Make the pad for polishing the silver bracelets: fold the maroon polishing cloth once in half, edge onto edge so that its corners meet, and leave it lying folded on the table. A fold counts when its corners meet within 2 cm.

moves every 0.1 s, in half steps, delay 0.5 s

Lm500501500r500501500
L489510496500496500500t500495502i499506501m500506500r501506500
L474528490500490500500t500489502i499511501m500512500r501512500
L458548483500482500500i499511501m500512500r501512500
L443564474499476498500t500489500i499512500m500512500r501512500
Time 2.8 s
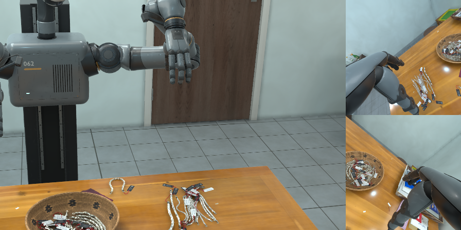C524 R380669603500600499522500403096t517487622i529606624m506607625r482607621e295661653 L504642648500600500477500597096t517513622i529394623m506393625r482393621e519655735

L436572472499472498500t500490500i499512500m500512500r501512500
L433578472499470498500t500490500i499511500m500512500r501512500
L435580473498472501500t500489500i499511500m500512500r501512500
L437580474498472501500t500490500i500505500m500505500r500505500
L440582474499472498500t500491500i500505500m500505500r500505500
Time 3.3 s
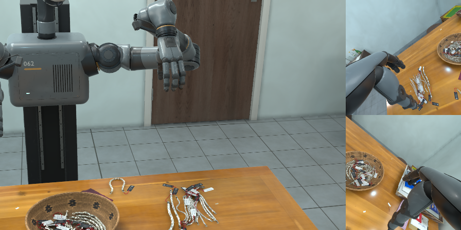C524 R380669603500600499522500403096t517487622i529606624m506607625r482607621e295661653 L496651644500600500465500594077t517501624i528408625m506407625r483407621e519655735

L440584474499472498500t500498500i500503500m500502500
L441586475498472501500t501487498i499511499m500507499
L443586477498470501500t500498500i500501500m500502500e477528431
L445588477499470498500t500490498i500505499m500503499e478510438
L450588479499472498500t499504500i500496500m500498500e474500439
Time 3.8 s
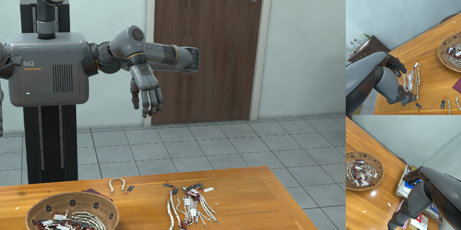C524 R380669603500600499522499403096t517487622i529606624m506607625r482607621e295661653 L480670638501600499443501582049t517486624i526421625m506421625r485421621e518656728

L454592481500472500500e472492440
L455594483500472500500e468490438
L458594483499472498500e462494438
L461594483499470498500e459494440
L469584487498474501500e461494449
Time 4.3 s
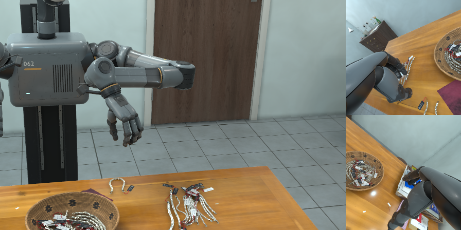C524 R380669603500600499522499403096t517487622i529606624m506607625r482607621e295661653 L465693631502600499423502564033t517477623i526428624m506426624r485424621e513664708

L477568490498480501500e466502461
L486542496500488500500e477500475
L494518499
hold
L500498500498500501500
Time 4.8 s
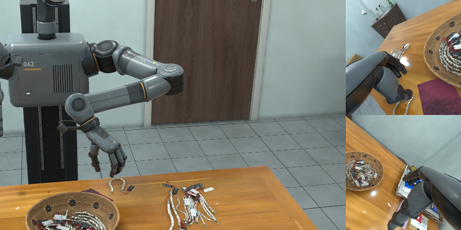C524 R380669603500600499522500403096t517487622i529606624m506607625r482607621e296662653 L454719626503600499409504541041t517482623i526425624m506424624r485424621e504663691

hold
hold
L506506501
L516516500
L523528500501498502500
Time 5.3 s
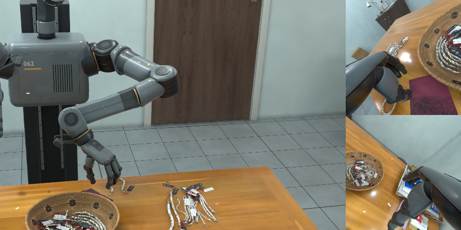C524 R380670603500600499522500403096t517487622i529606624m506607625r482607621e295661653 L451726625503600499406503534041t517482623i526425624m506424624r485424621e499663685

L526532497501498504500
L522526498
L514520499500500503500
L506516501
L501512502
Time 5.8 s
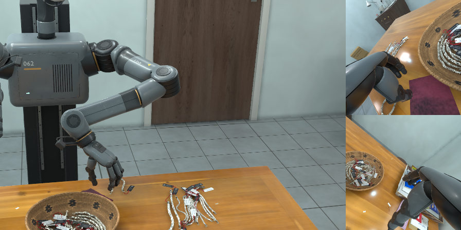C524 R380669603500600499522500403096t517487622i529606624m506607625r482607621e295661653 L454730624503600499406503533041t517482623i526425624m506424624r485424621e500664687

L498508501
L500506500
L500506500
L500506500
L500504500
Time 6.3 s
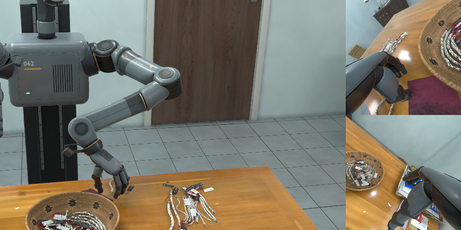C524 R380670603500600499522500403096t517487622i529606624m506607625r482607621e295661653 L457735624500600499406500533041t517482623i526425624m506424624r485424621e502666689

L500504500
L500506500
L500506500
L500504500
hold
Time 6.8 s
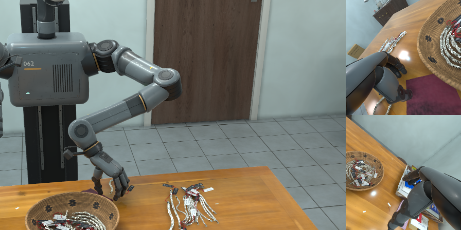C524 R380670603500600499522500403096t517487622i529606624m506607625r482607621e295661653 L457737624500600499406500533041t517482623i526425624m506424624r485424621e501667689

hold
hold
L501502502
L501504502
L500506500
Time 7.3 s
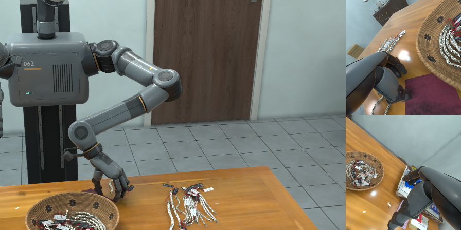C524 R380670603500600499522500403096t517487622i529606623m506607625r482607621e295661653 L457738624500600499406501533041t517482623i526425624m506424624r485424621e501667689

L500508500
hold
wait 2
L500502500
L500504500
L498506501t500501501
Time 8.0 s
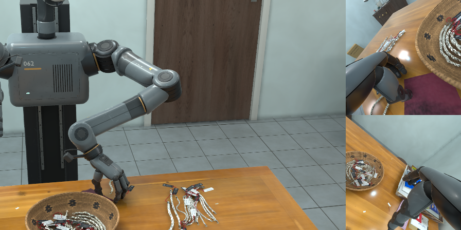C524 R380670603500600499522500403096t517487622i529606624m506607625r482607621e295661653 L457739624500600499406501533041t517482623i526425624m506424624r485424621e501668689

Lt501501501
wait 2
L500506500502500499500t500498500i500503500m500503500r500504500
L496506501i500501500m500500501r501506500
L491506502503500497500t501493499i500503500m500501500
L488508504t501488498i500505499m500502499r500503500
L488508504500500497500t501491498m500503499r500502500
L491506505t502488498i499507499m500504500r500502500
L493506503i500505499m500504499r500502500
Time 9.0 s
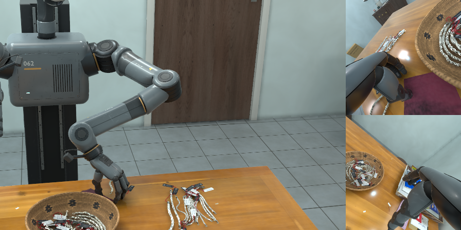C524 R380669603500600499522499403096t517487622i529606624m506607625r482607621e295661653 L457739624500600500406500533039t516481624i526426624m506425624r485426621e501668689

Lt501492499i500505500m500504500r500503500
Lt501495499i500504500m500504500r500503500
Lt500496499i500504500m500503500r500503500
Lt500496499i500505499m500503499r500504500
Lm500503499
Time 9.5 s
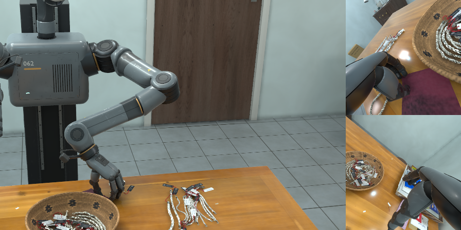C524 R380669603500600499522499403096t517487622i529606624m506607625r482607621e295661653 L454740625501600500406501533019t517466621i525433623m506429624r485431621e499669687

L494506505500500500500t500497500i500504499m500503500r500503500
L489506506i500503500
L489506506t500498500i500503500m500502500r500502500
L491506505500500500500t500498500i500503500m500502500r500502500
L493508503500500497500t500498499i500504499m500502500r500502500
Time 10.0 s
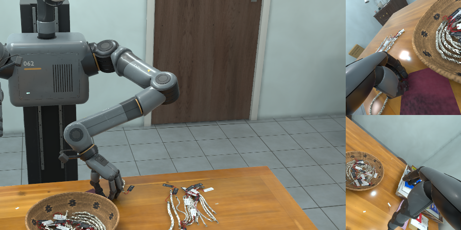C524 R380669603500600499522499403096t517487622i529606624m506607625r482607621e295661653 L454740625502600500406502533008t518460620i525438623m506434623r486436621e499669687

L493508503t500498499m500502500r500502500
Lt500498500i500504500m500502500r500502500
Li500503500
hold
Lt500497499i500504499m500502500r500502500
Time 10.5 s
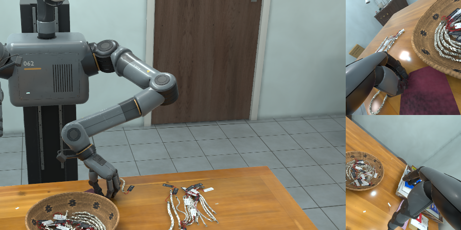C524 R380669603500600499522499403096t517487622i529606624m506607625r482607621e295661653 L452740626503600499406503533002t518457620i525440623m506438623r486439621e499670686

Li500505499
Lm500502500r500502500
hold
L497506503t501497500m500501500r500501500
L497500503502500499500i500505499r500501500
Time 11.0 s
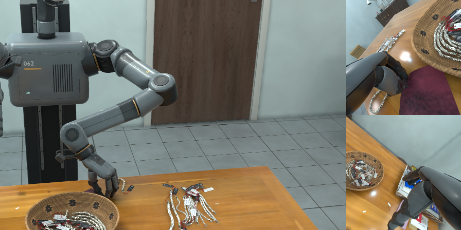C524 R380669603500600499522499403096t517487622i529606624m506607625r482607621e295661653 L452740626504600498406504533000t518456620i525442623m506440623r486442621e498670686

L497492503500502497500t501497499m500501500
L498486501498502494500t500497499i500504499m500502500r500502500
L498484501498504491500t501496499i500505499
L497484500496506488500
L497482500494510487500t501495498m500501499r500501500
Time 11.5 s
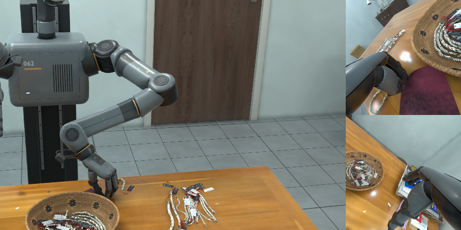C524 R380670603500600499522500403096t517487622i529606624m506607625r482607621e295661653 L452740626504600499406504532000t518454620i524444623m506442623r487444621e498670686

L496482501494514487500i500506498m500502500r500502500
L495484504493516485500
L492486506493518485500
L491486508493518485500
L489488509491518486500t502494498
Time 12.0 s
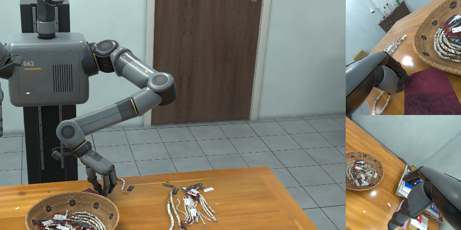C524 R380669603500600499522500403096t517487622i529606623m506607625r482607621e295661653 L451736626513599495408514537000t517454621i524444624m506444623r487446621e497669684

L488490510490520485500
L486494514490520485500e494490492
L485500517490520488500
L487504519491522489500m500501499
L487504519492520491500
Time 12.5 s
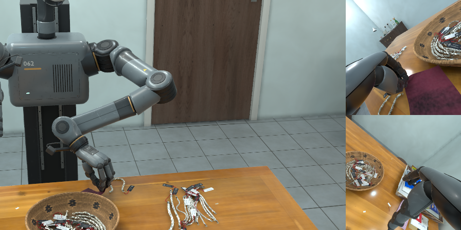C524 R380669603500600500522500403096t517487622i529606624m506607625r482607621e295661653 L450732627525596486418528550000t517454620i524445624m506445624r487448621e496667683

L488506520492520494500
L490508519493518495500t500507503i500500501m500500501r500503500
L494506512497512497500t500504503i500503501m500502502r500501500
Li500504500m500503501
Lt500502500i500502499m500499500
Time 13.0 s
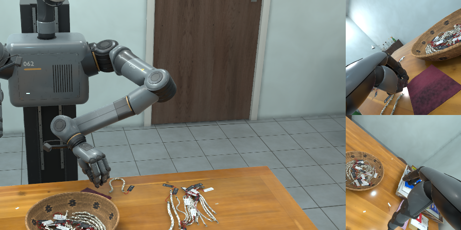C524 R380669603500600500522500403096t517487622i529606624m506607625r482607621e295661653 L446731631532591472433542561000t517454621i524445624m506445623r487448621e495666682

L500498500501498502500t501500499i500501499m500499499r500499500
L502496499502492506500t501507500i501494500m500492500r499492501
L505492496505486509500t500517501i501488501m500484501r499486501
L506488492507480512500t500522501i502484500m500486500r498476501
L507484489509476514500i502483500m500486500r498483499
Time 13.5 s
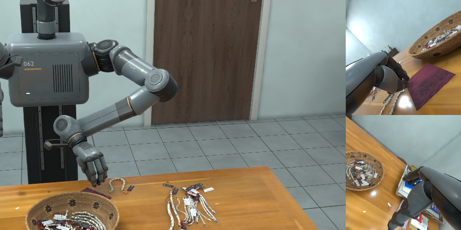C524 R380670603500600499522500403096t517487622i529606624m506607625r482607621e295661653 L445732634531589466440546566000t516459623i524447625m506447625r487449621e496665683

L510484490510474515500r499490499
L510486490510474518500
L510486490510474518500m500498500e501498502
L510486490510474515500e497492497
L511488488510472515500e500482497
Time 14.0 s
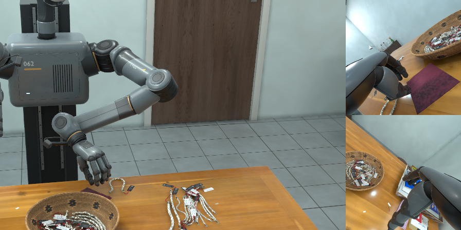C524 R380669603500600499522500403096t517487622i529606624m506607625r482607621e295661653 L446730633528592474429538560028t517477624i525433625m506431624r485430622e497666684

L513490487511472517500e499474496
L513494487510474518500e500472497
L511498488508476516500e498472494
L510502490507480512500e496480495
L506504495506486508500e496486495
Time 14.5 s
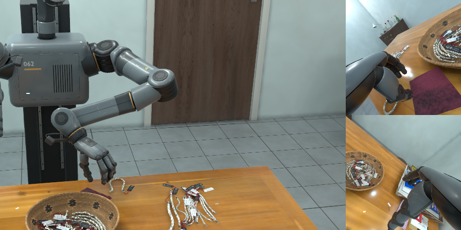C524 R380669603500600499522499403096t517487622i529606624m506607625r482607621e295661653 L448727630516598490411519541042t517482624i526424625m506424625r485425621e497665684

hold
L500502500501498502500
hold
hold
hold
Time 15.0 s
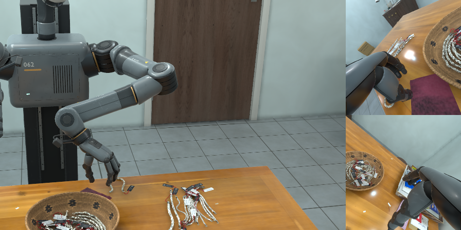C524 R380669603500600499522499403096t517487622i529606623m506607625r482607621e296661653 L451726628504600499403504522042t517482624i526424625m506424625r485424621e497659683

Lt500505500i501494501m500497500r500502499
Lt500515501i502483502m500488502r501517491
Lt500524499i502478500m500478501r502530474
Lt500525498i502480498m500474500r502530457
Li501487497m500481498r501517458
Li501492498r500505474
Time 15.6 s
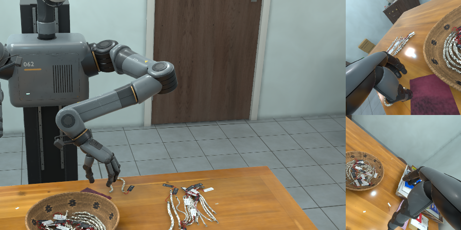C524 R380670603500600499522500403096t517487622i529606623m506607625r482607621e296662653 L450727628503600500402503521044t517483624i526423625m506424625r485425621e497659683

hold
Lr500500496
Lt500497501m500501500
L503500500t500488502i499506501m500507500
L504502499t500483501i499511501m500512500
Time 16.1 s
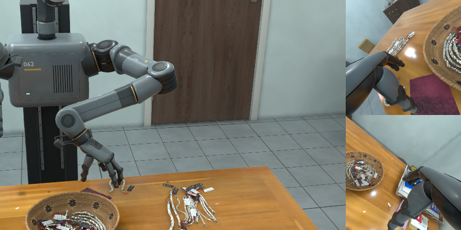C524 R380670603500600499522500403096t517487622i529606623m506607625r482607621e296662653 L450727628503600500402503521096t517512622i529397624m506395625r487460573e497659683

L504506499t500486501i499511501m500512500
L506510501498500501500t500490500i499512500m500512500
L508512501500500503500t500489500i499512500m500512500
L508512501t500487500i499511500m500512500
L507514499t500495500i499512500m500512500
L507514499500500503500t500497500i500505500m500505500
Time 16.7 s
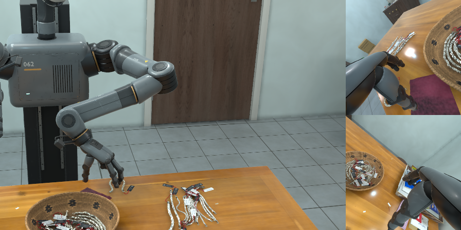C524 R380670603500600499522500403096t517487622i529606623m506607625r482607621e296662653 L451727628503600500402503522085t517502624i528401625m506400624r487460567e497659683

L507514499t500498500i500505500m500505500
L507514499i500503500
L506514501t500500499i500501500m500501500
L503512500t500495499i500504499m500503499r500500499
L503512500t500499500i500501500m500501500r500500501
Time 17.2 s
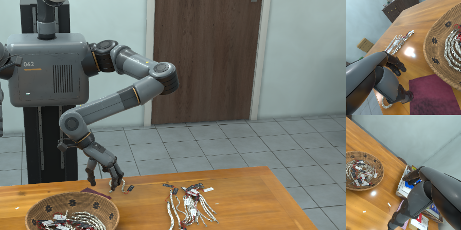C524 R380669603500600499522500403096t517487622i529606623m506607625r482607621e296662653 L453730628502600500402502521050t517485624i527419625m506419625r487460567e498660684

L503512500t500496500i500502500m500502500r500500499
L503512500500498503500t500501500i500499500m500499500r500500501
L502510499t500501500i500499500m500499500
L502508499500500500500
L500506500
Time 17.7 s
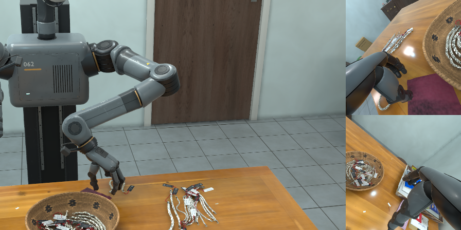C524 R380670603500600499522500403096t517487622i529606623m506607625r482607621e296662653 L454734627501600500402501522043t517483623i526424625m506424624r487460566e499662685

L498506501
L501506502
L501506502
hold
L500500500
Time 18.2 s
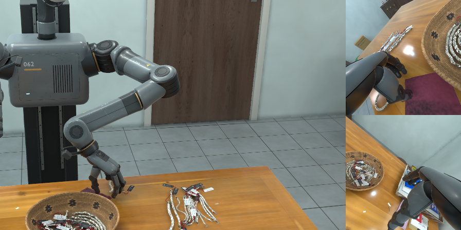C524 R380670603500600499522500403096t517487622i529606623m506607625r482607621e296662653 L455737627500600500402500521041t517482623i526424625m506424624r487460567e499663686

hold
hold
L498502501
L498504501501500502500
L498506501
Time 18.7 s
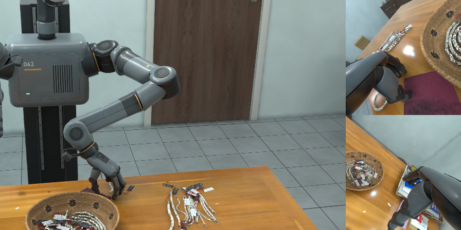C524 R380670603500600499522500403096t517487622i529606623m506607625r482607621e296662653 L455738627500600500402500521041t517482623i526424625m506424624r487460567e499664685

L500506500
L500506500
L500506500
L500508500
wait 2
L498508501t500497500i500503500m500503500
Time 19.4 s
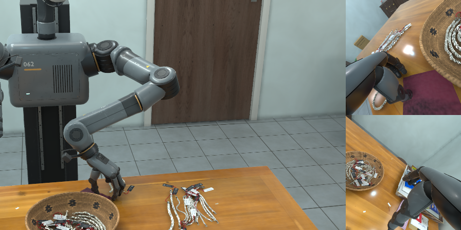C524 R380670603500600499522500403096t517487622i529606623m506607625r482607621e296662653 L455739627499600500402499521041t517482623i526424625m506424624r487460567e499664685

L494508502502502499500i500501500m500501500r500500499
L490506503t501491499i500504499m500503499r500500497
L488508504500500497500t501486498i499507499m500505499
L490508503t501487498i499507499m500506499r500500497
L491508502t501489498i500506499m500505499r500500497
L494506502t501492498i500505499m500505499r500500497
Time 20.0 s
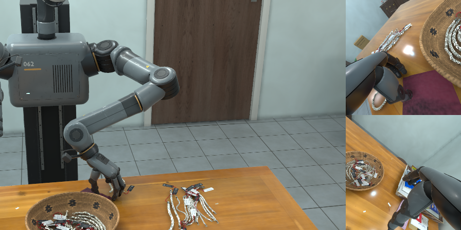C524 R380669603500600499522499403096t517487622i529606623m506607625r482607621e296662653 L454739627500600500402500521040t517482623i526424625m506426624r487460567e498665685

L497506503t501494499i500504500m500504500r500500497
Li500504500m500504500r500500497
Lt500497500i500504500m500503500
Lt500497500i500505500m500503500r500499497
Lt500496500i500505500m500503500
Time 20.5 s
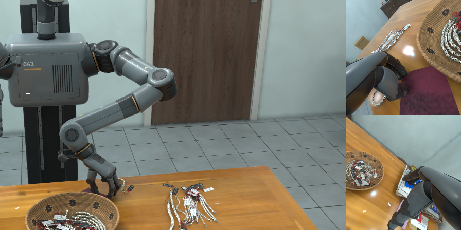C524 R380669603500600499522499403096t517487622i529606623m506607625r482607621e295662653 L451740628501600499402501521018t517467621i525433623m506432623r487460563e497666684

L493506503i500505499m500503499
L488508504503500500500t500496499i500506499m500504499r500499499
L487508503
L490506503502502499500t500497499i500504500m500503500r500499499
L493506503502502499500
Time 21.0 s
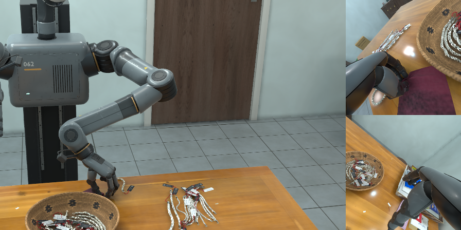C524 R380669603500600499522499403096t517487622i529606623m506607625r482607621e296662653 L452740628502600499402502521007t518461620i525437624m506438623r487459558e497666684

L493506503502500499500t500498500i500503500m500502500
L493508503502500499500t500498500i500504499m500502500
Lt500498500
Lt500497500i500505499m500502500
hold
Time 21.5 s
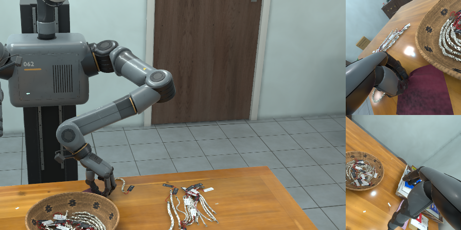C524 R380669603500600499522499403096t517487622i529606623m506607625r482607621e296662653 L450740628502600499402503521000t518457620i525442623m506442622r487458557e495666682

Lt501497499m500502500
Lt501496499i500506499m500503500
Lm500503499
L497506503t500496499
L497502503503502500500t500496498i499506498m500503499
L497494503502502496500
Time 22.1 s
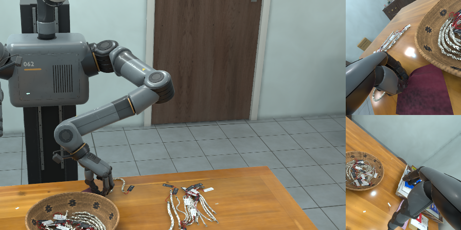C524 R380669603500600499522499403096t517487622i529606623m506607625r482607621e295662653 L449740629504600499402504521000t518454620i524443624m506445623r486458556e494667682

L498488501499502493500
L497484500498504491500
L497484500497506487500
L497482500496510485500
L494482499496514485500
L496488501497512490500t500505503i500502501m500501502r500502510
L498494501498506494500
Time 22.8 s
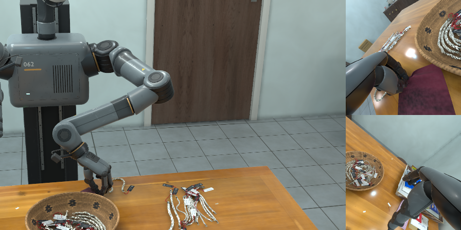C524 R380670603500600500522500403096t517487622i529606623m506607625r482607621e295662653 L449738629507600499403507522000t517454620i524445624m506448622r486458556e494666681

L501500502499502498500t500503503i500504501m500502502
Lt500503501i500502499m500499500r500500503
Lt500497499i500505498m500503499r500500499
L500498500m500502498
L500496500501498504500t500505500i501494500m500493500r500500499
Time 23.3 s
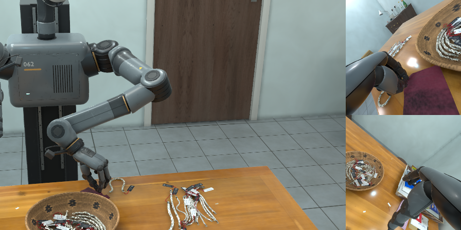C524 R380669603500600499522500403096t517487622i529606623m506607625r482607621e296662653 L448734629518598495407518531000t517455621i524445624m506448623r487458558e492664679

L503492500502498506500t500517501i502479502m500480502r500500501
L504490499502498509500t500523501i502480501m500477501r500500502
L504488499503496510500t500518500i501484499m500483500
L504488499503496510500
L503486500503496510500
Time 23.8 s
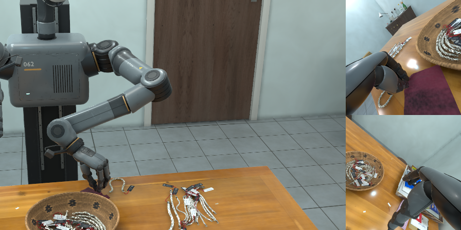C524 R380670603500600499522500403096t517487622i529606623m506607625r482607621e296662653 L448734629518598494407519531000t517459623i524447625m506450624r487460565e492664679

L503488500503496510500m500499500
L504490499502498509500
L504492499502498506500
L503494500501498504500
hold
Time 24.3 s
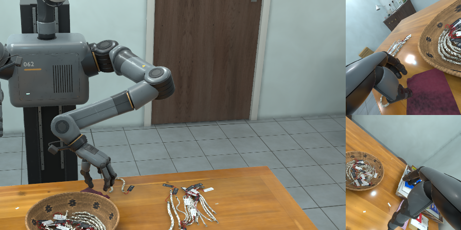C524 R380670603500600499522500403096t517487622i529606623m506607625r482607621e296662653 L449731629511599497405511529039t517481624i526426625m506425625r487460567e495663681

hold
L500500500t500498500i500501500m500502500
L502506499t500495500i500504500m500505500
L505512496501500502500t500495500m500505500
L506522498t500496500i500504500m500505500
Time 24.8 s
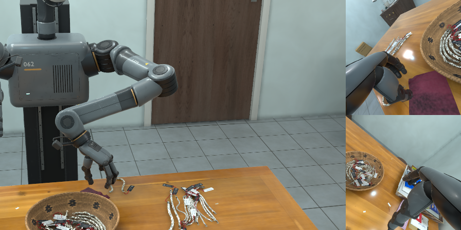C524 R380670603500600500522500403096t517487622i529606623m506607625r482607621e296662653 L449729629504600499404504527041t517482623i526424624m506424625r487460567e497661684

L509528498t500496500i500504500
L506528498t500501500i500499500m500501500
L503524497t500496499i500501500m500502499r500500499
L500522500t500498500i500502500m500501500r500501500
L501520502t500496500i500502500m500502500r500500499
L501514502t501492499i500504500m500504499r500500497
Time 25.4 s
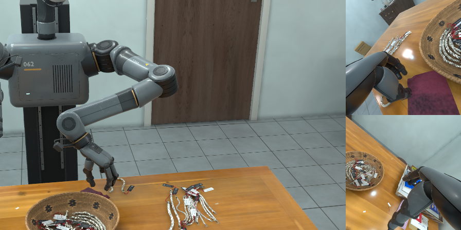C524 R380669603500600499522500403096t517487622i529606623m506607625r482607621e296662653 L450731628503600500404503527032t517477623i526428624m506430625r487460567e498663684

L500508500t500501500i500499500m500499500r500499500
L500504500i500500501r500500501
L500502500i500499500m500498501
L500504500501500502500
Lt500503501
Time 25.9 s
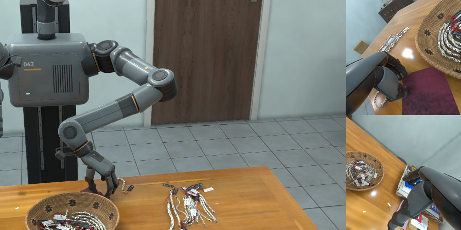C524 R380670603500600499522500403096t517487622i529606623m506607625r482607621e296662653 L451738628503600500404503527026t517474623i526431624m506432624r487460567e497666684

hold
hold
Lt500504501
L500506500500500503500
hold
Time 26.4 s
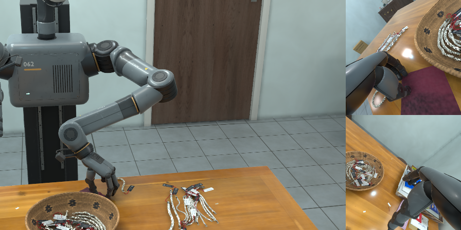C524 R380669603500600499522499403096t517487622i529606623m506607625r482607621e296662653 L451739628502600500404502527024t517473623i525432624m506432625r487460566e497666684

hold
L498506501t500500501i500503501m500502500
L497506503t500497500i500501500m500502499
L495506504t501491498i500504499m500505498r500500497
R502500499 L495508504t501486496i499507498m500508498
L497506503r500500497
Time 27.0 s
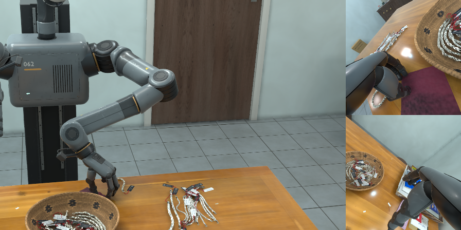C524 R380669603500600499522499403096t517487622i529606623m506607625r482607621e296662653 L451739628500600499404501527025t517473623i525432624m506432625r487460566e498666685

Lr500500497
R500500500 Lt501496499i500503499m500503499r500500497
Li500502500r500500497
Lt500499500m500501500r500500497
Lt500501501
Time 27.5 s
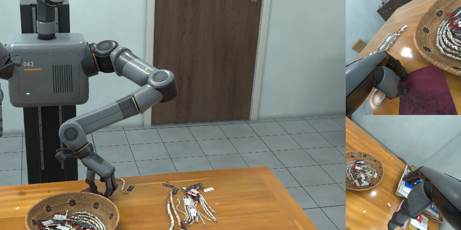C524 R380669603500600499522499403096t517487622i529606623m506607625r482607621e296662653 L450740628501600499404501526005t517461620i525438623m506440623r487460563e497667684

L497504500499500496500t499503502i500500501m500499501r500499498
L497506500498502491500t499504502i500499501m500499501
L496506501497502487500t499505502i500498501m500499501r500498499
L497506503497500484500r500499501
L497506503498500488500t500501501i500501500m500501500r500500502
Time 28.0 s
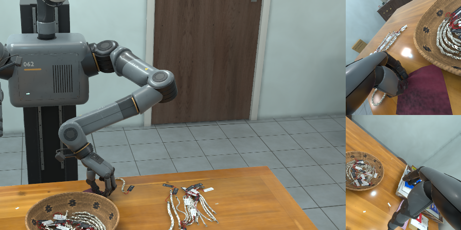C524 R380669603500600499522499403096t517487622i529606623m506607625r482607621e296662653 L450740628501600499404501526000t518457620i525441623m506443622r487460559e497667684

L498506501t500498499i500503499m500503499r500500501
Lt500497499i500504499m500504499r500500499
L500504500r500499498
hold
L500504500
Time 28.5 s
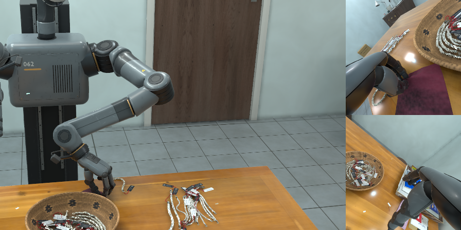C524 R380669603500600499522499403096t517487622i529606623m506607625r482607621e296662653 L450740628511599497404512527001t518458621i525440624m506442623r487458559e494668681

Lm500501500r500500499
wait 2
L501502502t501498500
L501498502i500503500
L500496500
L500492500t500497499i500504499m500501499
L498488501499500498500m500502500
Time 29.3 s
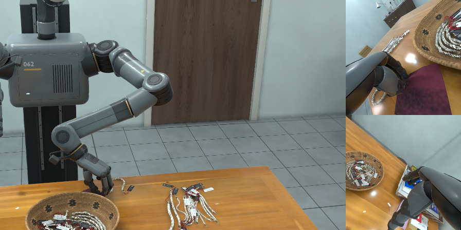C524 R380669603500600499522499403096t517487622i529606623m506607625r482607621e296662653 L449740628512599497405512527000t518456620i525442623m506446623r486457557e493668681

L498484501497500497500
L499482498498500494500
L500484500t501496499i500504499
L500490500500498497500
hold
Lt501495499
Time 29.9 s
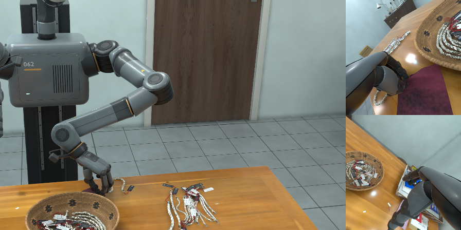C524 R380669603500600500522500403096t517487622i529606623m506607625r482607621e296662653 L449738628512599497405513527000t517457621i524443624m506447623r486457557e494668681

hold
Li500505498m500502499
hold
hold
hold
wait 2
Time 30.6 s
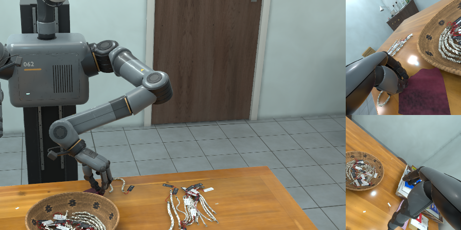C524 R380669603500600499522500403096t517487622i529606623m506607625r482607621e296662653 L449735628515599496405516526000t517456621i524442624m506448623r486457557e493667680

hold
hold
hold
hold
hold
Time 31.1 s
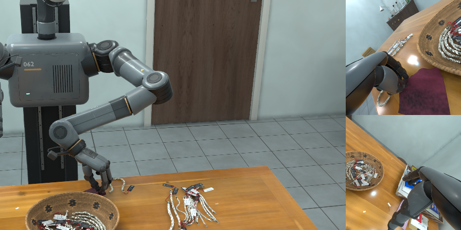C524 R380669603500600499522500403096t517487622i529606623m506607625r482607621e296662653 L449735628515599496405516526000t517456621i524442624m506448622r486457557e493667680

hold
hold
hold
hold
hold
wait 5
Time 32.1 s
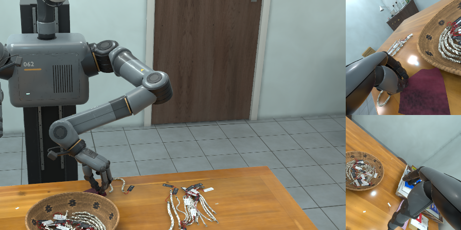C524 R380669603500600499522500403096t517487622i529606623m506607625r482607621e296662653 L449735628515599496405516526000t517456621i524442624m506448622r486457557e493667680

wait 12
L498498501500506500500
L497494500499514498500
L497490500496516495500
L497486503494518489500
L494484505493518485500
L491486508495518484500
L488488507493518485500
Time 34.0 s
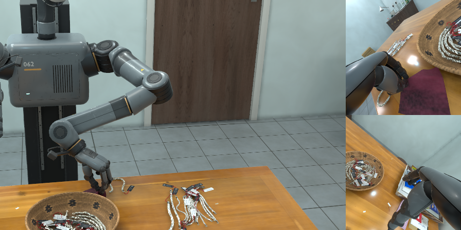C524 R380670603500600500522500403096t517487622i529606623m506607625r482607621e296662653 L449735628515599496405516528000t517456621i524442624m506448622r486457557e493667680

L488490510492518484500e488484489
L487496513490520485500e490486490
L486500514491522486500e492494494
L488504517493520488500
L488504517492520491500
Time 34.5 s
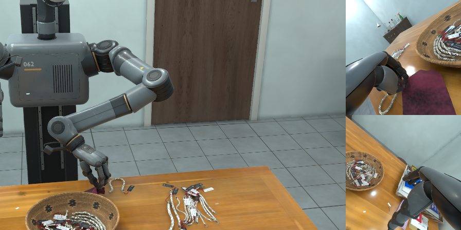C524 R380669603500600500522500403096t517487622i529606623m506607625r482607621e296662653 L448731629524596488413526542000t517456621i524442624m506448622r486457557e493664680

L490506519494520492500
L491508518495518494500t501495498
L494510518497518497500
L497512518501516502500
L498512517505514506500
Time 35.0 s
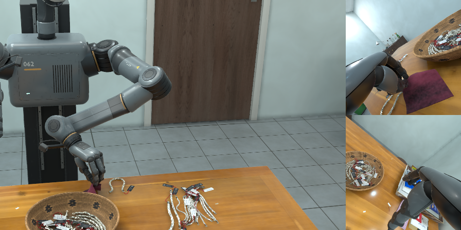C524 R380670603500600500522500403096t517487622i529606623m506607625r482607621e296662653 L445730632533591475427541554000t517456622i524442624m506448622r486457557e491662678

L501510514509510508500
L500510513510508510500
L502510512510506510500
L501506507507504505500
Le500490500
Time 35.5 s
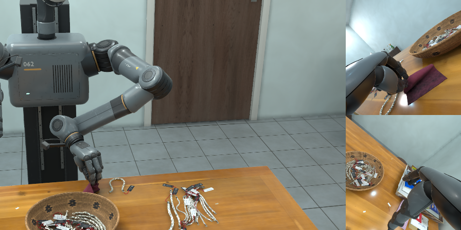C524 R380670603500600500522500403096t517487622i529606623m506607625r482607621e296662653 L443732636531589467439546564000t517456621i524442624m506448622r486457557e492661679

hold
hold
hold
hold
hold
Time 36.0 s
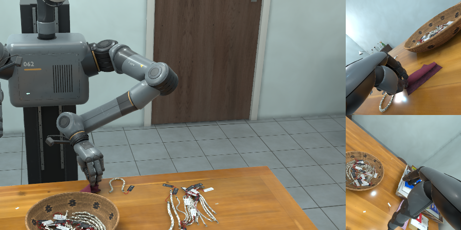C524 R380669603500600499522500403096t517487622i529606623m506607625r482607621e296662653 L442735639523593472441536572000t517456621i524442624m506448622r486457557e496660683

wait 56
L502496496501496502500
L505492491501492502500
L508490488503490500500
L509490485504488502500
L510492484504484505500
L512494483505482506500
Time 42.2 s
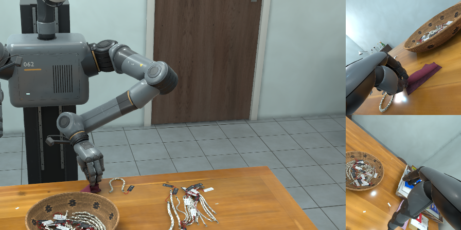C524 R380669603500600499522500403096t517487622i529606623m506607625r482607621e296662653 L442735639523593472441536572000t517456621i524442624m506448622r486457557e496658682

L513498481506482508500
L515500480508482509500
L513502481509482511500
L513506481509482511500
L513508481509482511500
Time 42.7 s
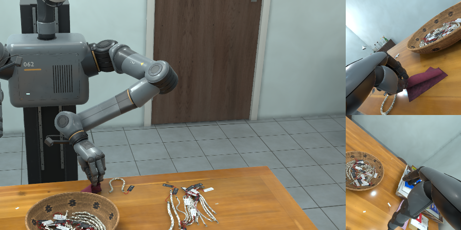C524 R380669603500600499522500403096t517487622i529606623m506607625r482607621e296662653 L445733636523595478431532565000t517456621i524442624m506448622r486457557e496658683

L512510483507484512500
L510510484506488511500e502498499
L509510485505492509500
L507510489503494507500
L506508492503494507500
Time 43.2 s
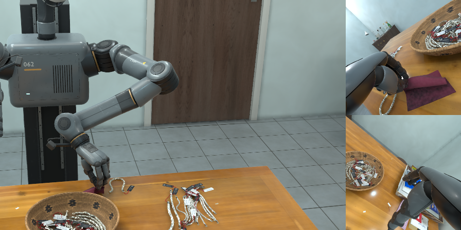C524 R380669603500600499522499403096t517487622i529606623m506607625r482607621e296662653 L448734631518598487420522556000t517456621i524442624m506448622r486457557e497659683

L505504496
hold
L500500500
hold
hold
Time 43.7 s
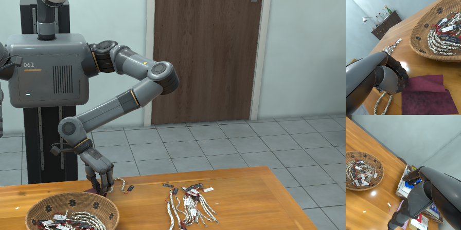C524 R380669603500600499522500403096t517487622i529606623m506607625r482607621e296662653 L450737628509599495413511548000t517456621i524442624m506448622r486457557e497659684

L502502499504500505500t501496499m500501500
L503504497508500509500t501500500i500503500m500498501r500501503
L506502498506500511500t500511502i500495501m500490502r500501505
L504500499505500509500t499509502i500498501m500493502r500503507
L503494497t499514501i501492500m500490501r500502507
L502488499t500505501i500499500m500497501r500501505
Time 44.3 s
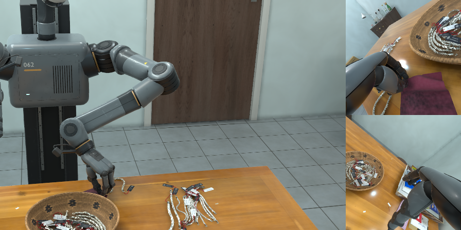C524 R380670603500600500522500403096t517487622i529606623m506607625r482607621e296662653 L451737627507600496412508547000t517456621i524442624m506448622r486457557e498660685

L498478501t500507500i501494500m500493500
L494468502497500497500t500510500i501491500m500490500
L488462507496500495500t500513500i501487500m500487500
L480462511499500496500i501491500m500491500
L476468512500500497500t500505500e488484489
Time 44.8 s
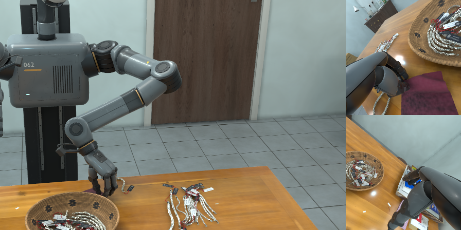C524 R380669603500600499522500403096t517487622i529606623m506607625r482607621e296662653 L452737627500600500411500547010t517466623i525439625m506440625r487460564e500659686

L476476512e488484489
L485488507e495490494
L494496502e499502498
Le500502500
hold
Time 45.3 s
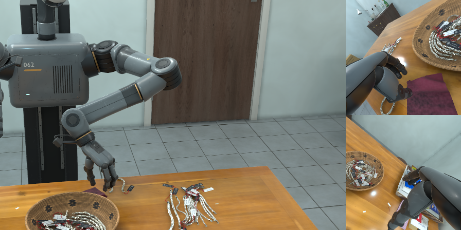C524 R380669603500600499522500403096t517487622i529606623m506607625r482607621e296662653 L449728628503600499412503547040t517481624i526425625m506425625r487460566e499655686

Lt500496500i500504500m500503500
L494508505t500493500i499509500m500509500
L486518509i499506500m500511500
L479528509501498502500t500495500i499506500m500505500
L478534508500498503500t500496500i500504500m500504500
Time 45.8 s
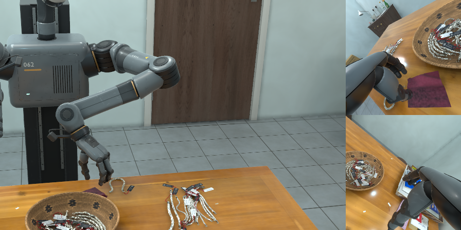C524 R380670603500600500522500403096t517487622i529606623m506607625r482607621e296662653 L446726629503600499412503547041t517482624i526424625m506424625r487460566e498654685

L484536508t500496500
L489534506501500502500t500499499
L495528504t500495499i500504499m500503499r500500499
L497524503t500499500i500501500m500500499r500500501
L500514500m500499500
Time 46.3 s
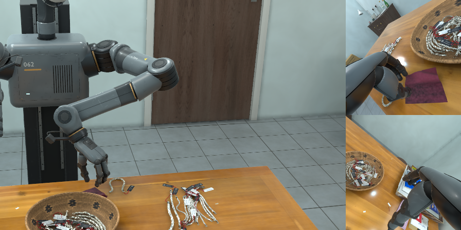C524 R380670603500600499522500403096t517487622i529606623m506607625r482607621e296662653 L442730631502600499411502546025t517475624i525433625m506434625r487460566e496658682

Lr500500501
Li500499500
hold
hold
L498502501
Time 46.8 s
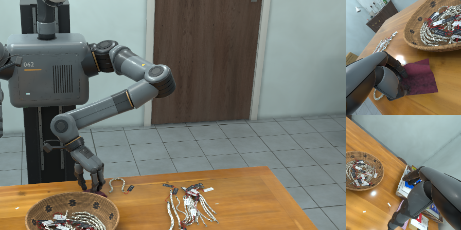C524 R380669603500600499522500403096t517487622i529606623m506607625r482607621e296662653 L440738632502600500411501546017t517470623i525437624m506437624r487460566e495662681

L498504501498500501500
L498504501
L500504500
L496506501500498500500
L491506505500496500500
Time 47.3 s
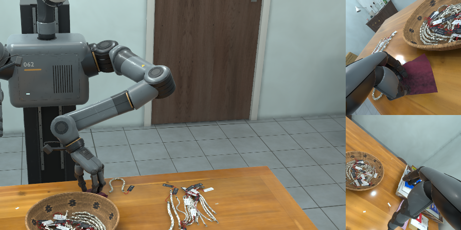C524 R380669603500600499522500403096t517487622i529606623m506607625r482607621e296662653 L441738632501600500411501546019t517471623i525436625m506435625r487460567e495662681

L484506508500492500500
L480504511500488500500
L476504512500486500500
L473504511502486499500t500502501
L472506510502486499500t500503501
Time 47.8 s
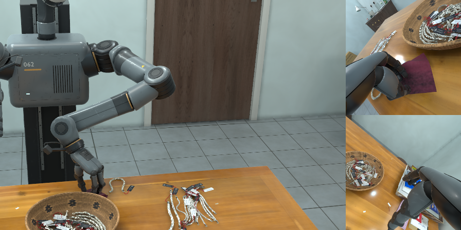C524 R380669603500600499522500403096t517487622i529606623m506607625r482607621e296662653 L440739632501600499411501545019t516471623i525435625m506435625r487460567e494663681

L472504507500486500500
L472504507501486502500t500505501
L473506504501484502500
L470506504500484500500t500505501
L470504504502486499500t500505501i500501499
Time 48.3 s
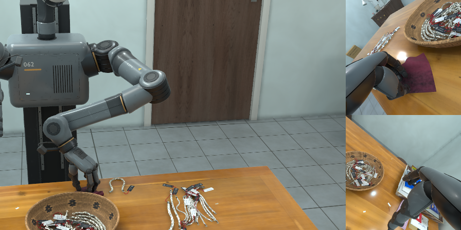C524 R380669603500600499522499403096t517487622i529606623m506607625r482607621e296662653 L434739635502600499406502535017t517468623i525435625m506435625r487460567e489666677

L471504503502486499500
L474504500500486500500t500506501
L477504500500488500500i500499500
L479504499500490500500i500499501
L483504498500492500500t500505501
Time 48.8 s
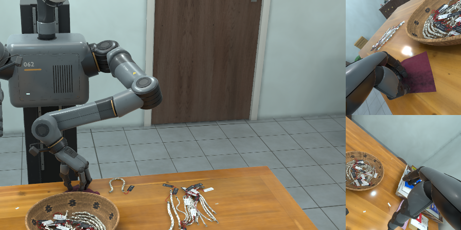C524 R380669603500600499522499403096t517487622i529606623m506607625r482607621e296662653 L428739636501600499403501522017t517469623i525435625m506435625r487460567e483670674

L489504499500494500500
hold
L497504500
hold
hold
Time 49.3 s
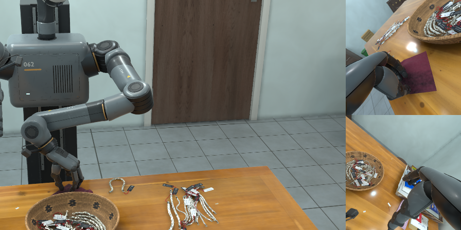C524 R380669603500600499522499403096t517487622i529606623m506607625r482607621e296662653 L422739636501600499401501511019t517471623i525435624m506435625r487460567e477673671

L497494500t500505501i500499500m500499500e497490497
L498486501503502500500t500507501i500497500m500497500e499478496
L501480502503512500500t500505500i500495500m500495500e503462495
L503482503503524500500t500501499e510452497
L504486505501532502500t500499499e512440498
L505488506500536500500e515444503
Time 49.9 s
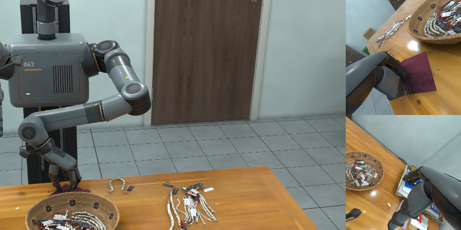C524 R380669603500600499522500403096t517487622i529606623m506607625r482607621e296662653 L420739635501600499400501509022t517474624i525435625m506435625r487460567e475673670

L506492508500538500500t500499500e519460505
L503494507500538500500
L505496506501538502500
L505498506501538502500
L505502506500538500500
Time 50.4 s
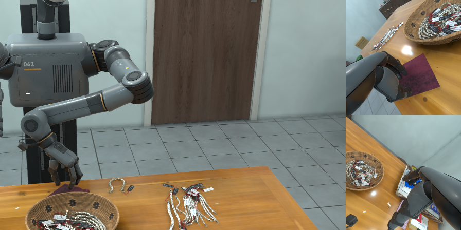C524 R380669603500600499522500403096t517487622i529606623m506607625r482607621e296662653 L420735636501600500404501527030t517477624i526430625m506430625r487460567e477663670

L505502506500536500500
L503502507500536500500
L503504507500534500500
L505506506500534500500
L504506505498532501500
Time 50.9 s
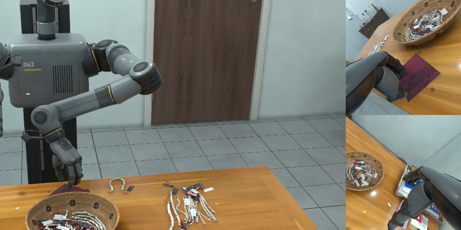C524 R380669603500600500522500403096t517487622i529606623m506607625r482607621e296662653 L422734638501600500420500560030t517476624i526430625m506430625r487460567e483656673

L504506505500528503500
L504508505501522502500
L501504502500512500500
L500502500
hold
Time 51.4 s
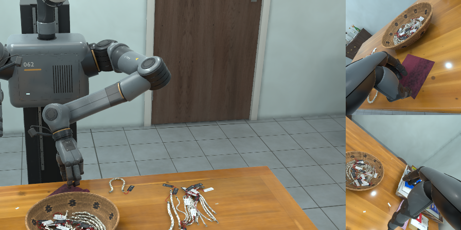C524 R380669603500600500522500403096t517487622i529606623m506607625r482607621e296662653 L423735639501600500444501583030t517476624i526430625m506430625r487460567e490653677

hold
L500500500
L499508498
L496516498500498500500
L497518500
L500516500
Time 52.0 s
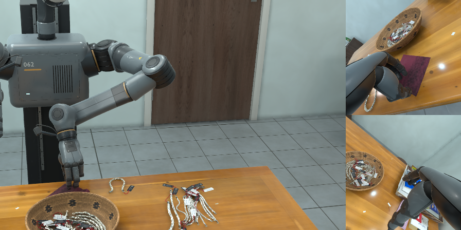C524 R380670603500600500522500403096t517487622i529606623m506607625r482607621e296662653 L423736640501600500455500589030t517476624i526430625m506430625r487460567e494652680

L500510500
L501510502
hold
L503508500
hold
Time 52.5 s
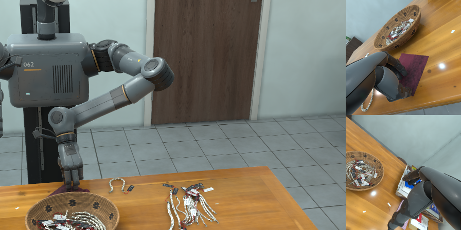C524 R380670603500600500522500403096t517487622i529606623m506607625r482607621e296662653 L423739640501600500454500589030t517476624i526430625m506430625r487460567e493654679

hold
Lt500497500i500503500m500503500
L501506502t500496499m500502499r500500499
Lt501490498i500505499m500504499r500500497
L500506500499500498500t501486497i499507498m500506498
L501506502r500500497
L501506502m500504499r500500497
L500504503499498498500t500496499i500503500m500503500r500500497
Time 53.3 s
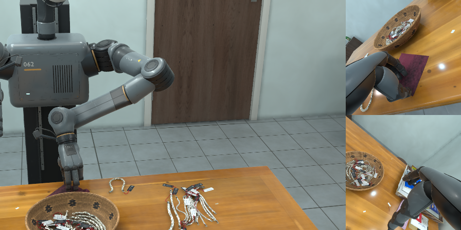C524 R380669603500600499522499403096t517487622i529606623m506607625r482607621e296662653 L423739640500600499454501589029t517476624i526431625m506431625r487460567e493655680

L500504503r500500497
L500504503500500500500t500498500i500502500m500502500r500500497
L501504502t500497500i500503500m500502500
Lm500502500r500499498
Lt500497500i500503500m500502500r500499498
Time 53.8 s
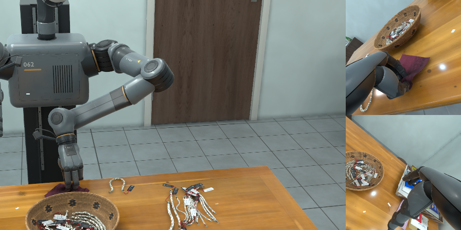C524 R380669603500600499522500403096t517487622i529606623m506607625r482607621e296662653 L423740639501600499454502589008t518462621i525438623m506438623r487460563e492655679

Lt500499500m500502500
Lt500502501i500500501m500501500r500499499
Lt500504502m500499501
L500506503499502498500t500505502i500499501r500499501
L500506503495502497500r500500502
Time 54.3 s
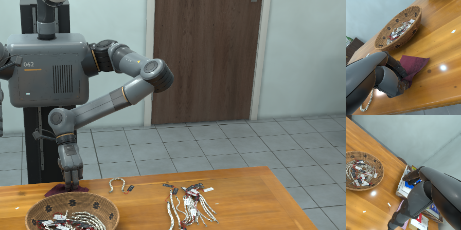C524 R380669603500600499522499403096t517487622i529606623m506607625r482607621e296662653 L423740640501600497453503588000t518458620i525442623m506441623r487460559e492656679

L498508504495500497500t499500500i500501500m500501500
L498506504495500497500m500502500
L500506503t500496499i500503499m500503499r500500499
L501506502499500498500t501495499i500504499m500504499r500499498
hold
L503504500
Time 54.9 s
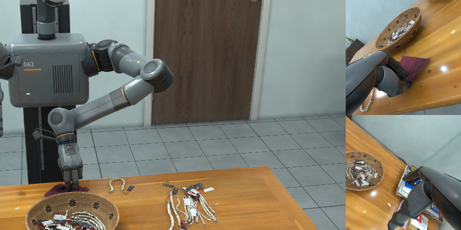C524 R380669603500600499522499403096t517487622i529606623m506607625r482607621e296662653 L423740640503600494454506589001t518460622i524442624m506442624r487458559e492656679

Lt501495499i500505499
Lm500502499r500500499
hold
Lt501494498i500505498m500503499
Li500506498
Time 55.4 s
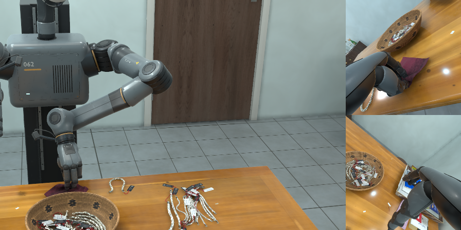C524 R380669603500600499522499403096t517487622i529606623m506607625r482607621e296662653 L422740640504600492454509589000t517458621i524443624m506446623r486457557e491657678

hold
L501502502499500498500
L501500502
L500496500502498499500
L500492500504494499500
L497486500509488498500
L497484500514482499500
R500500500 L497482500519478498500
L497480500522476498500t501493498
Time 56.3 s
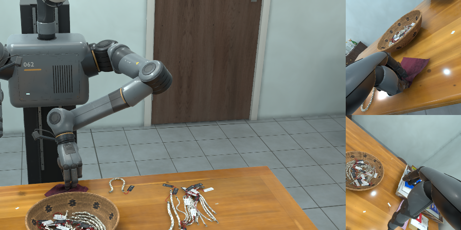C524 R380670603500600500522500403096t517487622i529606623m506607625r482607621e296662653 L423739640505600492454509588000t517458622i524444624m506446623r486457556e491657678

L496478501523476500500
L496480501521476501500e484490490
L496484501518478500500m500503499
L498488501514484501500
hold
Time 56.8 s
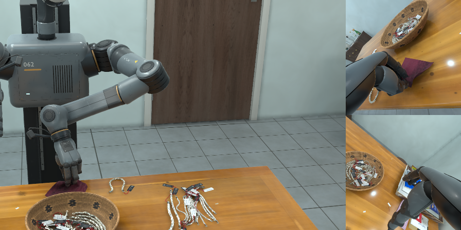C524 R380669603500600499522500403096t517487622i529606623m506607625r482607621e296662653 L422736641506600505442500581000t517458622i524444624m506446623r486457556e489656676

hold
L500500500
hold
hold
L504500492503502503500
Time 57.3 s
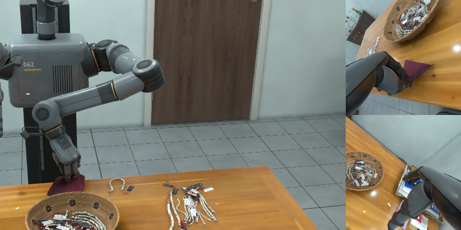C524 R380669603500600499522500403096t517487622i529606623m506607625r482607621e296662653 L421731642502598522428487568000t517458622i524444624m506446623r486457556e485654674

L510502484504504505500
L514504479505504506500
L515506480506502508500
L513506481506502508500
L513506481505502509500
L514502489507494512500
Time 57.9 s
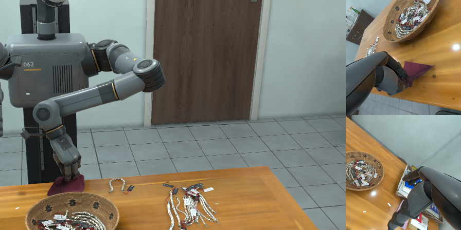C524 R380669603500600499522500403096t517487622i529606623m506607625r482607621e296662653 L422731640501597523429485569000t517458622i524444624m506446623r486457556e486654674

L515496496511484517500
L514494501512478518500
L514494501512476518500
L514496501512476518500
L514496501511478520500
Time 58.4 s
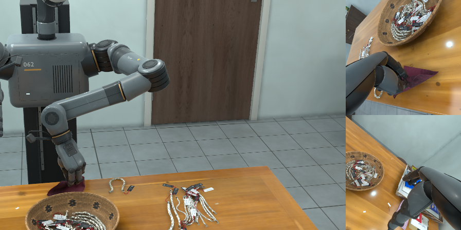C524 R380669603500600499522500403096t517487622i529606623m506607625r482607621e296662653 L426733635493595529431474568000t517458622i524444624m506446623r486457556e491655678

L515496503509478521500e520496522
L515494503508476519500e526496525
L513494503508476519500
L513498503508476519500
L514506501508482509500
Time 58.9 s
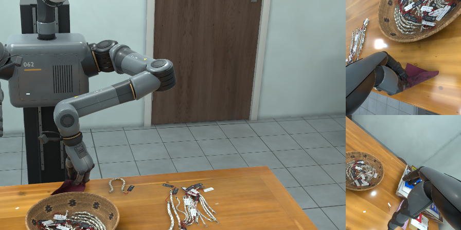C524 R380669603500600500522500403096t517487622i529606623m506607625r482607621e296662653 L428731636472589535425456550000t517458622i524444624m506446623r486457556e496656682

L515508496507486497500
L513512494510488490500
L512514496510488490500
L512514496510490490500
L513514494510490490500
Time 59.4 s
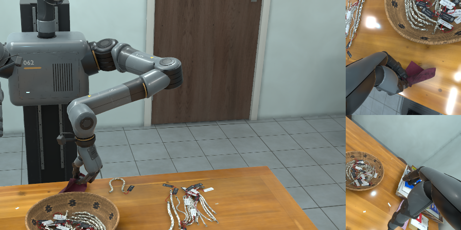C524 R380670603500600499522499403096t517487622i529606623m506607625r482607621e295661653 L431730637449580533426440530000t517458622i524444624m506447623r486457556e502656689

L513514494510488490500
L512514496510488490500
L507508497506492495500
hold
hold
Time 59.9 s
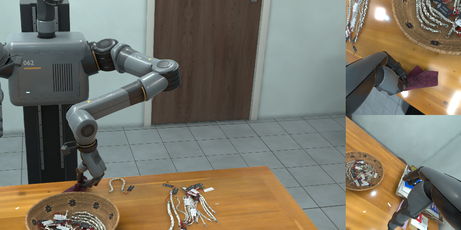C524 R380669603500600499522499403096t517487622i529606623m506607625r482607621e295661653 L435734635452581535419444517000t517458622i524444624m506446623r486457556e500658686

hold
hold
hold
hold
hold
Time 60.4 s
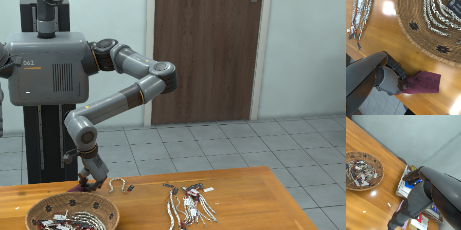C524 R380669603500600499522499403096t517487622i529606623m506607625r482607621e295661653 L437736634454581536415448508000t517458622i524444624m506446623r486457556e497659684

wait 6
L498500501
L494496505496498495500
L490490510492494494500
L487486513489494493500
L487488513490494490500
L486490511491494489500
L486490511491492492500
L489494514492488494500
L494500518495484494500
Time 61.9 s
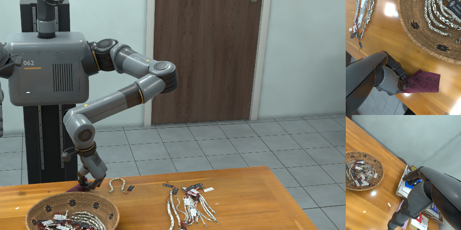C524 R380670603500600500522500403096t517487622i529606623m506607625r482607621e295661653 L436735635455583533414450507000t517458622i524444624m506446623r486457556e498658684

L495502519495482494500
L495504519493482495500
L494504518495484497500
L493504516496484495500
L496502511497490497500
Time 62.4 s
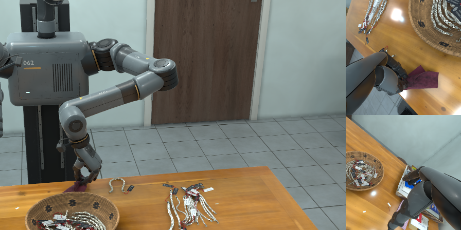C524 R380670603500600500522500403096t517487622i529606623m506607625r482607621e295661653 L432733639460589521409459503000t517458622i524444624m506446623r486457556e498656684

L498500504
hold
hold
hold
hold
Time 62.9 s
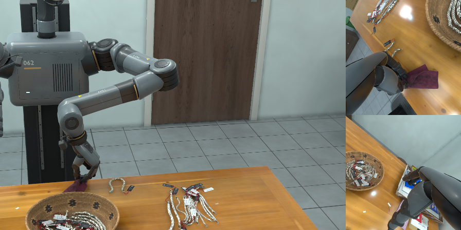C524 R380669603500600499522500403096t517487622i529606623m506607625r482607621e295661653 L431734643462592510408463491000t517458622i524444624m506446623r486457556e498657684

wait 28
L504502502502498499500
L508506504505496496500
L509508505505496493500
L509508505505496493500
L509506505506494495500
L508506506505494496500
L508506509499496498500
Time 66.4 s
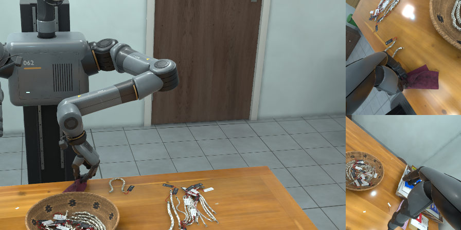C524 R380669603500600499522500403096t517487622i529606623m506607625r482607621e295661653 L432734643462592510408463489000t517458622i524444624m506447623r486457556e498657684

L509504514493496501500
L510502515491494505500
L508502516491494505500
L501504517491496505500e526560535
L504502515491494505500e527614553
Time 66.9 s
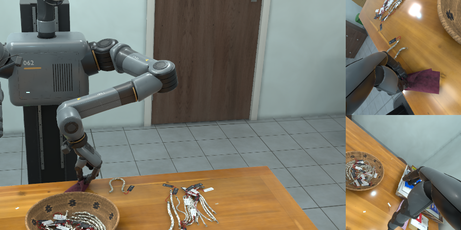C524 R380669603500600499522500403096t517487622i529606623m506607625r482607621e295661653 L434736645466593513407468484000t517458622i524444624m506447623r486457556e497658684

L510502510494494502500e517588543
Le504534517
hold
L499500498
hold
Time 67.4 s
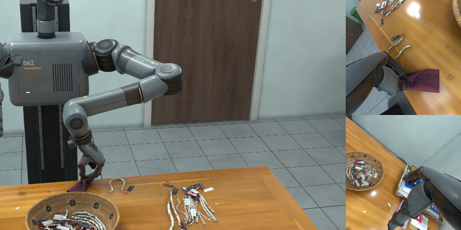C524 R380670603500600500522500403096t517487622i529606623m506607625r482607621e295661653 L435737649462593504409463482000t517458622i524444624m506447623r486457556e502662690

hold
hold
hold
hold
L496498501
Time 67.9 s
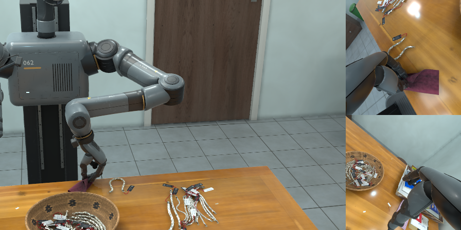C524 R380670603500600500522500403096t517487622i529606623m506607625r482607621e295661653 L437737649462592501409463481000t517458622i524444624m506447623r486457556e505674695

L493498503502500499500
L491496505
L491498505500502497500e495514497
L491500505e493526501
L492502506500502497500e494526502
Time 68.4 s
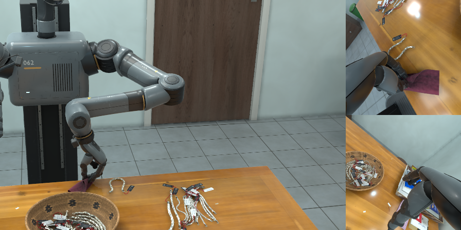C524 R380669603500600499522500403096t517487622i529606623m506607625r482607621e295661653 L437737649462592501409463481000t517458622i524444624m506447623r486457556e505674695

L492504506500502497500e492522499
L491504505500504497500e492522499
hold
L498500501500500500500
hold
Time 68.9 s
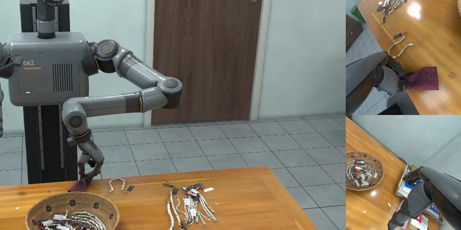C524 R380669603500600499522500403096t517487622i529606623m506607625r482607621e295661653 L434737651464593502408465482000t517458622i524444624m506447623r486457556e503678694

hold
hold
hold
hold
L501502502500502497500
L500502503500504497500t501495498i500505498m500502499r500500501e499488493
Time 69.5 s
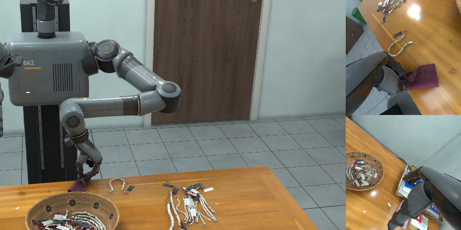C524 R380669603500600499522500403096t517487622i529606623m506607625r482607621e295661653 L433737651465594503408466483000t517458622i524444624m506447623r486457556e502681694

L501500502500506497500t500504500i500498500m500495501r500501505e498486491
L502498499501506494500t500506501r500503507e498490491
L503498500499506493500t500513501i501492500m500489501r500501506
L500498500499508493500t500507501i500496500m500496500r500500506e494484487
L501498502499510493500t500508500i501493500m500493500r500500504e496476485
L503496500501510492500t500503500i500497500m500498500
L503492500501508492500t500508500i501492500m500492500e493478485
L500488500500510490500t500503500i500497500m500497500e493470482
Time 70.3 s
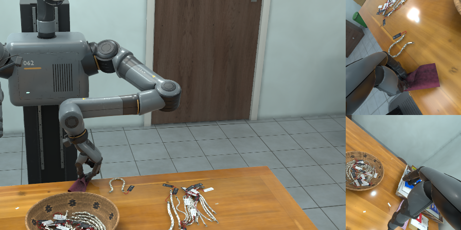C524 R380669603500600499522500403096t517487622i529606623m506607625r482607621e295661653 L434737651468595504406469487004t517462623i524442624m506442624r487460562e501678692

L500482500498512488500t500507500i501493500m500493500e491462479
L501476502498514488500t500503500i500497500m500497500e491454479
L501470504500514490500t500508500i501493500m500493500e495450484
L503466507498516491500t500509500i501492500m500492500e497446490
L505464509498516494500e501440494
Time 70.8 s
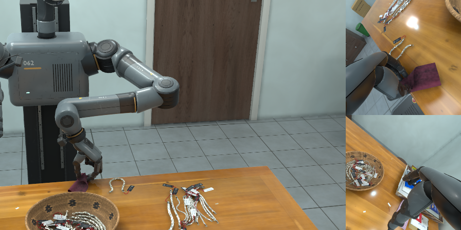C524 R380669603500600499522500403096t517487622i529606623m506607625r482607621e295661653 L434736652476597507403476495024t517473623i525433624m506433624r487460567e499672688

L505466509499516498500e505442503
L506472511500516500500
L504480512500514500500
L503490507500510500500
L501496502
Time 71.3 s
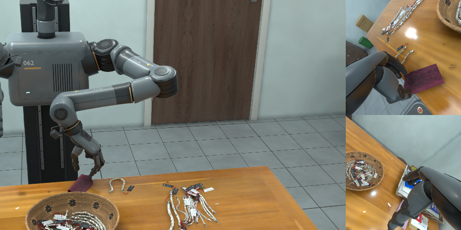C524 R380669603500600500522500403096t517487622i529606623m506607625r482607621e295661653 L435729653486599507401486509043t517483623i526423624m506423624r487460567e498658684

L500500500500500500500
hold
L499500498
L491502489498498501500
L484504477498498504500
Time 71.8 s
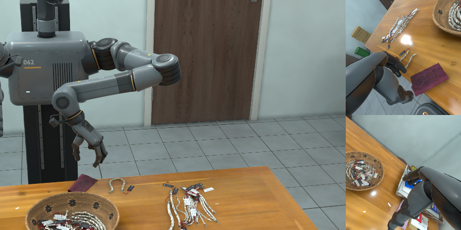C524 R380669603500600499522500403096t517487622i529606623m506607625r482607621e295661653 L436723655488599508403486521048t517486623i526421624m506421624r487460567e500653687

L474512465498498504500
L469522458497496505500
L471534461496496508500
L478542469496496508500
L486542483497496505500
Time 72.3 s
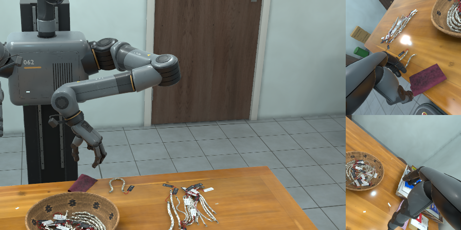C524 R380669603500600499522499403096t517487622i529606623m506607625r482607621e295661653 L435724653487599507403486520048t517486623i526421624m506421624r487460567e499653686

L494536492497498505500
L497524497e500506500
L500514500
hold
L501502502
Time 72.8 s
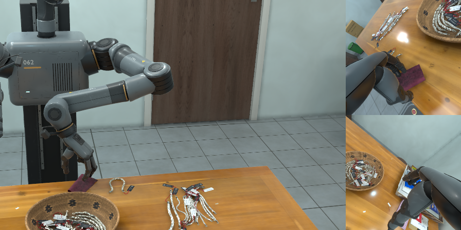C524 R380669603500600499522500403096t517487622i529606623m506607625r482607621e295661653 L428733644481598505403480517048t517486623i526421624m506421624r487460567e493660680

hold
hold
hold
L500502500
L500504500499500498500
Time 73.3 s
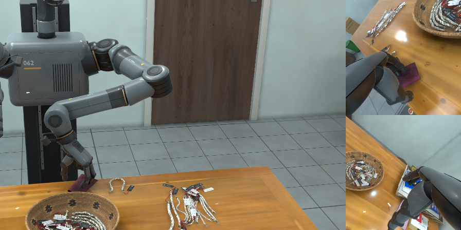C524 R380669603500600499522500403096t517487622i529606623m506607625r482607621e295661653 L427737643479598504404479517048t517486623i526421624m506421624r487460567e493661680

L500504500
L500504500
hold
L498504501
L496504498500504500500
L493504495500508500500
L492504491501512502500i500500501
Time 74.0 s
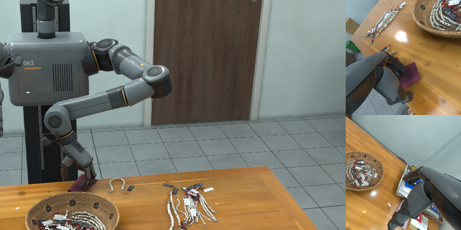C524 R380669603500600499522500403096t517487622i529606623m506607625r482607621e295661653 L428737643480598503404480517048t517486623i526421624m506421624r487460567e493661680

L490504488501514502500m500500501
L489502486501516502500
L489502486501518502500
L490504485500518500500
L491504486500518500500
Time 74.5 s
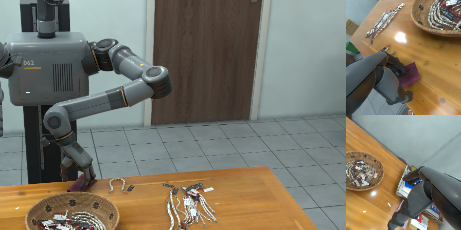C524 R380669603500600499522499403096t517487622i529606623m506607625r482607621e295661653 L427738643480598504404480521048t517486623i526421624m506421624r487460567e492662679

L490502488501518502500i500498500
L490502488501516502500m500499499
L491504489500514500500
L494502492500510500500
L496502495i500498500
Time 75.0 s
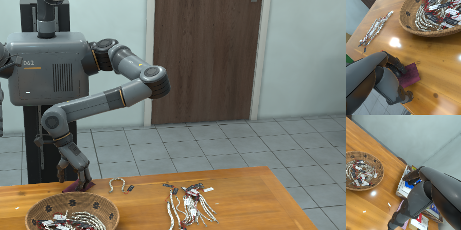C524 R380669603500600499522499403096t517487622i529606623m506607625r482607621e295661653 L424738639481598507408480533048t517486623i526422625m506421625r487460567e491661678

Lm500500501
hold
hold
L500494500t500501500i500497500m500499500
L501484502t500503501i500495500m500497500
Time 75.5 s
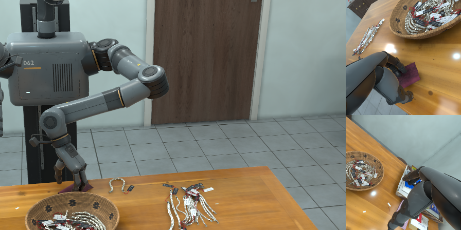C524 R380669603500600499522499403096t517487622i529606623m506607625r482607621e295661653 L422738637483598509413480545048t517486623i526421625m506421624r487460567e489661677

L508476506499504498500t500504501i500495500m500496500
L516472513496508495500t500503500i500498500
L525472521494512492500
L529476526494514489500i500501500
L530484527494514489500
L527490524494514489500
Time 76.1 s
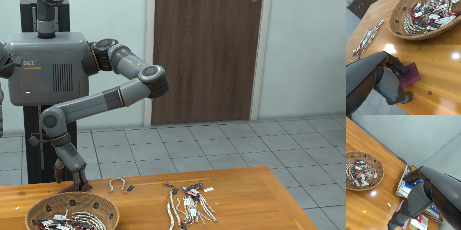C524 R380670603500600500522500403096t517487622i529606623m506607625r482607621e295661653 L422736636482598509413480545051t517487623i527418625m506419625r487460567e490660677

L522496521495510491500
L514498514496508495500
L508500506
Le501492502
hold
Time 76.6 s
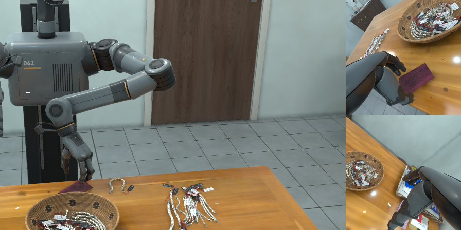C524 R380669603500600500522500403096t517487622i529606623m506607625r482607621e295661653 L430730643491599505418490557056t517490623i527417625m506417625r487460567e497655683

hold
L500504500500500497500
L499512498499500496500
L498518494497500497500
L497522493497500497500
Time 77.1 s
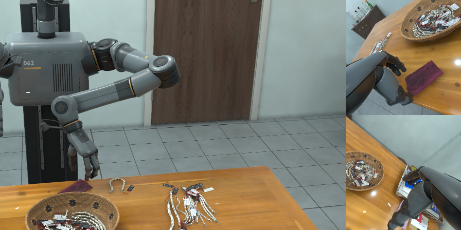C524 R380669603500600499522500403096t517487622i529606623m506607625r482607621e295661653 L433729645494600503421494561056t517490623i527417625m506417625r487460567e498654685

L498524494496500495500
L497524497496500495500
L499520498497498497500
L500516500
L501512502499500498500
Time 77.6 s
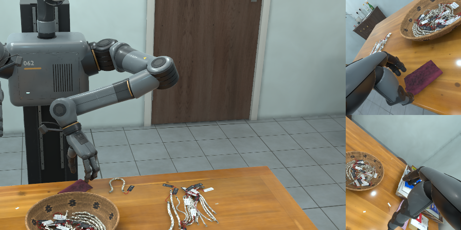C524 R380669603500600499522499403096t517487622i529606623m506607625r482607621e295661653 L432731644497600503421496561056t517490623i527417625m506417625r487460567e497655683

L500510500
L500506500
hold
hold
hold
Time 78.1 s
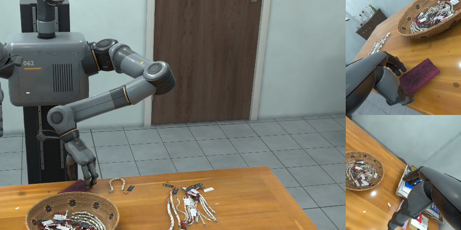C524 R380669603500600499522500403096t517487622i529606623m506607625r482607621e295661653 L432737643500600501420499560056t517490623i527417625m506417625r487460567e494658681

L500502500
L500504500501500502500
L500504500
L500504500
hold
L500504500
hold
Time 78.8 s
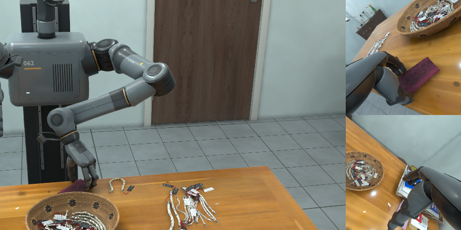C524 R380669603500600499522500403096t517487622i529606623m506607625r482607621e295661653 L432739643500600500420500560056t517490623i527417625m506417625r487460567e494659680

Lt500498500i500502500m500502500
Lt500495500
L502504499t500490500i500504500m500504500r500500497
L503502497t501487499i500507500m500506499
L505502496t501489499i499507500m500507499r500500497
L505504496t501491499i499508499m500507499r500500497
L505504496t500493499i499508499m500506499r500500497
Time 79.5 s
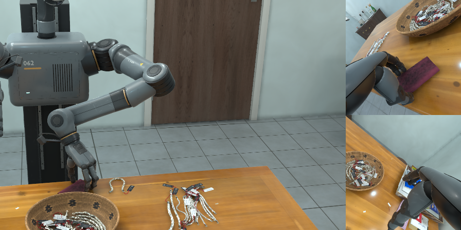C524 R380669603500600499522499403096t517487622i529606623m506607625r482607621e295661653 L432739643500600500420500560055t517489623i527417625m506417625r487460567e494660681

L506502498t500494499i499507499m500505500r500500497
L506502498t500495499i499506500m500505500r500500497
L506502498t500496500i500505500m500504500
L505504496t500496500i500505500m500504500r500499498
L503504497t500496499i500505499m500504499r500499498
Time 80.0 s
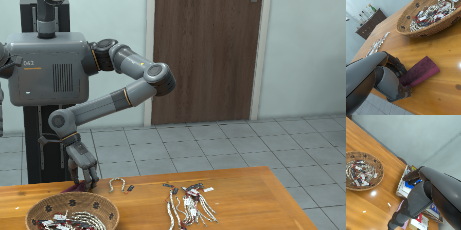C524 R380669603500600499522500403096t517487622i529606623m506607625r482607621e295661653 L433739642500600500420500560032t518474622i526424624m506426623r487460562e494660681

L503502497t500496499i500504499m500504499
Lt500499500i500503500m500503500r500499499
L502502499t500502501i500501501m500500501
Lt499504501r500499500
Lr500500501
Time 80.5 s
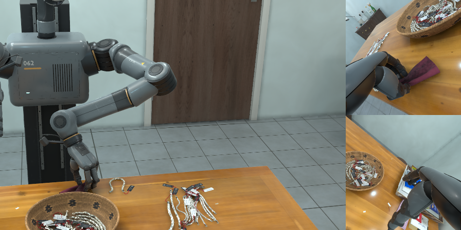C524 R380669603500600499522499403096t517487622i529606623m506607625r482607621e295661653 L435739641500600500420500560017t518467622i525433624m506433623r487459558e495659682

Lt499503501r500501503
Li500499500m500500501r500501504
Lt500502501m500499501r500501504
hold
L500504503r500500502
L497504503t500504501i500497501m500498501r500500503
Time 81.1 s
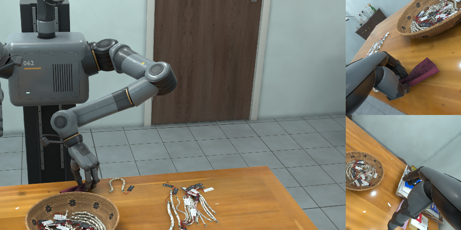C524 R380669603500600499522499403096t517487622i529606623m506607625r482607621e295661653 L435739641500600500420500560016t517468622i525436624m506435623r487458558e496659682

L495504504t500508501i501494501m500494501r500501504
L494504505t500509501i501493501m500494501
L494504505t500508500m500495500r500500502
L495502504t500510500i501492500m500493500
L495502504t500507500
L495502504t500505500i501491500m500492500
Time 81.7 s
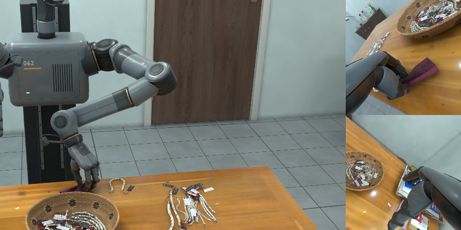C524 R380669603500600499522499403096t517487622i529606623m506607625r482607621e295661653 L435739641500600500420500560019t517470623i525435624m506434624r487459564e495659682

L495502504i501492500m500493500
L495502504t500503500i501491500m500491500
L495502504t500504500i501492500m500492500
L495502504t500505500i501493500m500493500
Lt500505500i501494500m500494500
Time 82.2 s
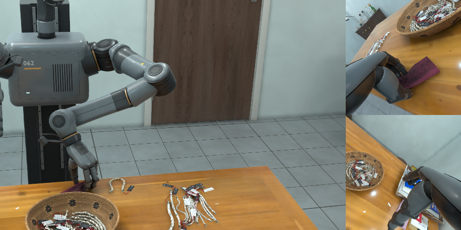C524 R380669603500600499522500403096t517487622i529606623m506607625r482607621e295661653 L433739642500600500420499560039t517482623i526427624m506426624r487460567e495660681

L497502503t500503500m500496501
Li500499500
Lt500498500i500499500m500498501
Lt500493500i500504500m500502500r500500499
Lt500501500r500501500
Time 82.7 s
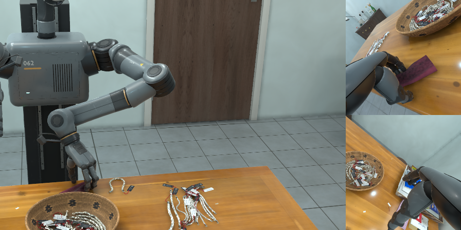C524 R380669603500600499522499403096t517487622i529606623m506607625r482607621e295661653 L432739643500600500420500560055t517487623i527415624m506416624r487460567e494660681

Lt500499500i500503500r500501500
Lt500504500i500503500m500504500r500500501
Lt500504500m500504501
L498500501m500504501
L498496501
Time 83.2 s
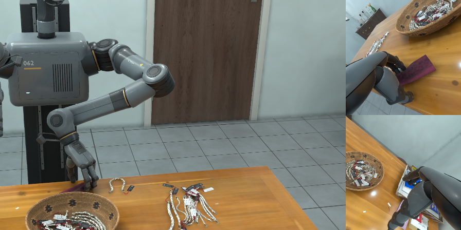C524 R380669603500600499522499403096t517487622i529606623m506607625r482607621e295661653 L432739643500600500420500560056t517486623i527415624m506414624r487460566e494660680

L501488502t500500501
L504480502t500499500
L505476503501498502500t500499500m500499500
L512476506501496502500
L515478509500494503500
L515480509501494504500m500499500
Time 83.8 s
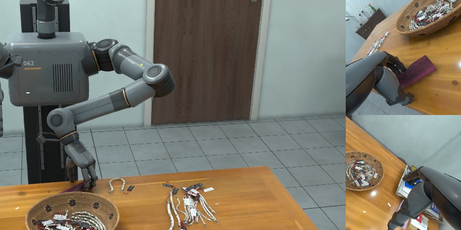C524 R380669603500600499522500403096t517487622i529606623m506607625r482607621e295661653 L432739643500600501420499560056t517490623i527417624m506418625r487460567e494660681

L515486509503496503500
L512494506
L505498503500498500500
hold
hold
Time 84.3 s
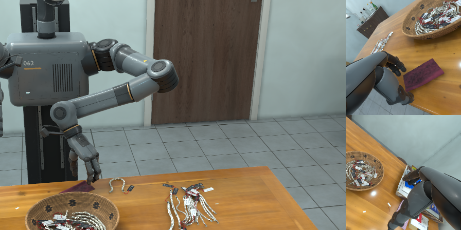C524 R380669603500600500522500403096t517487622i529606623m506607625r482607621e295661653 L434733645498600501418498558056t517490624i527417624m506418625r487460567e497657683

hold
L506494501500508500500t500501500i500499500m500499500
L511488501497516500500
L511486501496518501500e519482523
L508488501496516501500e518490522
L507492502497514500500
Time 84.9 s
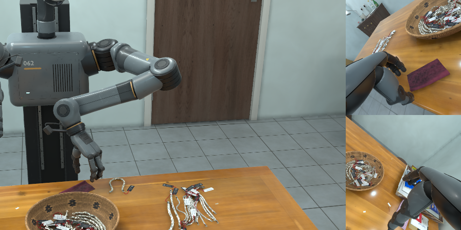C524 R380669603500600499522500403096t517487622i529606623m506607625r482607621e295661653 L436731646497600502417496556056t517490624i527417624m506417625r487460567e499656686

L504494502497516500500e528590544
L504492499496516501500e530650566
L517494502496514501500e518666586
L523490502494518499500e500654595
R498500501 L523492502493520498500e484642601
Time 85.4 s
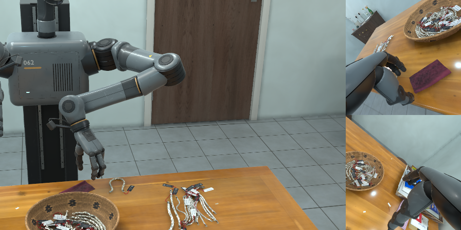C524 R380669603500600499522499403096t517487622i529606623m506607625r482607621e295661653 L438729646497600499425498567057t517490624i527416624m506416625r487460567e504653691

L524492501492524499500e463636610
L528490500492530499500e436640624
L534490501489534499500e404636629
L537492501489536499500e372622622
L540494501490536498500e343602602
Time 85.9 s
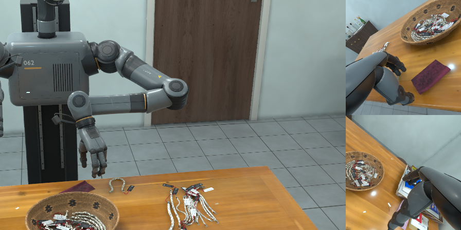C524 R380669603500600500522500403096t517487622i529606623m506607625r482607621e295661653 L442726646496600497437500578058t517490624i527416624m506416625r487460567e507692713

L541496500489536496500e328576570
L541500500489536496500e328552539
L541502500490536498500e354530510
L540502498489534499500e408512492
L538502500489536499500e489502499
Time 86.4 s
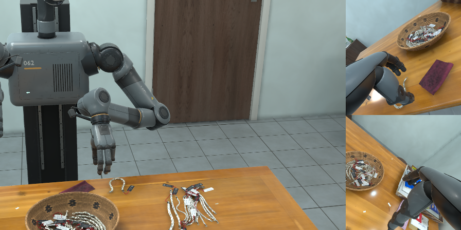C524 R380669603500600500522500403096t517487622i529606623m506607625r482607621e295661653 L450723646494599491464507593058t517490624i527416624m506416625r487460567e479725743

L537502501492534499500e553494514
L531500500494528499500e565488517
L521500501494518499500e542492510
L507500499497508500500e517498505
L500500500
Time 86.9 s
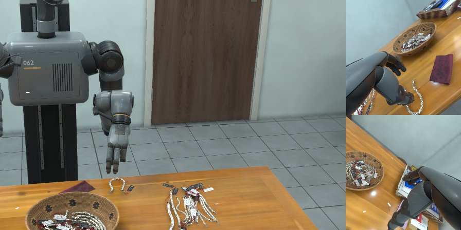C524 R380670603500600499522500403096t517487622i529606623m506607625r482607621e295661653 L460723646491598484493515599058t517490624i527416624m506416625r487460567e449733747

L500498500500500500500
hold
L496500495
L483504483499498498500
L471508467497498497500
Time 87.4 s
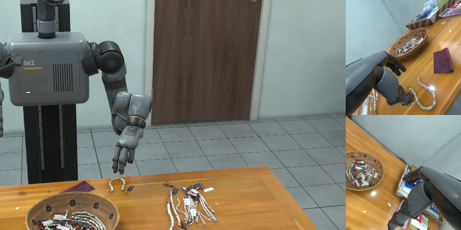C524 R380670603500600499522500403096t517487622i529606623m506607625r482607621e295661653 L466724646488598481515520597058t517490624i527416624m506416625r487460567e460731749

L461514452498498494500e502502477
L456520446497496493500e512498477
L456530446494494492500e508500481
L462536453495496494500
L472536466496498495500
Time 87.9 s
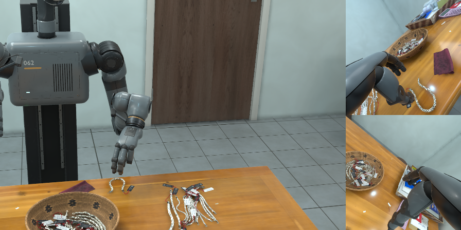C524 R380669603500600499522499403096t517487622i529606623m506607625r482607621e295661653 L465724645489597481515521597058t517490624i527416624m506416625r487460567e460732749

L484532480495498497500
L494526492
L500520497
L504514499
L506508498
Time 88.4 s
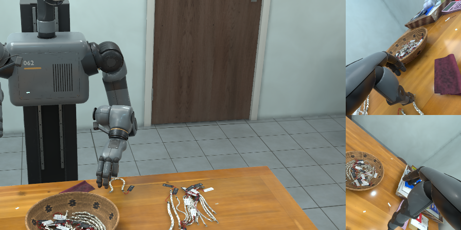C524 R380670603500600499522500403096t517487622i529606623m506607625r482607621e295661653 L454730631495597478513523597058t517490624i527416624m506416625r487460567e461732742

L507504497
L507500497
L509500495
L509500495
L506500495
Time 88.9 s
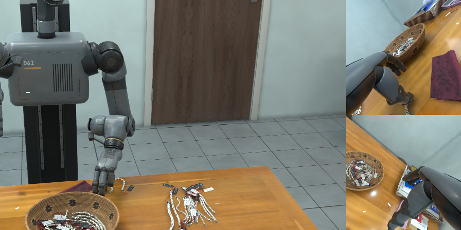C524 R380669603500600499522500403096t517487622i529606623m506607625r482607621e295661653 L453737628497597476512525596058t517490624i527416624m506416625r487460567e459732744

L505500496
hold
hold
hold
L498494501502498499500
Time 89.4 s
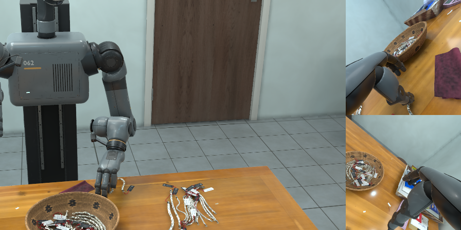C524 R380670603500600499522500403096t517487622i529606623m506607625r482607621e295661653 L455737627497597476512525596058t517490624i527416624m506416625r487460567e460732742

L495484504
L494472505
L495462507
L506454521503500500500
L522454539504498499500
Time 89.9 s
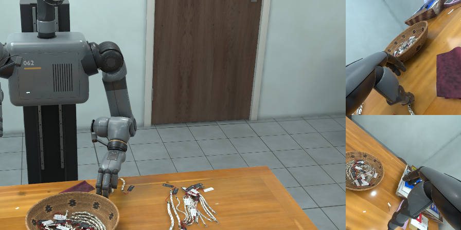C524 R380670603500600499522500403096t517487622i529606623m506607625r482607621e295661653 L456737626497597476512525596058t517490624i527416624m506416625r487460567e460732742

L534460558506496501500
L537470568507496499500
L529482554507498499500
L519492533
L515498521
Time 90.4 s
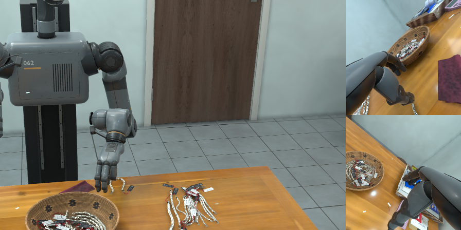C524 R380670603500600500522500403096t517487622i529606623m506607625r482607621e295661653 L455729629498597477511523597058t517490624i527416624m506416625r487460567e461732740

L515494519502498499500e449510495
L514492520502498499500e372520463
L505498516503500500500e380512461
Le444502479
hold
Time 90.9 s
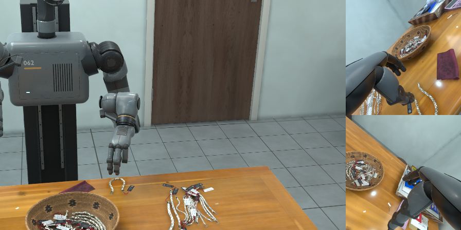C524 R380669603500600499522499403096t517487622i529606623m506607625r482607621e295661653 L463722643498598481509519598058t517490624i527416624m506416625r487460567e464731747

hold
hold
hold
hold
hold
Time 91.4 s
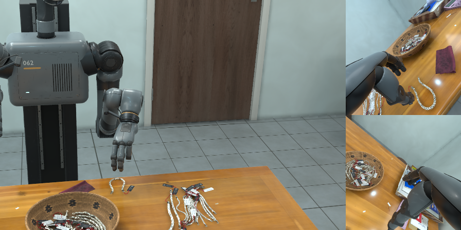C524 R379670603500600500522500403096t517487622i529606623m506607625r482607621e295661653 L465722647498598482509518598058t517490624i527416624m506416625r487460567e444733743

hold
hold
hold
hold
hold
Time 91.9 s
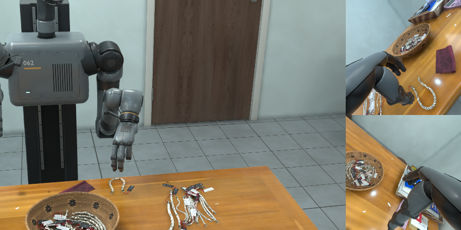C524 R380670603500600499522500403096t517487622i529606623m506607625r482607621e295661653 L465722647499598483509517598058t517490624i527416624m506416625r487460567e444733742

hold
hold
hold
hold
hold
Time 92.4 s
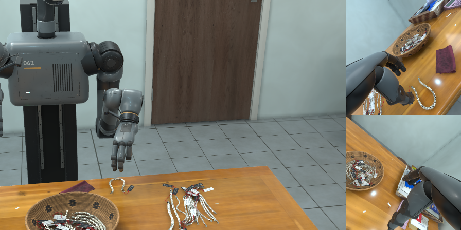C524 R380670603500600499522500403096t517487622i529606623m506607625r482607621e295661653 L465722647499598483509517598058t517490624i527416624m506416625r487460567e444733742

hold
hold
hold
hold
hold
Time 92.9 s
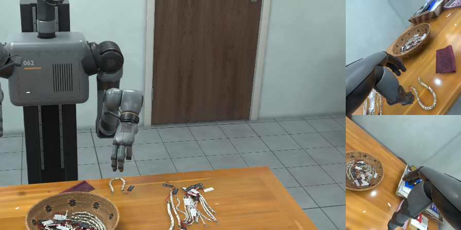C524 R380669603500600499522500403096t517487622i529606623m506607625r482607621e295661653 L465722647499598483509517598058t517490624i527416624m506416625r487460567e444733742

done
